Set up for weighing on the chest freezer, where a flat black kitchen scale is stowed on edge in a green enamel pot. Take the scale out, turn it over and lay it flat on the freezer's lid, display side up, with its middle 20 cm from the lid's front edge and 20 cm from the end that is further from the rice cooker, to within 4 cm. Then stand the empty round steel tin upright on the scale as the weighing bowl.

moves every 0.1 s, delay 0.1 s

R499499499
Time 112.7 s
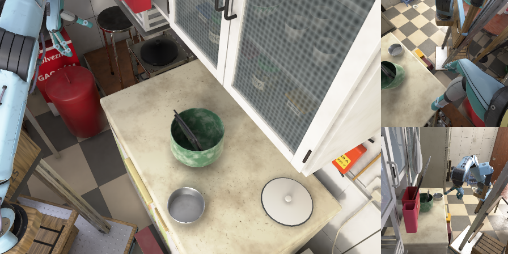C555 R405668457555584503446538425096t515488623i521606624m504606625r487607622l472604602e396622385

R503501496501501500500t500503501i500497501m500496500r500496500l500497501
R510504492502504500500t500507501i500493501m500493500r500493500l500495503
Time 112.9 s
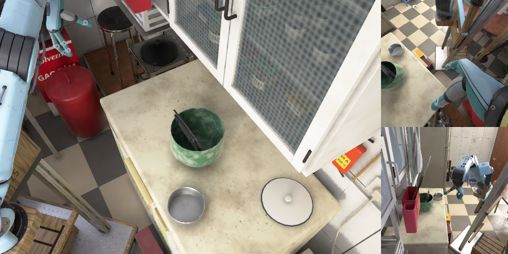C555 R405668457555584503446538425096t515488623i521606624m504606625r487606622l472604602e396622385

R516507489504509501500t500510501i500490501m500490500r500490500l500493504
R520508487506515501500t500511500i500490500m500490500r500490500
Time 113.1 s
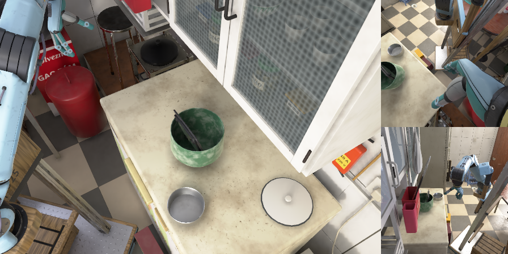C555 R408669456555584503443540428088t515495624i521598626m504599625r488599622l472600605e398621383

R522508486508520501500t500510500i500490500m500489500r500490500l501494503
R522508485509522501500t500510500i500490500m500489500r500490500l501493503
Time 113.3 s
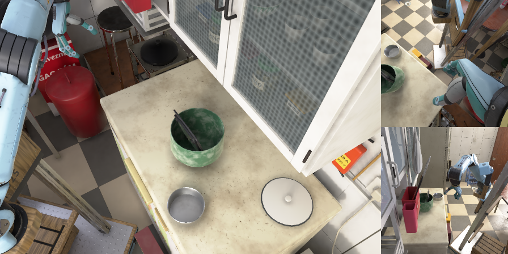C555 R411671454555584501436542435075t515502624i521591626m504592625r488593622l472596607e400619380

R522509485509524500500t500510500i500490500m500489500r500489500l500491503
R522509485509524499500t500511500i500490500m500489500r500489500l500490501
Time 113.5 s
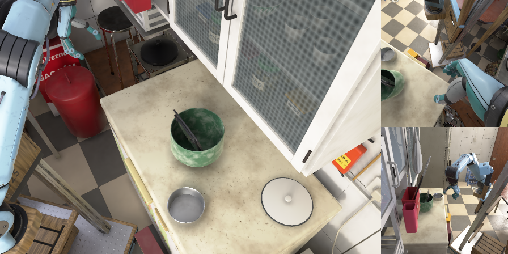C555 R414672452554584499431544443065t515506624i521586626m504587625r488588622l473592608e401618378

R523509485509525498500t500511500i500490500m500489500r500489500l500490500
R523509484509525497500t500510500i500490500m500490500r500490500l500491500
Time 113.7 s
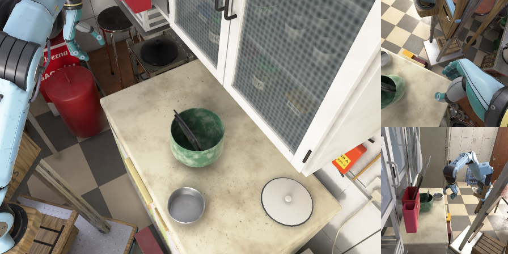C555 R418673450554584495424547455052t515513624i521580626m504580625r488580622l473584609e403617375

R523508484509525497500t500504500i500495500m500495500r500495500l500496500
R522509484509524496500t500502500i500496500m500497500r500497500l500495500
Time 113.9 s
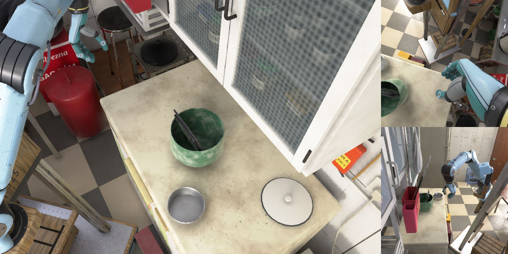C555 R421675447555583492420550468040t515519624i521574626m504573625r488574622l473579609e404615371

R523509485509524495500t500499500i500499500m500499500l500496500
R523509485510523495500t500506499i500495499m500497499
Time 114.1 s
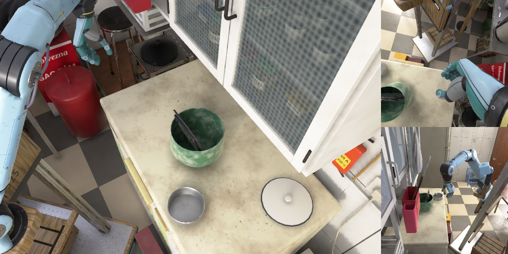C555 R425676445555582488417553481038t515520624i521572626m504572625r488573622l473576609e405613367

R523508484510523494500t500501500i500499500m500499500r500499500l500499500
R523508484511523493500t500503500i500499500l500499500
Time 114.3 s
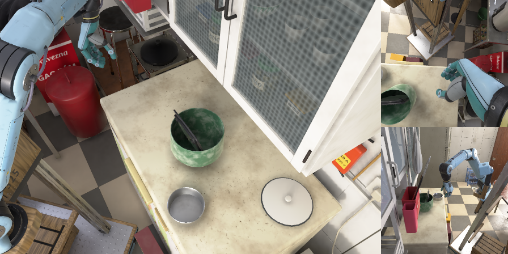C555 R429678443556582486417556495033t515522624i521570625m504571625r488572622l472575609e405611364

R523508484511523493500t500500501i500502500
R522508484512522493500
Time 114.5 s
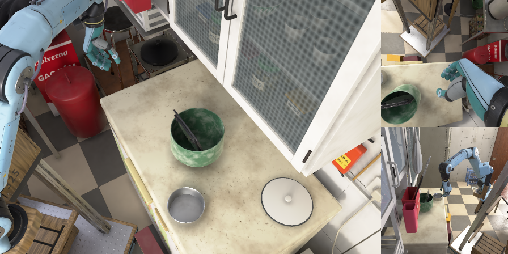C555 R433679440557580483420559508033t515522624i521570625m504571625r488572622l472574609e404609360

R523509484513522493500
R522509484513521492500
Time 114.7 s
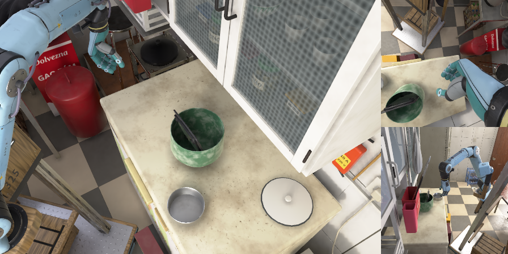C555 R436681438558579481424561522034t515522625i521571625m504571625r488572622l472574609e403607356

R522509485514521492500t500500499
R522508485515520492500
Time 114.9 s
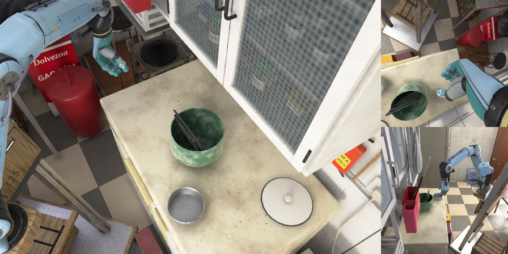C555 R441683435559578479432562538034t515522625i521571625m504571625r488572622l472574609e401604351

R521508485516519492500
R521509485516519492500
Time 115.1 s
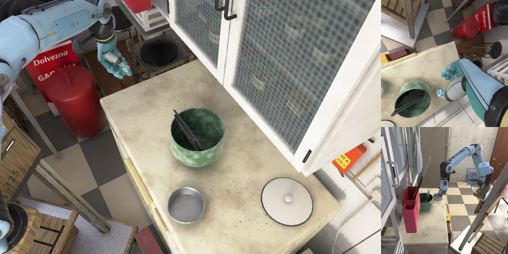C555 R445684432560577479439561550034t515522624i521571625m504571625r488572622l472574609e398602347

R520509485517519493500
R521509485518518493500
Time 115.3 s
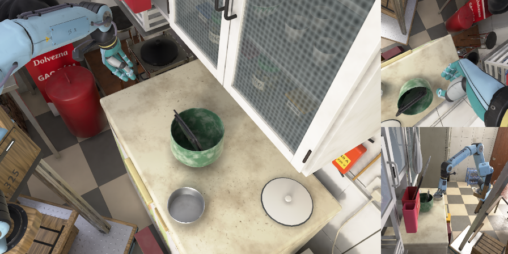C555 R448686430561576480447559562034t515522624i521571625m504571625r488572622l472574609e396600344

R520508485519518494500
R520508486519517494500
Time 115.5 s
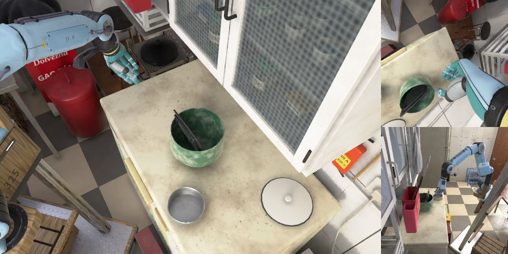C555 R451687429562576481454555570034t515522624i521571625m504571625r488572622l472574609e395599343

R519508486519517495500
R519508486520517496500
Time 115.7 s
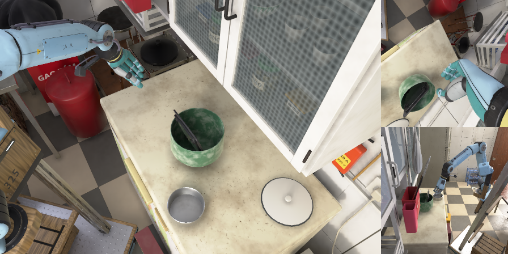C555 R454689427562576483462548579034t515522624i521571625m504571625r488572622l472574609e392598340

R519508486520517496500
R518508487520516497500
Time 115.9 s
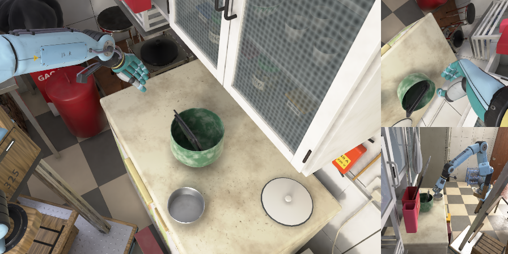C555 R458690424562577486473538589034t515522624i521571625m504571625r488572622l472574609e389596337

R517509487521516497500
R517508487521515498500
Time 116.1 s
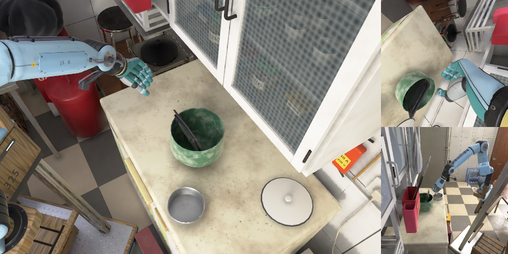C555 R460691423562577488480531593034t515522624i521571625m504571625r488572622l472574609e389596336

R517508487521515498500
R517508488521515499500
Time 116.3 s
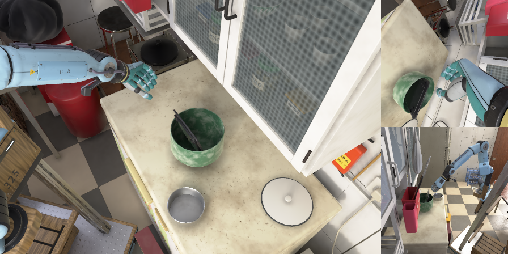C555 R463693421562578492488520597034t515522624i521571625m504571625r488572622l472574609e388595335

R516508488521515500500
R516508488522515501500
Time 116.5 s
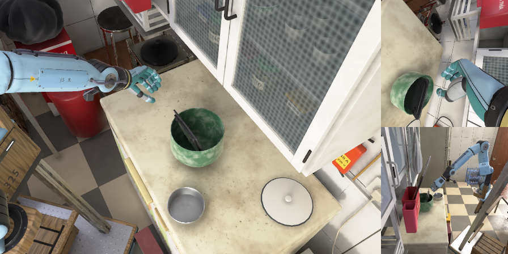C555 R467695419562579497498506600034t515522624i521571625m504571625r488572622l472574609e388595334

R516508488522515501500
R515508489522515501500
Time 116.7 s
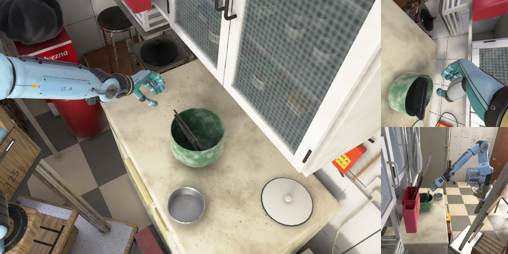C555 R469696417561579501507494600034t515522624i521571625m504571625r488572622l472574609e389596333

R515508489521515502500
R515509489521516503500
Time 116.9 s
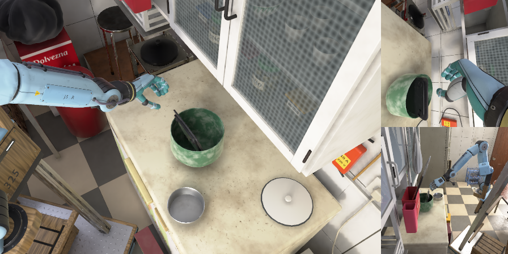C555 R471697416560580505513485598034t515522624i521571625m504571625r488572622l472574609e390596333

R515509489521515503500
R514509490521515504500
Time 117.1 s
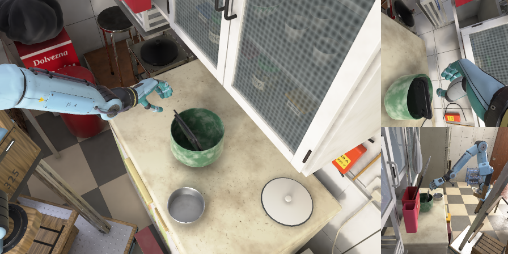C555 R474699414559580510523472593034t515522624i521571625m504571625r488572622l472574609e393597334

R514509490521515504500
R514509491521515505500
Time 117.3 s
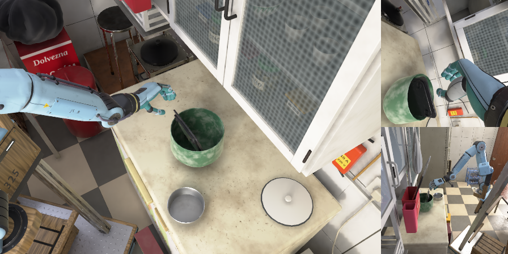C555 R476701413558580514532462587034t515522624i521571625m504571625r488572622l472574609e396598334

R513509491521515505500
R513509491521515506500
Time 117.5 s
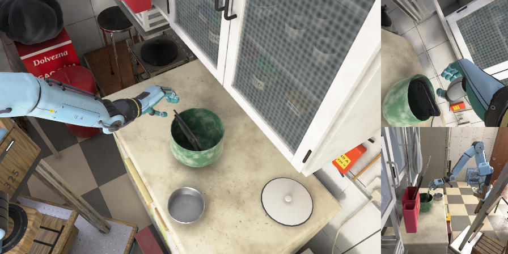C555 R479702412557580519540453579034t515522624i521571625m504571625r488572622l472574609e400599334

R512510491520515506500
R512510492520515507500
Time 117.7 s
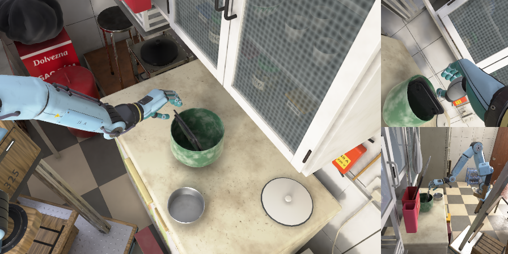C555 R480703411556580522546448572034t515522624i521571625m504571625r488572622l472574609e401600334

R512511492520515507500
R512511493520515507500
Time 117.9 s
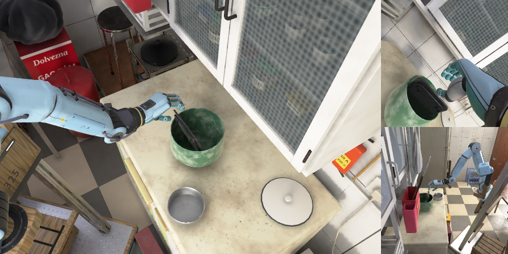C555 R483705410555579527555442560034t515522624i521571625m504571625r488572622l472574609e407602335

R511514494517513506500
R511516496512510505500
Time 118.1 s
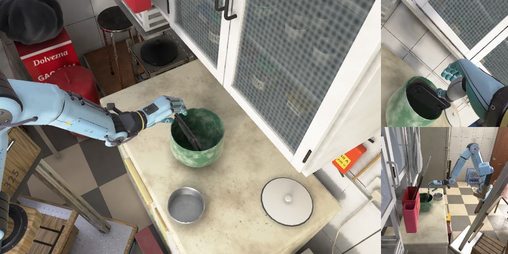C555 R485707409554578531562438549034t515522624i521571625m504571625r488572622l472574609e410604336

R509515497507506503500
R505510499504503502500
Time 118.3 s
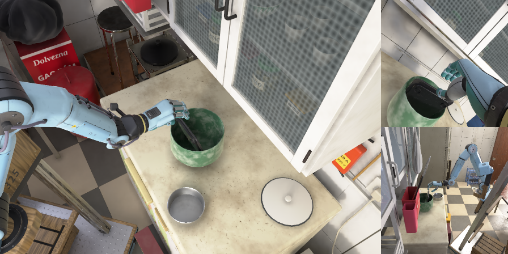C555 R486710408553578533565438544034t515522624i521571625m504571625r488572622l472574609e412605336

R502504499
hold
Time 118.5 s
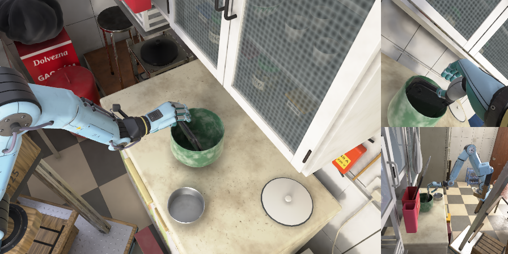C555 R487711408553578533566437541034t515522624i521571625m504571625r488572622l472574609e415607337

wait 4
R498498500
hold
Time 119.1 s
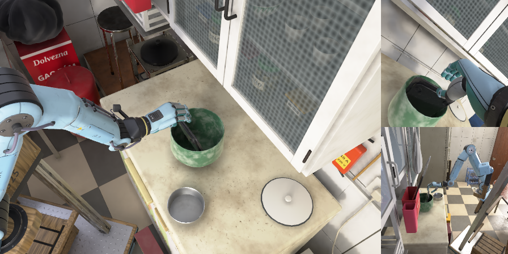C555 R487711408553578534566437541034t515522624i521571625m504571625r488572622l472574609e416607337

hold
hold
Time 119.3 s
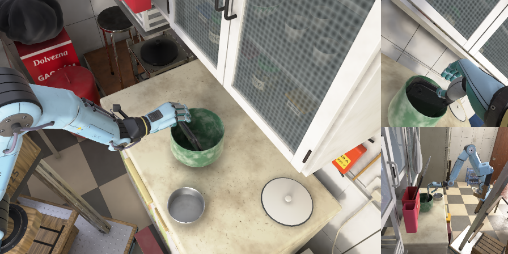C555 R487711408553578534566437541034t515522624i521571625m504571625r488572622l472574609e415607337

R500500500
R503509501500499499500
R507519502500498499500
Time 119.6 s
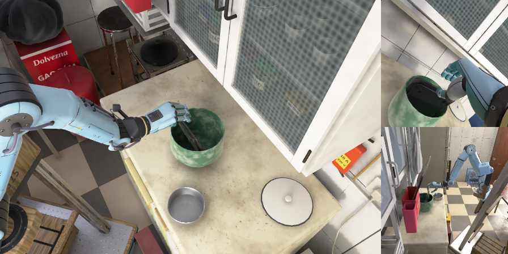C555 R487711408553578534566437541034t515522624i521571625m504571625r488572622l472574609e415607337

R509529504500497499500
R510533505
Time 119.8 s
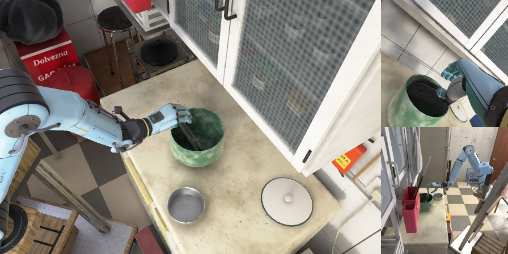C555 R489716409553578534565437542034t515522624i521571625m504571625r488572622l472574609e420610338

R508531505
R506526504
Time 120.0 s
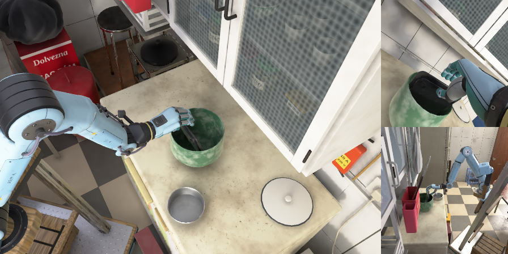C555 R490720410553577535565437543034t515522624i521571625m504571625r488572622l472574609e423612339

R503517502
hold
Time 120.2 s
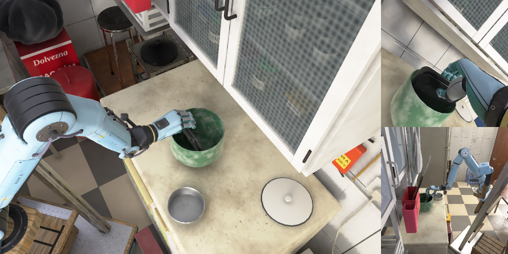C555 R491724410553577535564437543034t515522624i521571625m504571625r488572622l472574609e427616340

hold
Rt500501500i500499500m500498500r500498500l500499500
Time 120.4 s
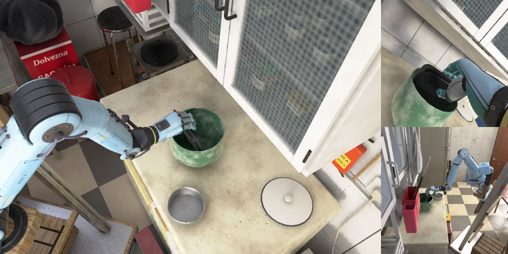C555 R491726410553577535564437543034t515522624i521571625m504571625r488572622l472574609e429618341

Rt500504500i500496500m500495500r500495500l500495500
Rm500495500r500495500
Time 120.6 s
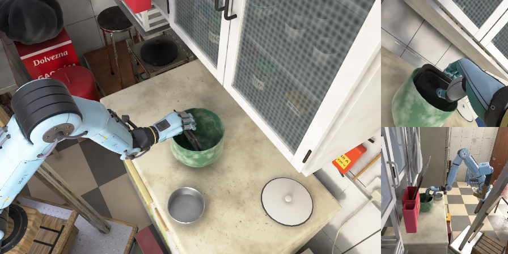C555 R491726410553577535564437543033t515523624i521571625m504570625r488571622l472573609e430618341

Rt500503500i500496500m500495500r500495500l500495500
Rt500503500i500496500m500495500r500495500l500495500
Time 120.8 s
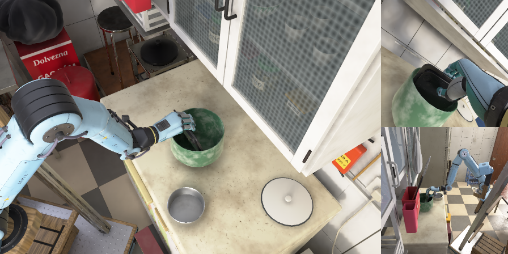C555 R491726410553577535564437543026t515526624i521567625m504566625r488566622l472569609e430618341

Rt500503500i500496500m500495500r500495500l500495500
Rt500503500i500496500m500495500r500495500l500494500
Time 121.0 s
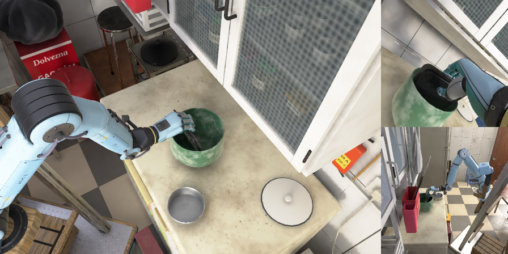C555 R491726410553577535564437543022t515527624i521565625m504563625r488564622l472566609e430618341

Rt500503500i500496500m500495500r500495500l500494500
Rt500504500i500496500m500495500r500495500l501500500
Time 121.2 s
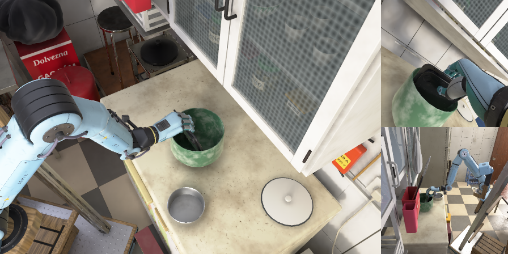C555 R491726410553577535564437543018t515529624i521563625m504560625r488561622l472564610e430618341

Ri500496500m500495500r500494500
Rt500499500i500496500m500499499r500500499
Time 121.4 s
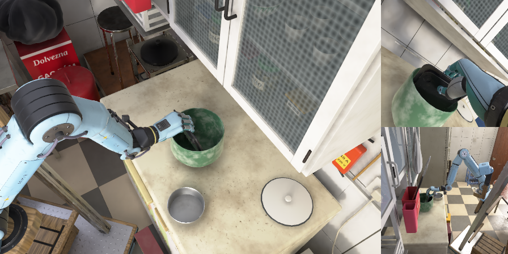C555 R491726410553577535564437543014t515530624i521560625m504558626r487559623l473564610e430618341

Ri500495500m500500499r500500499
Rt500507498i500498499m500496498r500497499l500499500
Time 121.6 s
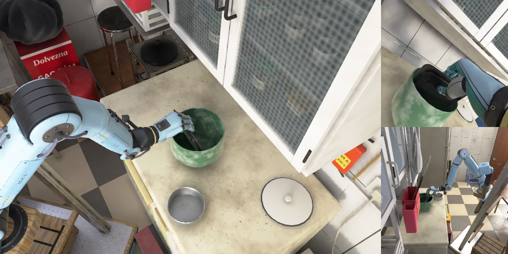C555 R491726410553577535564437543014t515529624i521559626m504558626r487559622l473564610e430618341

Rt501521494i499491496m500492497r500497499
Rt503532487i499484493m501489496r501495498l500498499
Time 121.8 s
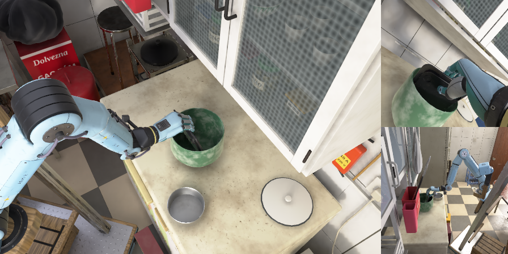C555 R491726410553577535564437543012t515531624i521558625m504558626r487559622l473564610e430618341

Rt504534484i499482492m501488494r501493497l500497499
Rm501487494
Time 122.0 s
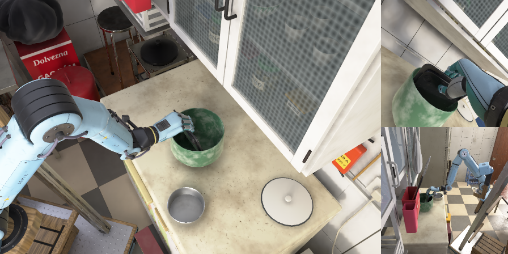C555 R491726410553578535564437543010t515533624i521558625m504557626r487559622l473564609e430618341

Rt504533485i499482492r501494498l500498500
hold
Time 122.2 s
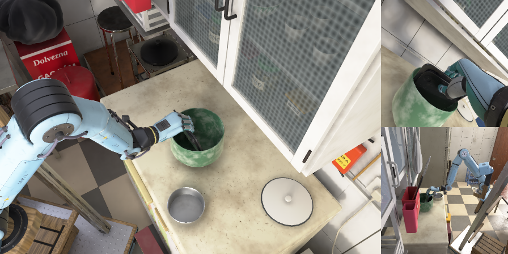C555 R491726410552578535564437544009t515533624i520558625m504557626r487558622l473563609e430618341

hold
R499489500
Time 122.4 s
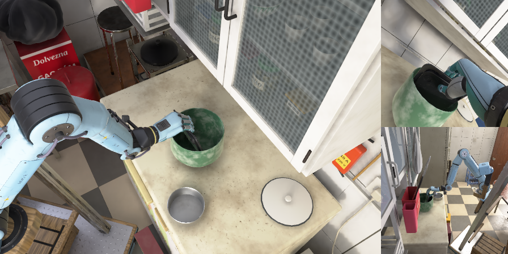C555 R491726410552578535564437544009t515533624i519558625m504557626r488558622l473563609e429618341

R499478500
R499463500
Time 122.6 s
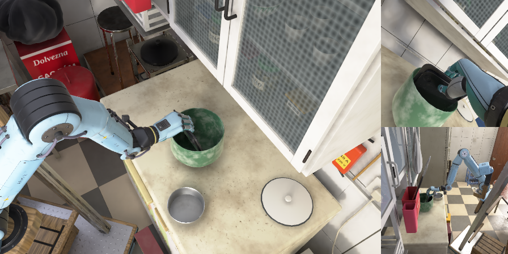C555 R491725410552578535565437544009t515533624i519558625m504557626r488558622l473563609e429618341

R499451500
R498439499t501533484m500490495l500498500
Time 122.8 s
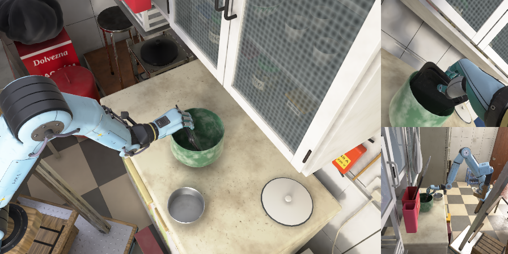C555 R491720411552578535565437543008t518533624i519558625m504555625r488554621l473562609e426615340

R499432499
R498428499
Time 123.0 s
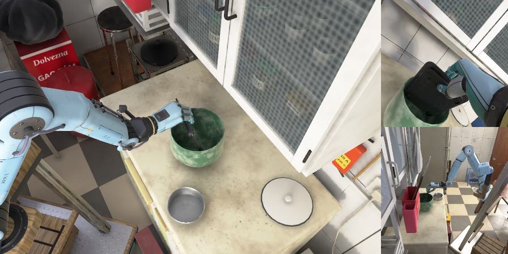C555 R491711410552578535565437543008t518533624i519558625m504555625r488554620l473561609e420610337

R498428500
R498433500t500533485i501481492r500499500l500499500
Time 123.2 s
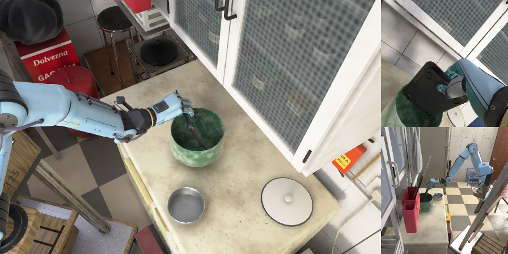C555 R491697410552578535565437543008t518533624i519558625m503555625r488554620l473560609e407602333

R498442499
R498460499
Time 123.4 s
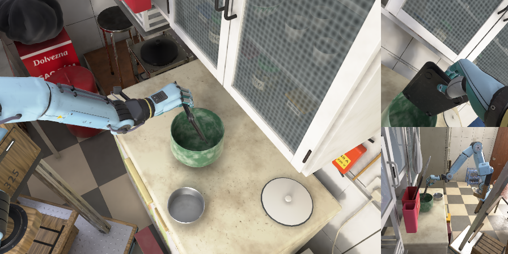C555 R491687410552578535565437543008t518533624i521558625m503555625r488554621l473559609e399598331

Rt499533484l500499500
R499490500
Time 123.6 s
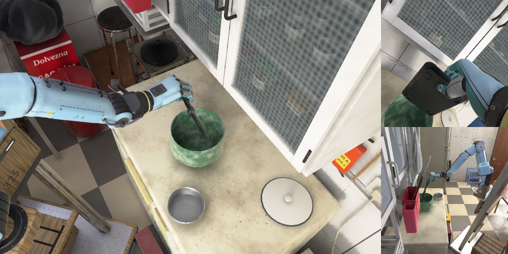C555 R491683410552578535565437543008t518533624i521558625m503555625r488555621l473559609e397597330

hold
hold
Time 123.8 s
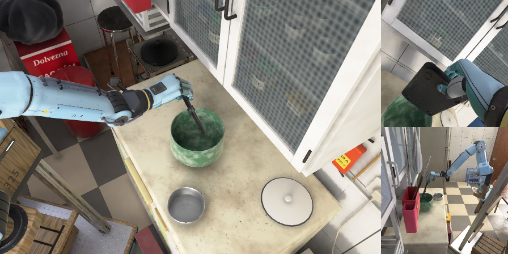C555 R491682410552578535565437543008t518533624i521558625m503555625r488555621l473558609e395597330

hold
R493498510501499499500t498533484i498482492m501489494l500499500
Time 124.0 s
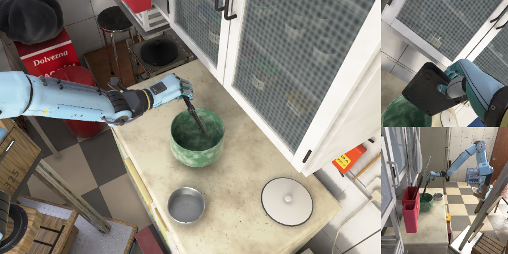C555 R491682410552578535565437543009t518533624i521558625m503555625r488555621l473558609e395597330

R487498523501499498500
R479499539502499497500
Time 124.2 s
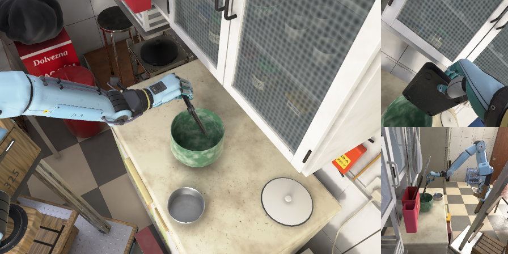C555 R491682412552577535564437543008t517533624i519558625m503555625r488555621l473558609e395597330

R473499551502499496500i501481491l500499500
R469500559503499496500
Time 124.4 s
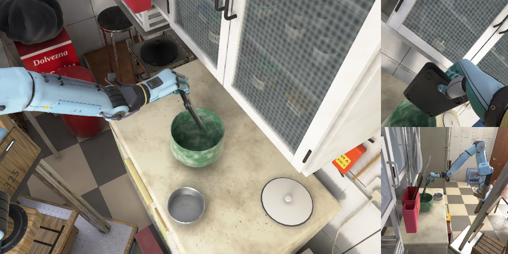C555 R487682420554576537563435543008t516533624i517558625m502555625r488554621l473557609e396598334

R466500564503499496500
R465501566503499496500i504479491l500499500
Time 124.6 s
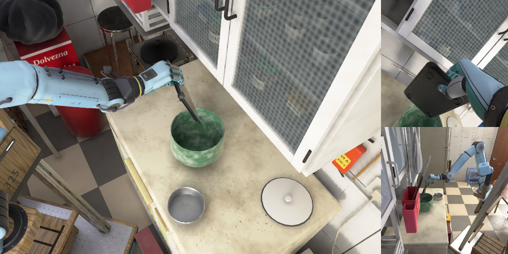C555 R483682427555575538562434542008t516534624i516558625m502555625r488554621l473557609e397598336

R465502566503499495500
R466508565503499495500
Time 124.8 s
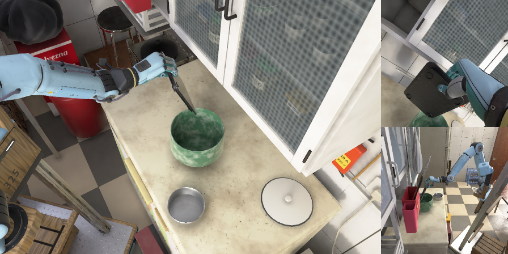C555 R478683438556573539560432541008t516534624i516558625m502555625r488554621l473556609e398600341

R468515563503499495500t498532485l500499500
R471528559503499495500
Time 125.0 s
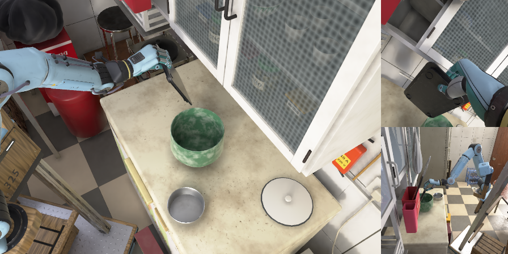C555 R473684448557571541558430541008t516534624i516558625m502555625r488554621l473556609e401602347

R475539552503499496500
R481552542503498496500
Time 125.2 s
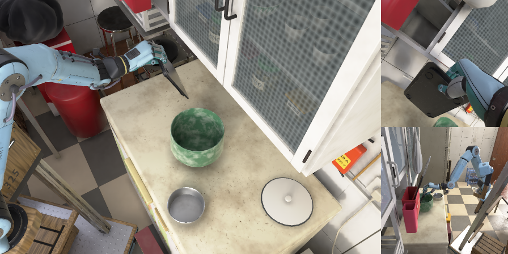C555 R468690460559569542556427540008t516534624i516558625m502555625r488554621l473555609e406609358

R487560531503498496500
R493563520503498495500
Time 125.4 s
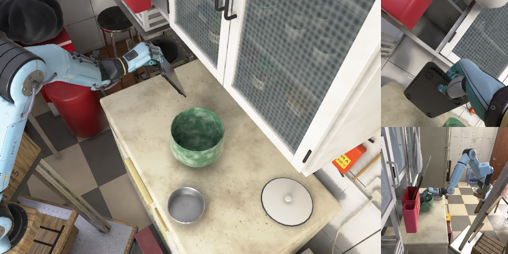C555 R465699466560567544554426539008t516534624i516558625m502555625r488554621l473555609e411615366

R497561512
R499556507502499497500t497532484r499500500l500499500
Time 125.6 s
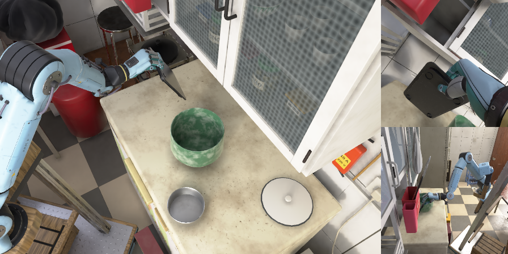C555 R465709468561565545552424539008t516534624i516558625m502555625r488554621l473555609e415623373

R500550504
R499544504
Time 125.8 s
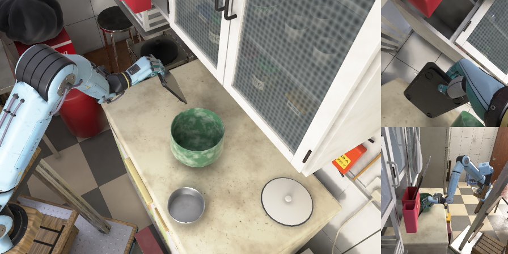C555 R465716469561565546552424539008t515533624i516558625m502555625r487554621l473555609e417626375

R498538502
R495533499501500499500
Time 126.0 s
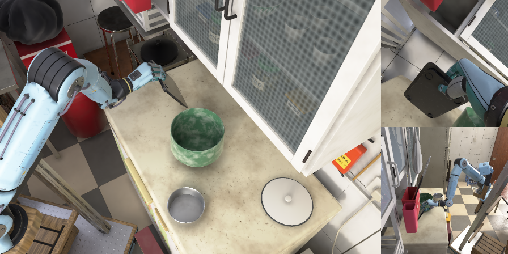C555 R465723470561564546551423539008t515533623i516558625m502555625r487554621l473555609e420632379

R490530495l499498499
R483526492
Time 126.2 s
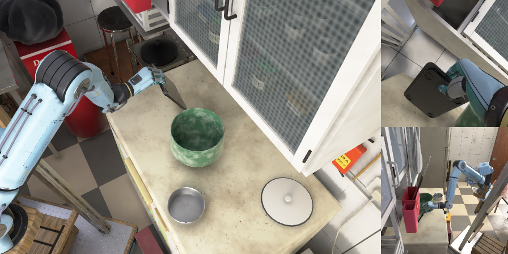C555 R464730470561564546551423538008t515533623i516558625m502555625r487554621l473554609e422638383

R478524488
R474525486500500499500
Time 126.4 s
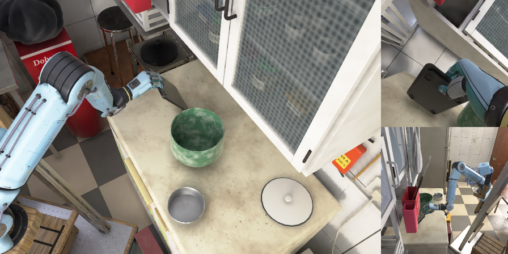C555 R462733469562564546551423538008t513533623i516557624m502555625r487554621l472554609e423639384

R472528484
R472533483t500534484i503483492l500499500
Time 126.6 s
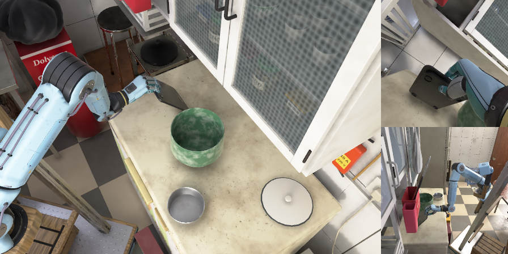C555 R457738466562563547550422538008t512532624i516555624m503554624r487555621l472554609e423643387

R473537484
R475539486501500500500
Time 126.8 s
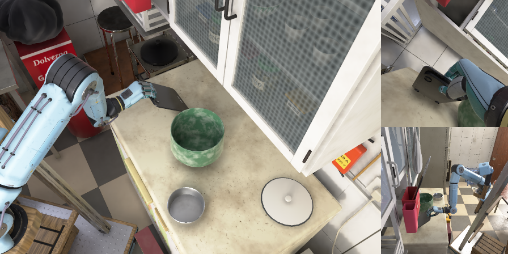C555 R454742464562563547550422538008t512531624i517554623m503554624r487555621l472553609e423644388

R478540487t500536484i503485494m502491496r501496499l501499500
R482539489500500500500
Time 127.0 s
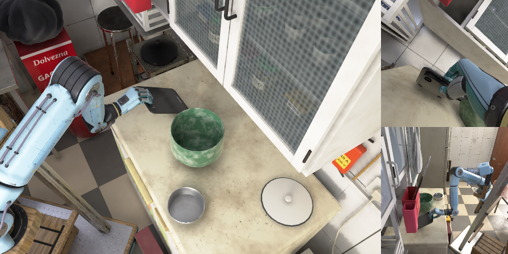C555 R450748462562562547550422537008t512530624i517553622m503553623r487554621l472553609e423649391

R485537492t499528489i503490496m501494497r501498499
R489532494t499511497i500497499m500498499r500501500
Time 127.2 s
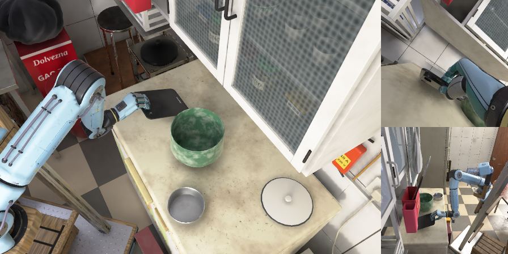C555 R447756460563562547549421537010t511529624i519553623m504554624r488553621l473552609e424658396

R492529496t500501500i499500500m499499500r499502500l499501500
R494523497i499501500m499499500l499502500
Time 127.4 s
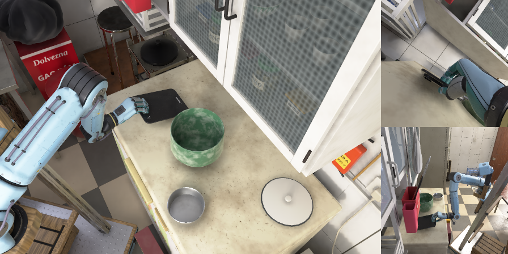C555 R445761459563561547549421537014t511525625i518554623m503555624r487554621l473553609e424662398

R496518498t501503499i499501500m499500500r500502500l499502500
R498510498i499501500r500502500l500502500
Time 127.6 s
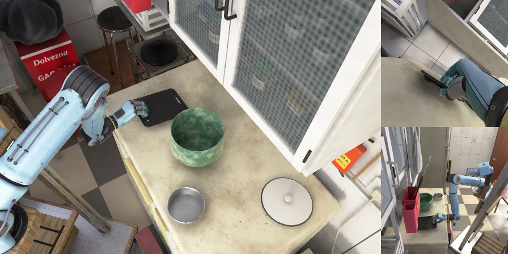C555 R445764459563562547549421537018t511522625i518555623m502556624r487555621l472554609e424665399

Rt501504498i499503500m500501499r500504500l500504500
R499501499t502503498i499510501m500508500r500509501l500507500
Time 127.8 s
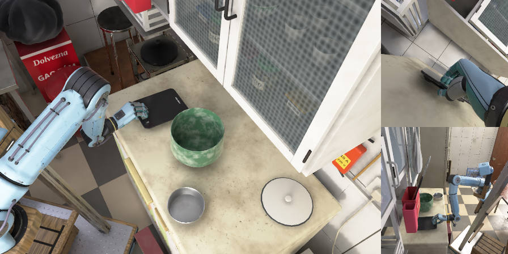C555 R444766459563562547550422537019t511522625i517556623m502557624r487557621l472556609e424667400

Rt503505499i501513502m501511501r500510501l500509500
Rt503505499i503510501m502509501l500509501
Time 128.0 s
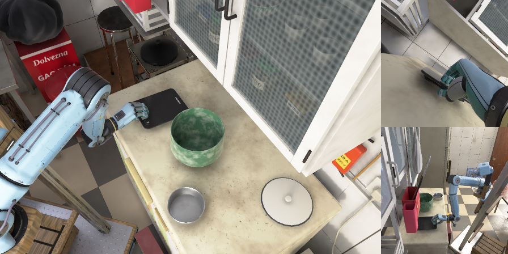C555 R444766458563562547550422537026t513523624i517564624m502564624r487563621l472561609e424667400

Rt503506500i504504501m501503501l500508500
Rt503506500i503499501
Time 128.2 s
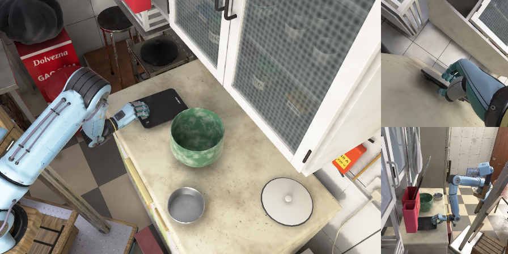C555 R444766458562563547550422538028t514525624i519568625m504567625r487566622l472567609e424667399

R496498498l500502500
R492498495t502505499
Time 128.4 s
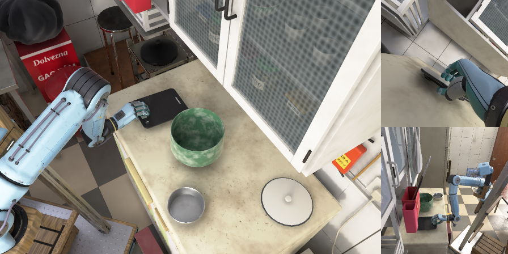C555 R444766458562563547550422538025t516527624i521567626m503567625r487567622l472569609e424666399

R487498493
R484499491t500503500
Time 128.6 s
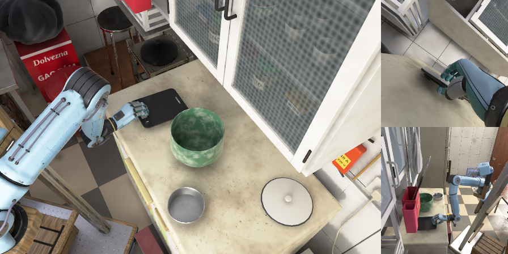C555 R443766458562563547550422538023t517529624i521567626m503567625r487567622l472569609e424666400

R481499489
R479498488
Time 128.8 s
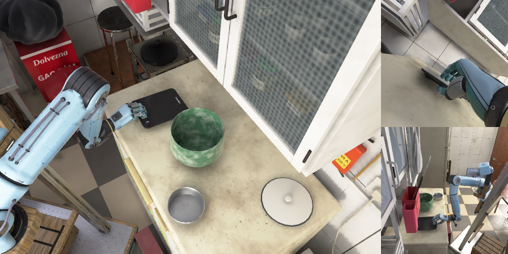C555 R441766456562563547550422538024t517528624i521567626m503567625r487567622l472569609e423666400

R478493488t499503499
R478487488
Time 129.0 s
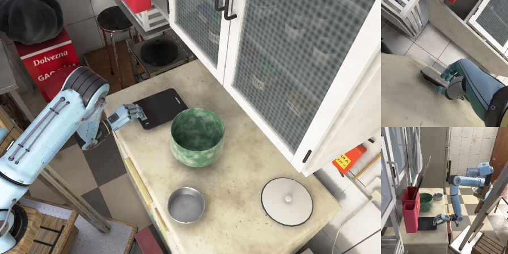C555 R437765454562563547550422538022t516529624i521567626m503567625r487567622l472569609e422667401

R483487490t499499500
Rt499497500
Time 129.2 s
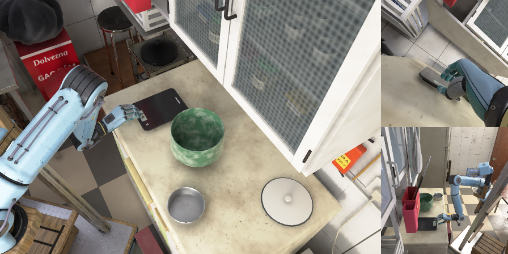C555 R434764453562563547550422538021t516530624i521567626m503567625r487567622l472569609e422666401

hold
hold
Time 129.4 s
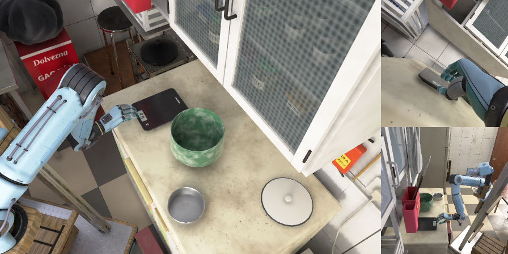C555 R433762452562563547550422538023t515528624i521567626m503567625r487567622l472569609e421664401

hold
R503486494501502501500
R508473486503505503500
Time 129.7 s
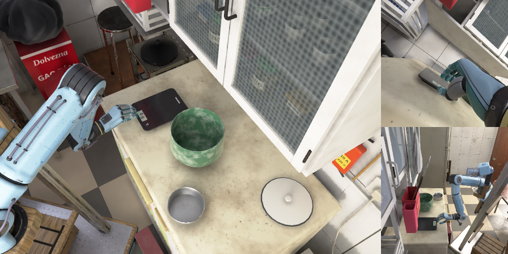C555 R433762452562563547550422538024t515527624i521567626m503567625r487567622l472569609e421664401

R516466473507510506500
R523467462510514508500
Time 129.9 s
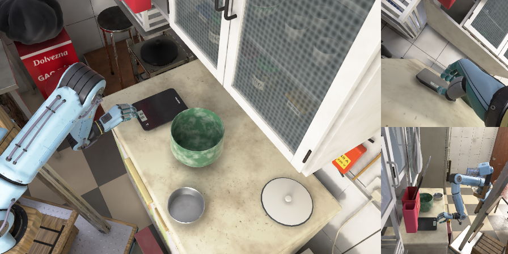C555 R434758449562563546553422535024t515527624i521567626m503567625r487567622l472569609e423659397

R529473453513517510500e512471474
R532477449514518511500e502468479
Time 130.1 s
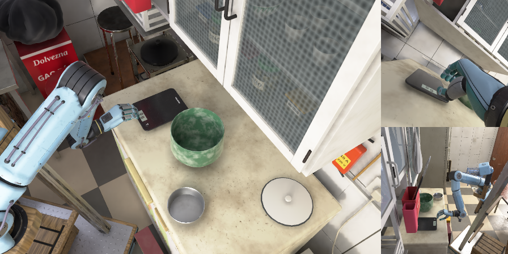C555 R438753443563564545559423526024t515527624i521567626m503567625r487567622l472569609e426654392

R533481446514518511500e502470478
R534483445514519511500
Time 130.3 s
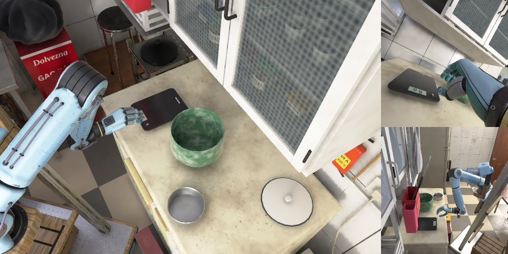C555 R443750435563564544565426514024t515527624i521567626m503567625r487567622l472569609e426649389

R535485444514519511500
R535486444514520511500
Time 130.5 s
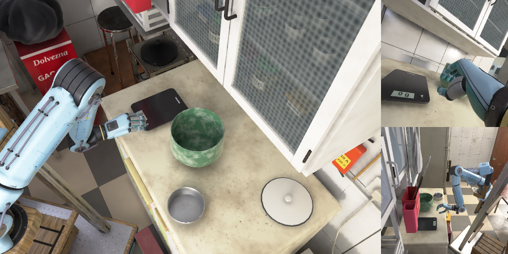C555 R447748429563565543570428505024t515527624i521567626m503567625r487567622l472569609e427647387

R535486444514519511500
R535487444514519511500
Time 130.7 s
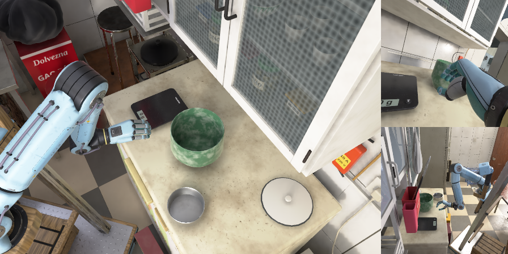C555 R453746420564565541574433492024t515527624i521567626m503567625r487567622l472569609e431644381

R534487444514519511500
R534488444514519511500
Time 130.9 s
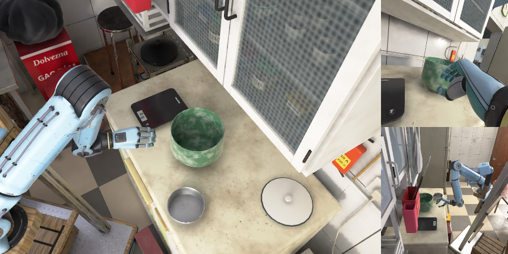C555 R460743409564566539577440477024t515527624i521567626m503567625r487567622l472569609e436639369

R534488443514519511500
R534489443514519511500
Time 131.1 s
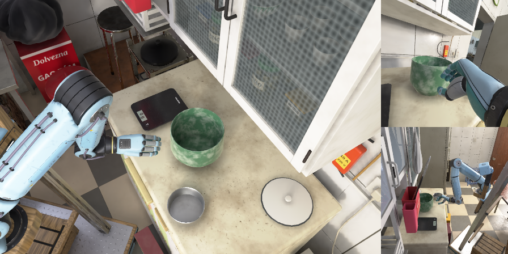C555 R464742403564567538577446467024t515527624i521567626m503567625r487567622l472569609e437637365

R534490442514519512500
R533491443514519512500
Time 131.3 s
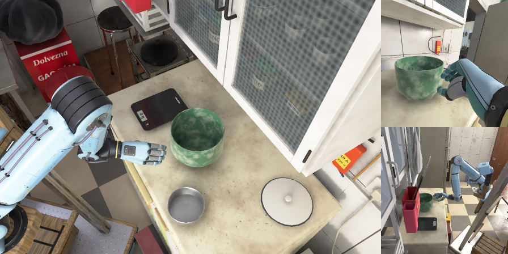C555 R470740394563568537576453455024t515527624i521567626m503567625r487567622l472569609e438633357

R532493442514519512500
R532495441514519511500
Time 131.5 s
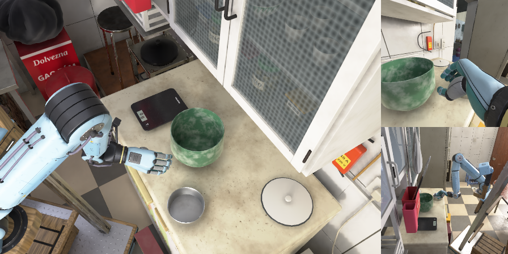C555 R476739385562570536574462444024t515527624i521567626m503567625r487567622l472569609e439629348

R532498441514519511500
R531500441514519511500
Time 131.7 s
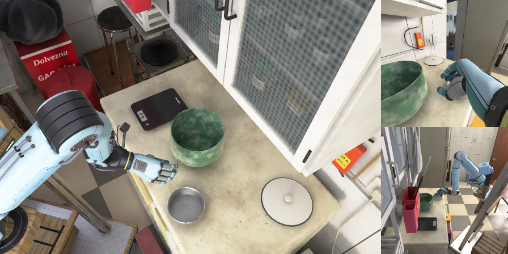C555 R481739376561571535570471434024t515527624i521567626m503567625r487567622l472569609e438625339

R529504441514519511500
R528507440514518511500e495492451
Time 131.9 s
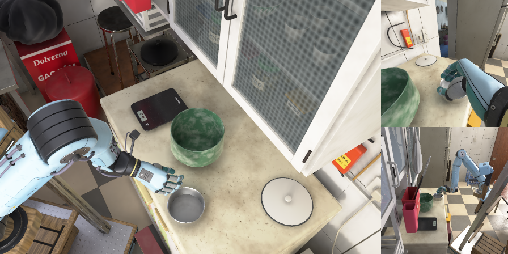C555 R487739364561572534562483424024t515527624i521567626m503567625r487567622l472569609e437621327

R527512440511515509500e500498453
R526516441508511507500
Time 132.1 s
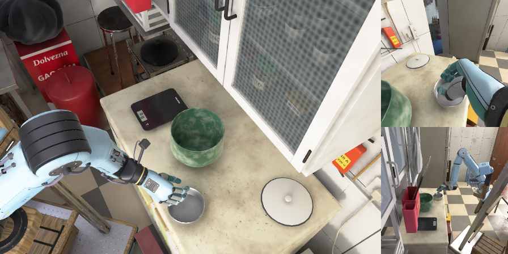C555 R491740357560573533557491418024t515527624i521567626m503567625r487567622l472569609e436621323

R521521450
R515522460502503502500
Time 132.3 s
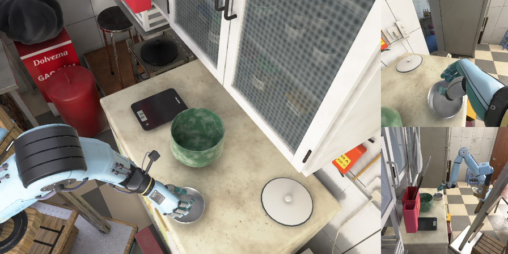C555 R495742348559574533551498414024t515527624i521567626m503567625r487567622l472569609e437621316

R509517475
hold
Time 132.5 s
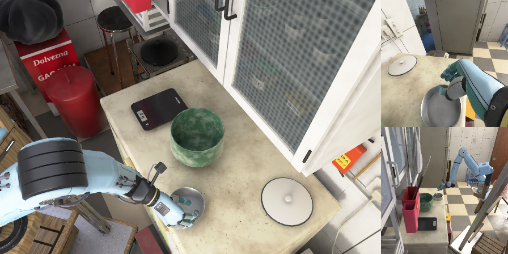C555 R498746341558574533549500413024t515527624i521567626m503567625r487567622l472569609e439623311

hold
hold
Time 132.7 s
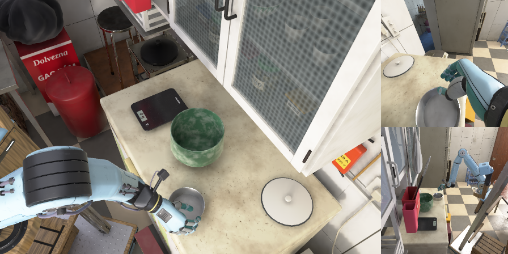C555 R499748338558574533549500413024t515527624i521567626m503567625r487567622l472569609e440625310

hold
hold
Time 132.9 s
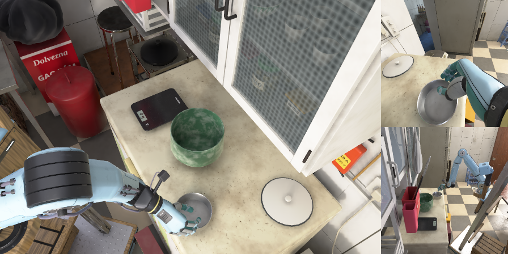C555 R500748338558574533549500413024t515527624i521567626m503567625r487567622l472569609e440625309

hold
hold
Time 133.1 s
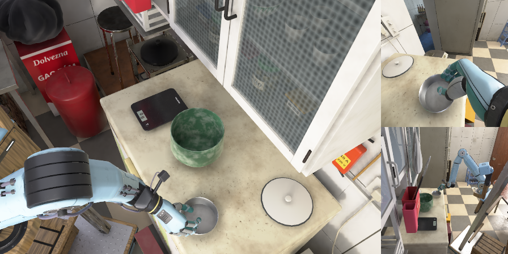C555 R500749338558574533549500413024t515527624i521567626m503567625r487567622l472569609e440625309

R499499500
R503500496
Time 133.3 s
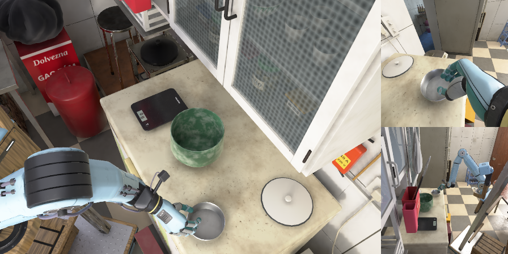C555 R500749338558574533549500413024t515527624i521567626m503567625r487567622l472569609e440625309

R511500490
R520500482
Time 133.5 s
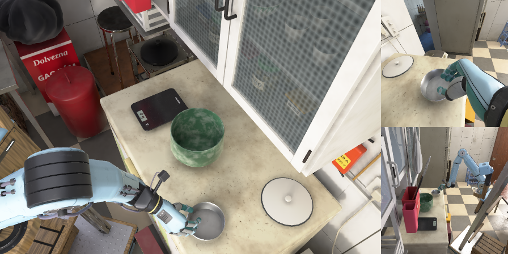C555 R500749337558574533549500413024t515527624i521567626m503567625r487567622l472569609e440625309

R528499476
R531502473
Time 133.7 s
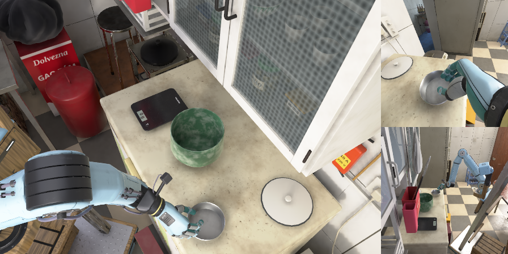C555 R502749335558574533549500413024t515527624i521567626m503567625r487567622l472569609e441626308

R531506472
R525513477
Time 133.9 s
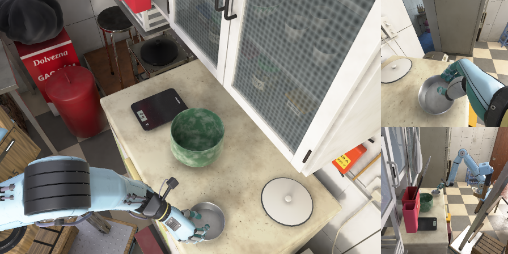C555 R507749331558574533549500413024t515527624i521567626m503567625r487567622l472569609e441626305

R518520484
R510525490
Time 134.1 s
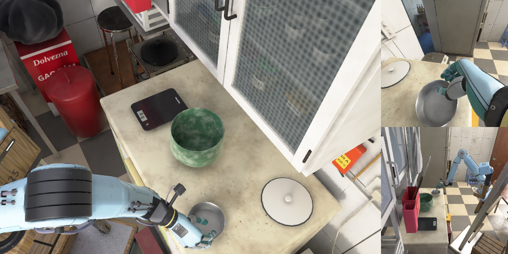C555 R513752326558574533549500413024t515527624i521567626m503567625r487567622l472569609e443630302

R504526495
R501524498
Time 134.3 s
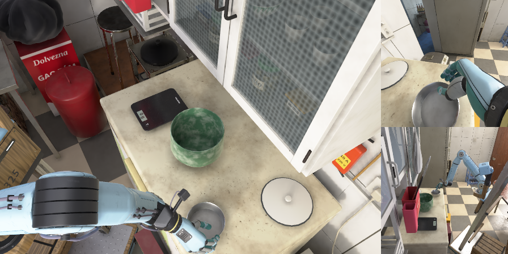C555 R514755325558574533549500413024t515527624i521567626m503567625r487567622l472569609e445632301

R499521500
R499516501
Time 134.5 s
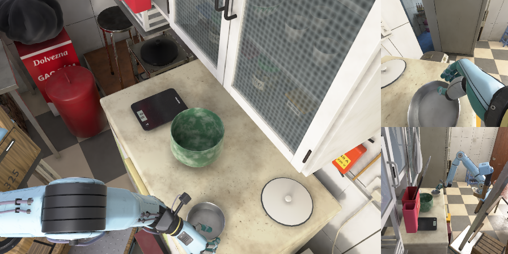C555 R515759324558574533549500413024t515527624i521567626m503567625r487567622l472569609e447636300

hold
hold
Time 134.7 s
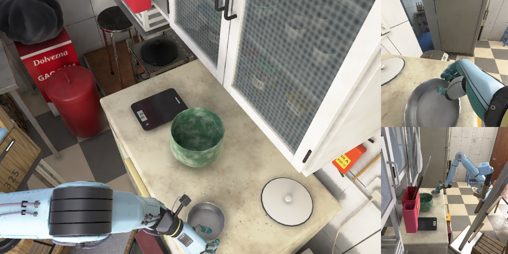C555 R515762325558574533549500413024t515527624i521567626m503567625r487567622l472569609e449638300

hold
Rt500502500i500496500m501497500r500496500l500496500
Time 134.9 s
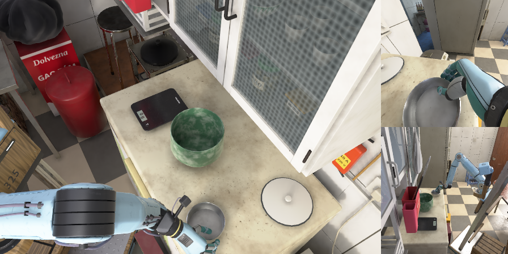C555 R515763325558574533549500413024t515527624i521567626m503567625r487567622l472569609e450640300

Rt500504500i500494500m501495500r500495500l500495500
R499499500i500494499m500495500r500495500l500495500
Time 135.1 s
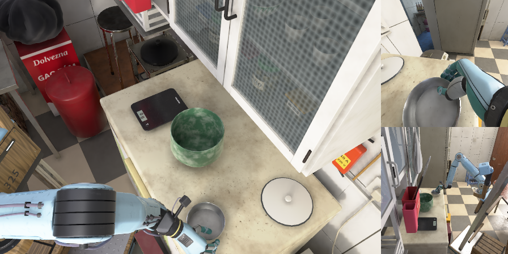C555 R515763325558574533549500413022t515528624i521565626m504565625r487564622l472567609e450640300

Rt500503500i500494499m500495500r500495500l500495500
Rt500503500i500495500m500495500r500495500l500495500
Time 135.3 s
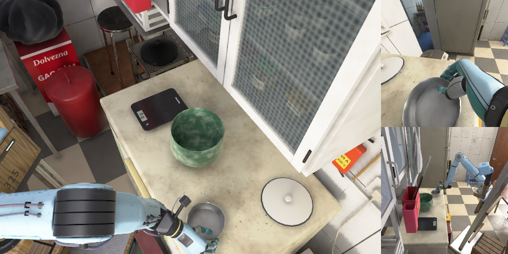C555 R515763325558574533549500413016t515531624i521561625m504562625r487562622l472564609e450640300

Rt500503500i500501500m500495500r500494500l500495500
Rt500503500m500495500r500494500l500495500
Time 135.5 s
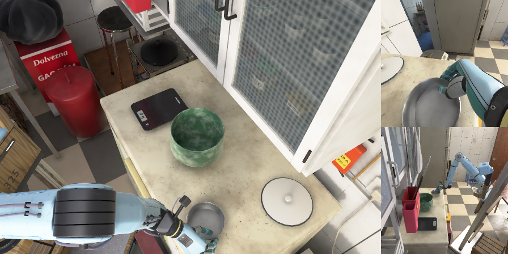C555 R515763325558574533549500413012t515532624i521559625m504559625r487559622l472561609e450640300

Rt500503500m500495500r500494500l500495500
Rt500503500m500497500l500495500
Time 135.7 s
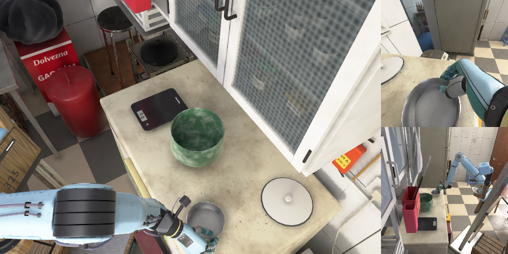C555 R515763325558574533549500413009t515534624i521561625m504556626r487554622l472557609e450640300

Rt500504500m500501499
Rt500504500i500501500
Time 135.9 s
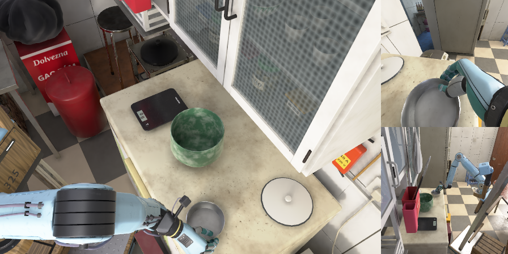C555 R515763324558574533549500413007t515536624i521561625m504554626r487552622l472555609e450640300

Rt500504500m500501500
Rt500504500m500501500
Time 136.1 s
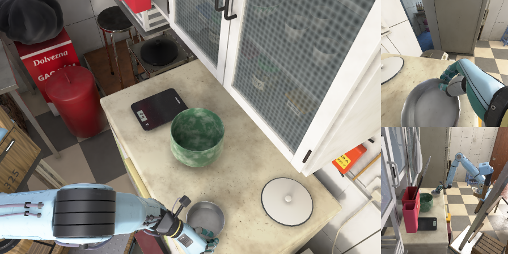C555 R515763325558574533549500413005t515538624i521561625m504555625r487551622l472553609e450640300

Rt500502500
Rt501511496i500494499m500497499r501503500l500503500
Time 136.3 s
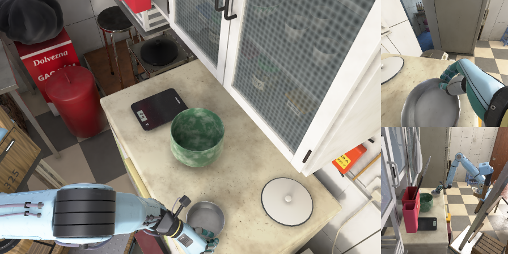C555 R515763325558574533549500413004t515540624i521562625m504556625r487551622l472553609e450640300

Rt503524489i499487496m500494498
Rt504532482i499483493m501491496
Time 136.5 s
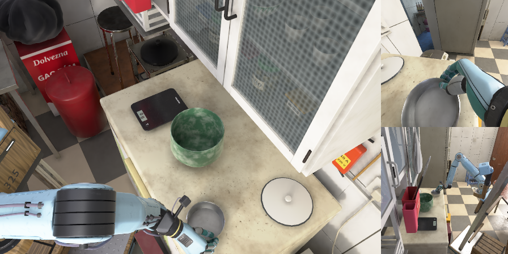C555 R515763325558574533549500413000t516543623i521559625m504556625r487553622l472555609e450640300

Rt504528484m501490495r500497498
Rt503528484i500484493m501488494r500494497l500499500
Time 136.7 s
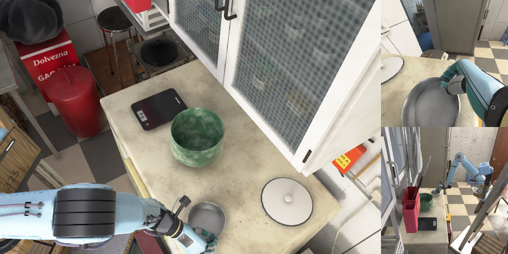C555 R515763325558574533549500413000t516545622i520558624m505556625r488554622l472556609e450640300

hold
Rr501497499
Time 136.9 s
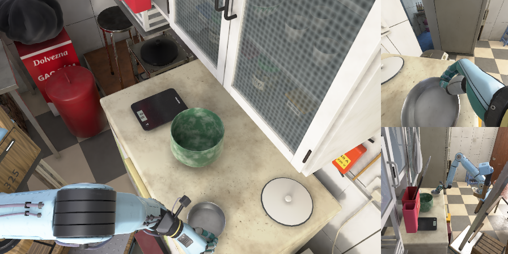C555 R515763325558574533549500413000t516545623i521558624m505555625r487552621l472555609e450640300

hold
hold
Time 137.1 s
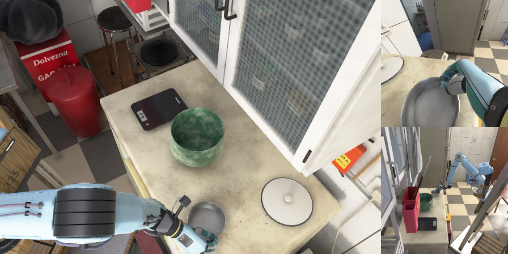C555 R515763325558574533549500413000t517545623i521558624m505555625r488552621l473555609e450640300

R499492500
R499484500501500500500
R499473500
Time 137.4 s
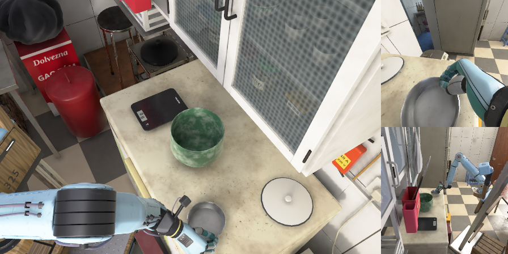C555 R515763325558574533549500413000t517545623i521558624m505555625r488552621l473555609e450639300

R499467500502500501500
R499464500
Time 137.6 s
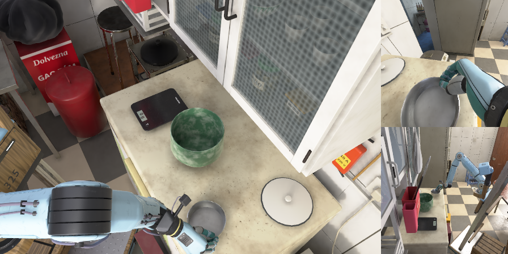C555 R515758324558574533549500413000t517545623i521558624m505555625r488552621l473555609e446634300

R499467500
R499477500
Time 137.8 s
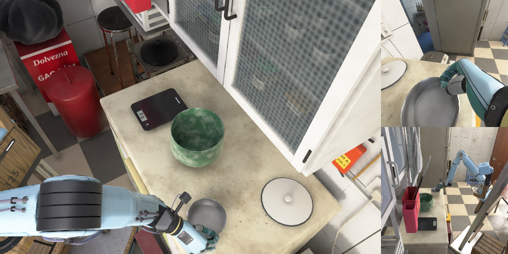C555 R515753325558574534549502413000t517545623i521558624m505555625r488552621l473555609e442629301

hold
R499494500
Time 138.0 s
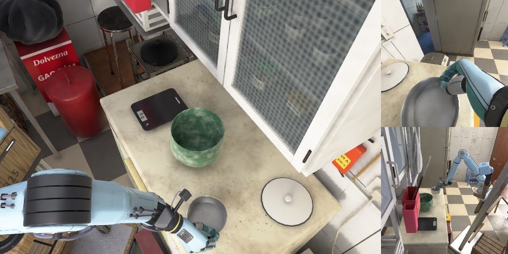C555 R515750325558574534549502413000t517545623i521558624m505555625r488552621l473555609e441628301

hold
hold
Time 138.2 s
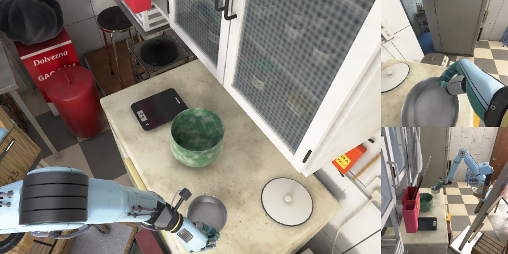C555 R515749324558574534549502413000t517545623i521558624m505555625r488552621l473555609e440627301

hold
R488500511e501501502
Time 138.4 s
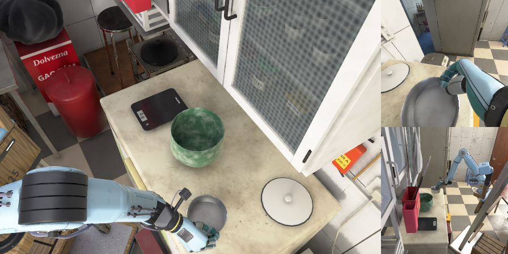C555 R515749324558574534549502413000t517545623i521558624m505555625r488552621l473555609e440627301

R476502522
R462505536
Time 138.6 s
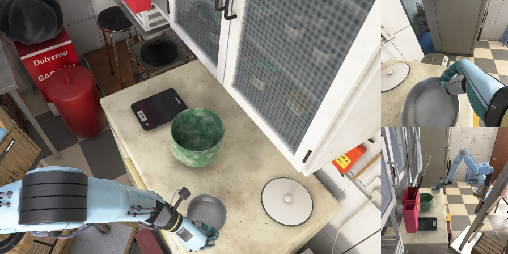C555 R513749326558574534549502413000t517545623i521558624m505555625r488552621l473555609e440627301

R452506544
R446507550
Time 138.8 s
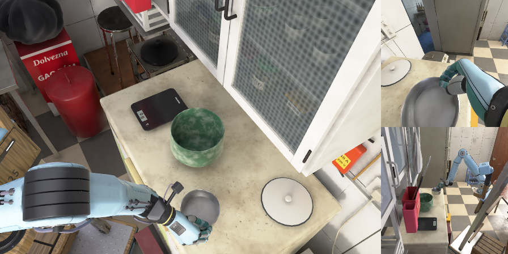C555 R505750333558574534549502413000t517545623i521558624m505555625r488552621l473555609e441627305

R444506552t502527485m500488494
R443506554
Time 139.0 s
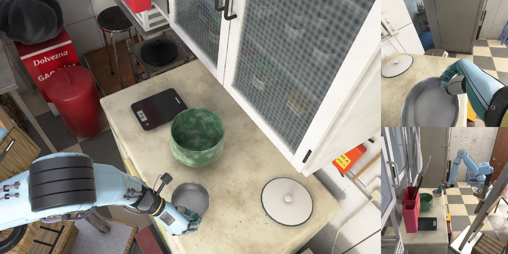C555 R497751341558574534549502413000t517545623i521558624m505555625r488552621l473555609e443628311

R443505554
R444503555
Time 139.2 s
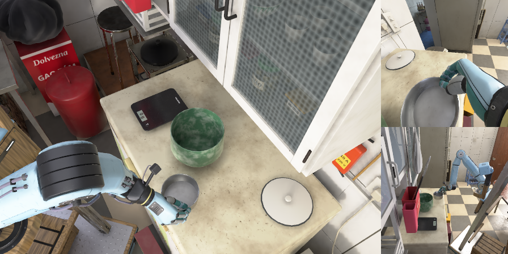C555 R490752348558574534549502413000t517545623i521558624m505555625r488552621l473555609e443628315

R445502556
R447500557501498500500e503513551
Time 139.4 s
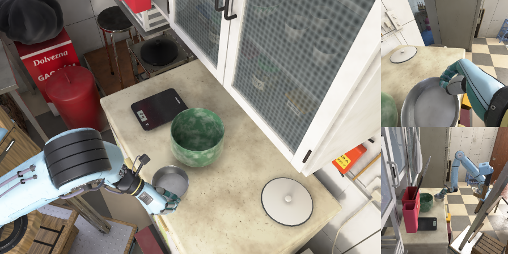C555 R479753358558574534549502413000t517545623i521558624m505555625r488552621l473555609e445631326

R450499559501496500500e500512551
R455496562500495500500t501527485m500487493e497510549
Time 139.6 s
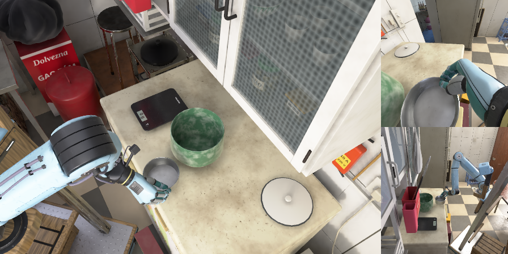C555 R473753365558574534550502413000t517545623i521558624m505555625r488552621l473555609e445632331

R461494566500493500500
R470492570500493500500
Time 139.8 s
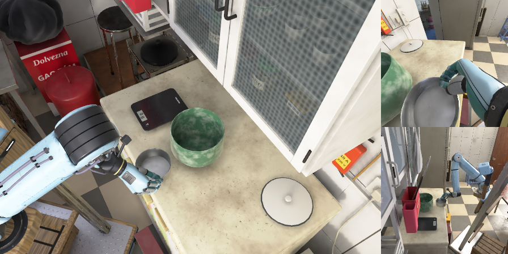C555 R466753375557574536552502415000t517545623i521558624m506555625r488552621l473555609e445633338

R479492572500492500500
R489492574500492501500
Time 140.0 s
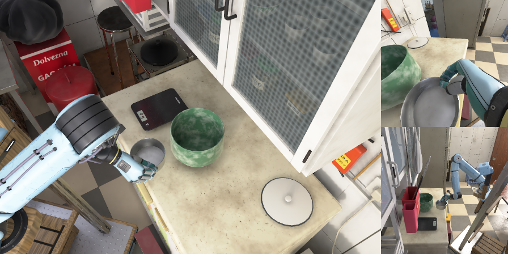C555 R462751386555574538555502417000t517545623i521558624m506555625r488552621l473555609e444634346

R498493576500492501500
R505493576501492500500
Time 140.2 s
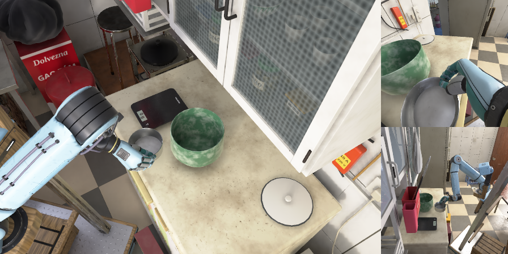C555 R460751398553574540559501419000t517545623i521558624m506555625r488552621l473555609e442635352

R510495576501492500500e498515528
R514497575501492500500
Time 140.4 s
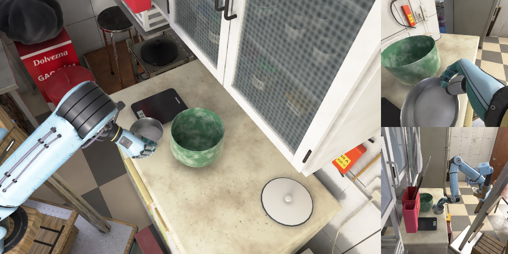C555 R461750410552574542562502422000t517545623i521558624m506555625r488552621l473555609e441637358

R517499574501492500500
R519502571501492500500
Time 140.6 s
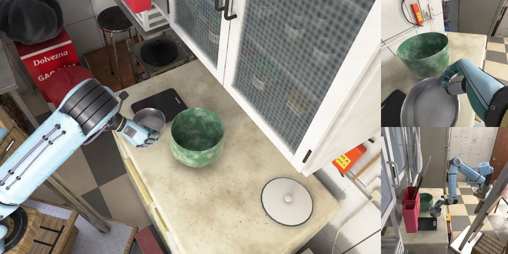C555 R463750422550574545565502424000t517545623i521558624m506555625r488552621l473555609e440639362

R519504566501492500500
R518508559
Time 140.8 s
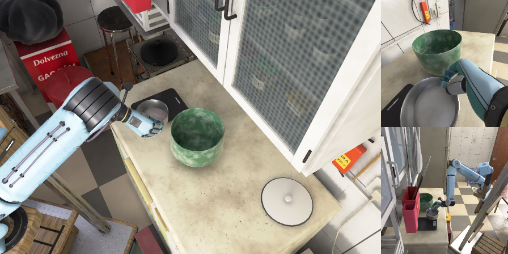C555 R466750433547575547568502427000t517545623i521558624m506555625r488552621l473555609e440643366

R516510551
R514514541
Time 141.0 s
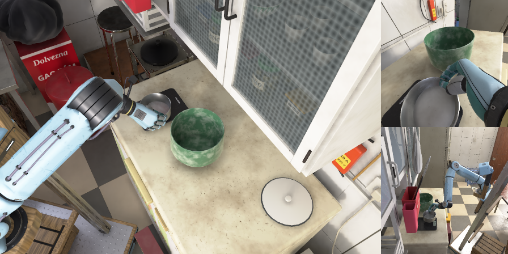C555 R469752443546575548571502429000t517545623i521558624m506555625r488552621l473555609e440647371

R511516532m499486492r500499500
R507516521
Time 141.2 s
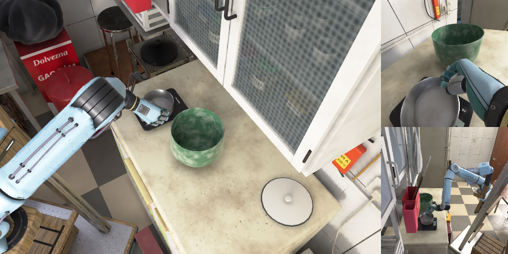C555 R471755451546574549571502430000t517545623i521558624m505555625r488552621l473555609e440653376

R504514513
R502510505
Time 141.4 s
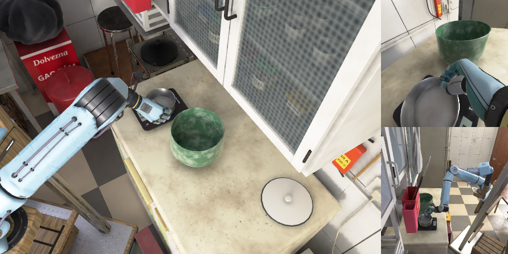C555 R472757453546574549571502430000t516545623i521558624m504555624r488552621l473555609e440655378

Rt501527486m501487493r500497499
R499501500
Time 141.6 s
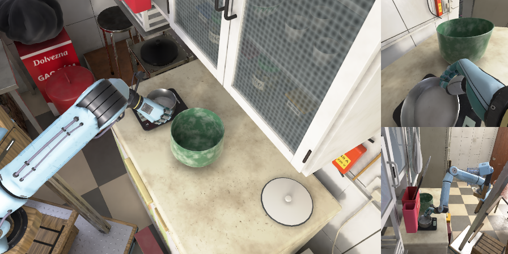C555 R473758454546574549571502430000t516545623i521558624m504555624r488553621l473555609e440657379

hold
Rr500499500
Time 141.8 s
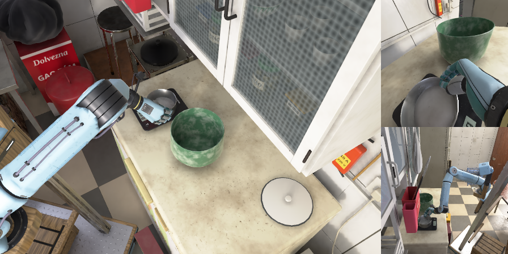C555 R473759454546574549571502430000t516544623i521557624m503554624r488552621l473555609e440657379

hold
Rt501521489i499489495m502491495r501500500
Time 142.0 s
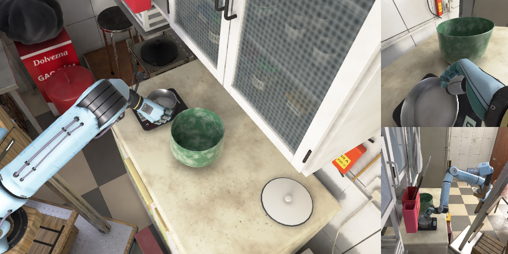C555 R473759454546574549571502430000t516544623i521557624m503554624r488552621l473555609e440657379

Rt500508497i500496498m501497498r500500499
R499499500t500499500i500501500m499500500
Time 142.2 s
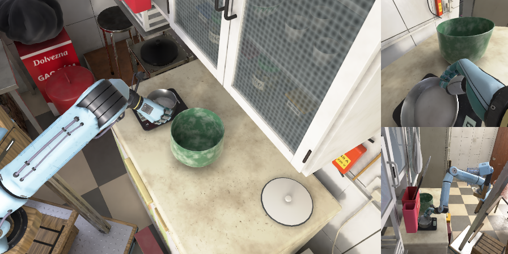C555 R473759454546574549571502430000t516544623i521558624m504555624r488552621l473555609e440657379

Rm499500500r499500500l500501500
Rt500499500i500501500m499501500r500501500l500502500
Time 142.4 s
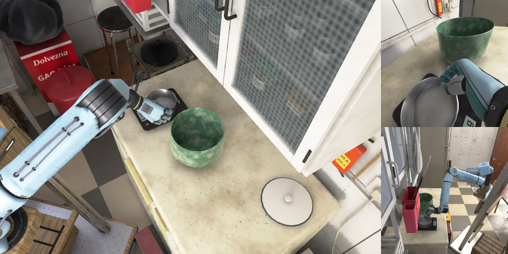C555 R473759454546574549571503430000t516542623i521559624m503555624r487552621l473555609e440657379

Rr500502500l500502500
Rt500498500i500503500m500503500r500504500l500504500
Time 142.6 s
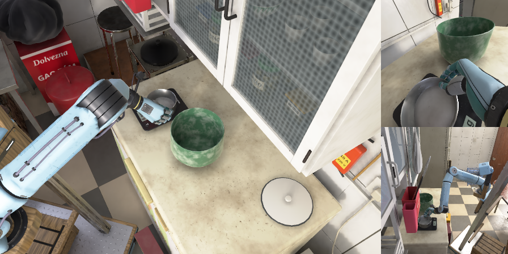C555 R473759454546574549571503430001t516542624i521559624m503556625r487553621l473556609e440657379

Rt499491500i500507501m500506500r500508500l500507500
R499499499t499490501i500507501m501506501r500509501l500507500
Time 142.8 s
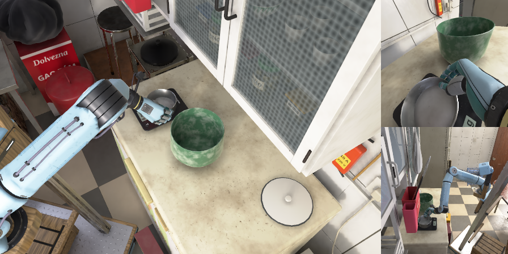C555 R473759454546574549571503430007t516539624i521562624m503559624r487557621l473560609e440657379

Rl500506500
R499497499t500496500r500504500
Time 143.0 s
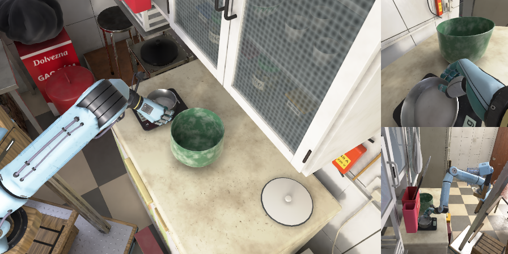C555 R472759454546574549571503430016t515533624i521566625m503562625r487562621l473564609e440657379

R498488498t500494500i500504500m501505500r500505500l500505500
R497475496t500492500i500507500m500508500r500508500l500508500
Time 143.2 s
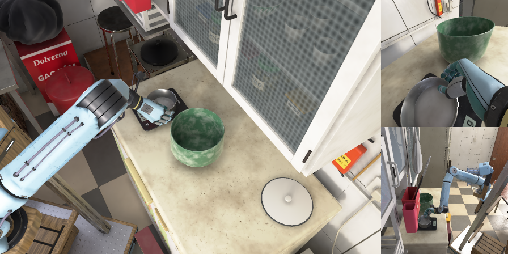C555 R472759454546574549571503430019t515531624i521567625m504563625r487564621l473566609e440657379

R492461491t500489500i500510500m500510500r500510500l500510500e495472485
R487450484t500490500i500510500m500510500r500510500l500510500e492461478
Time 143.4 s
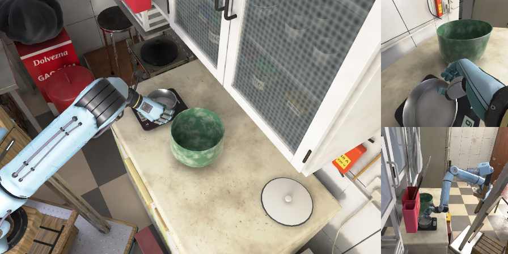C555 R472753453546574549571503430033t515524624i521574625m504570625r487571622l473573609e440653377

R480448476t500493500i500506500e490457474
R474450469i500501500
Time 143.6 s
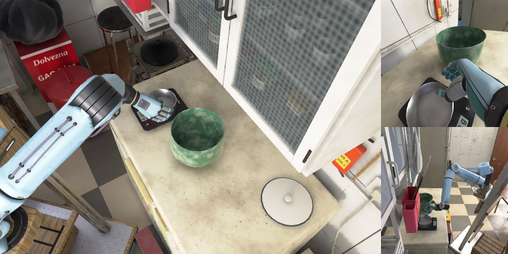C555 R470747451546574549571503430043t515519624i521578625m504575625r487576622l473578609e439650375

R472458466
R473465467i500498500
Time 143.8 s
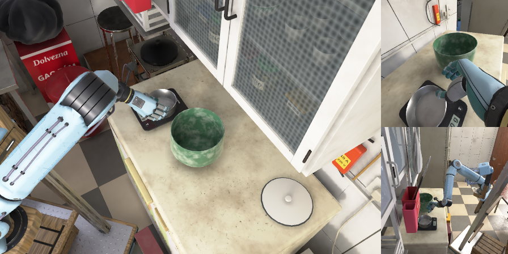C555 R466739446546574549571503430046t515517624i521579625m504577625r487577622l473579609e437642371

R477473472
R481480478499500500500
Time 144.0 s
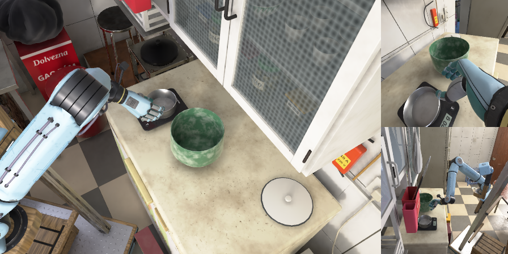C555 R462734441546574549571503430045t515517624i521578625m504577625r487577622l473579609e435636366

R488487486
hold
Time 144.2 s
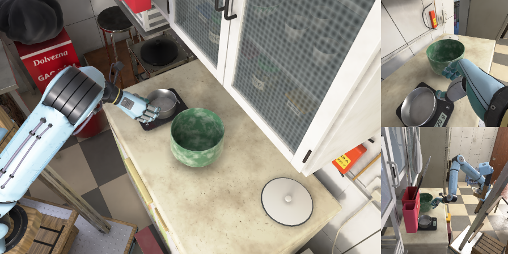C555 R459731437546574549571502430045t515517624i521577625m504577625r487577622l473579609e432630363

hold
hold
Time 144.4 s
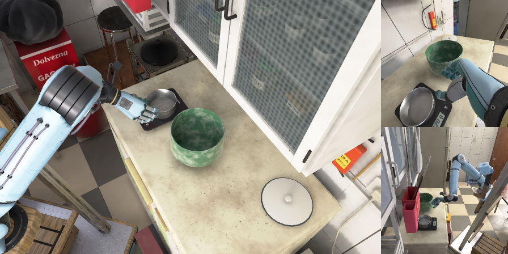C555 R459730437546574549571502430045t515517624i521577625m504577625r487577622l473579609e432630362

hold
hold
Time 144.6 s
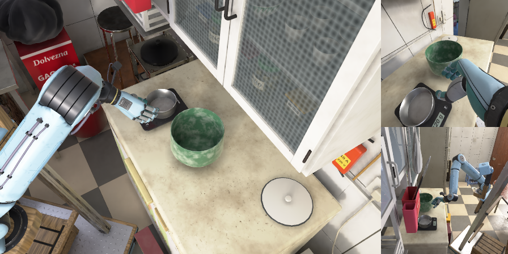C555 R458730437546574549571502430045t515517624i521577625m504577625r487577622l473579609e432630362

hold
hold
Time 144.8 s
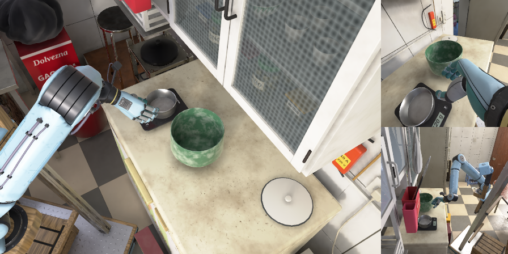C555 R458730437546574549571502430045t515517624i521577625m504577625r487577622l473579609e432630362

R499499499
hold
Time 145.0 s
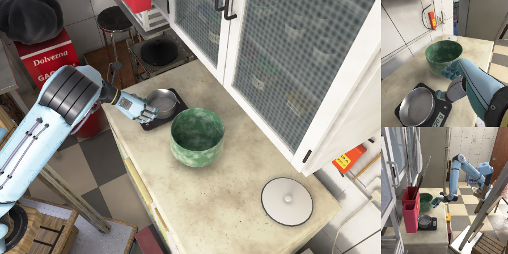C555 R458730437546574549571502430045t515517624i521577625m504577625r487577622l473579609e432630362

hold
hold
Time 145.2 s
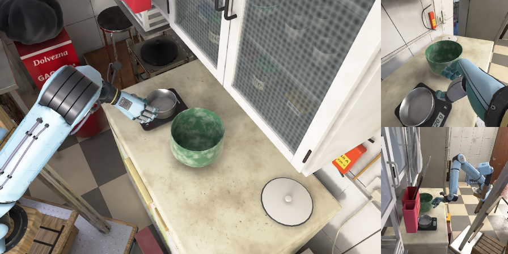C555 R458730437546574549571502430045t515517624i521577625m504577625r487577622l473579609e432630362

done
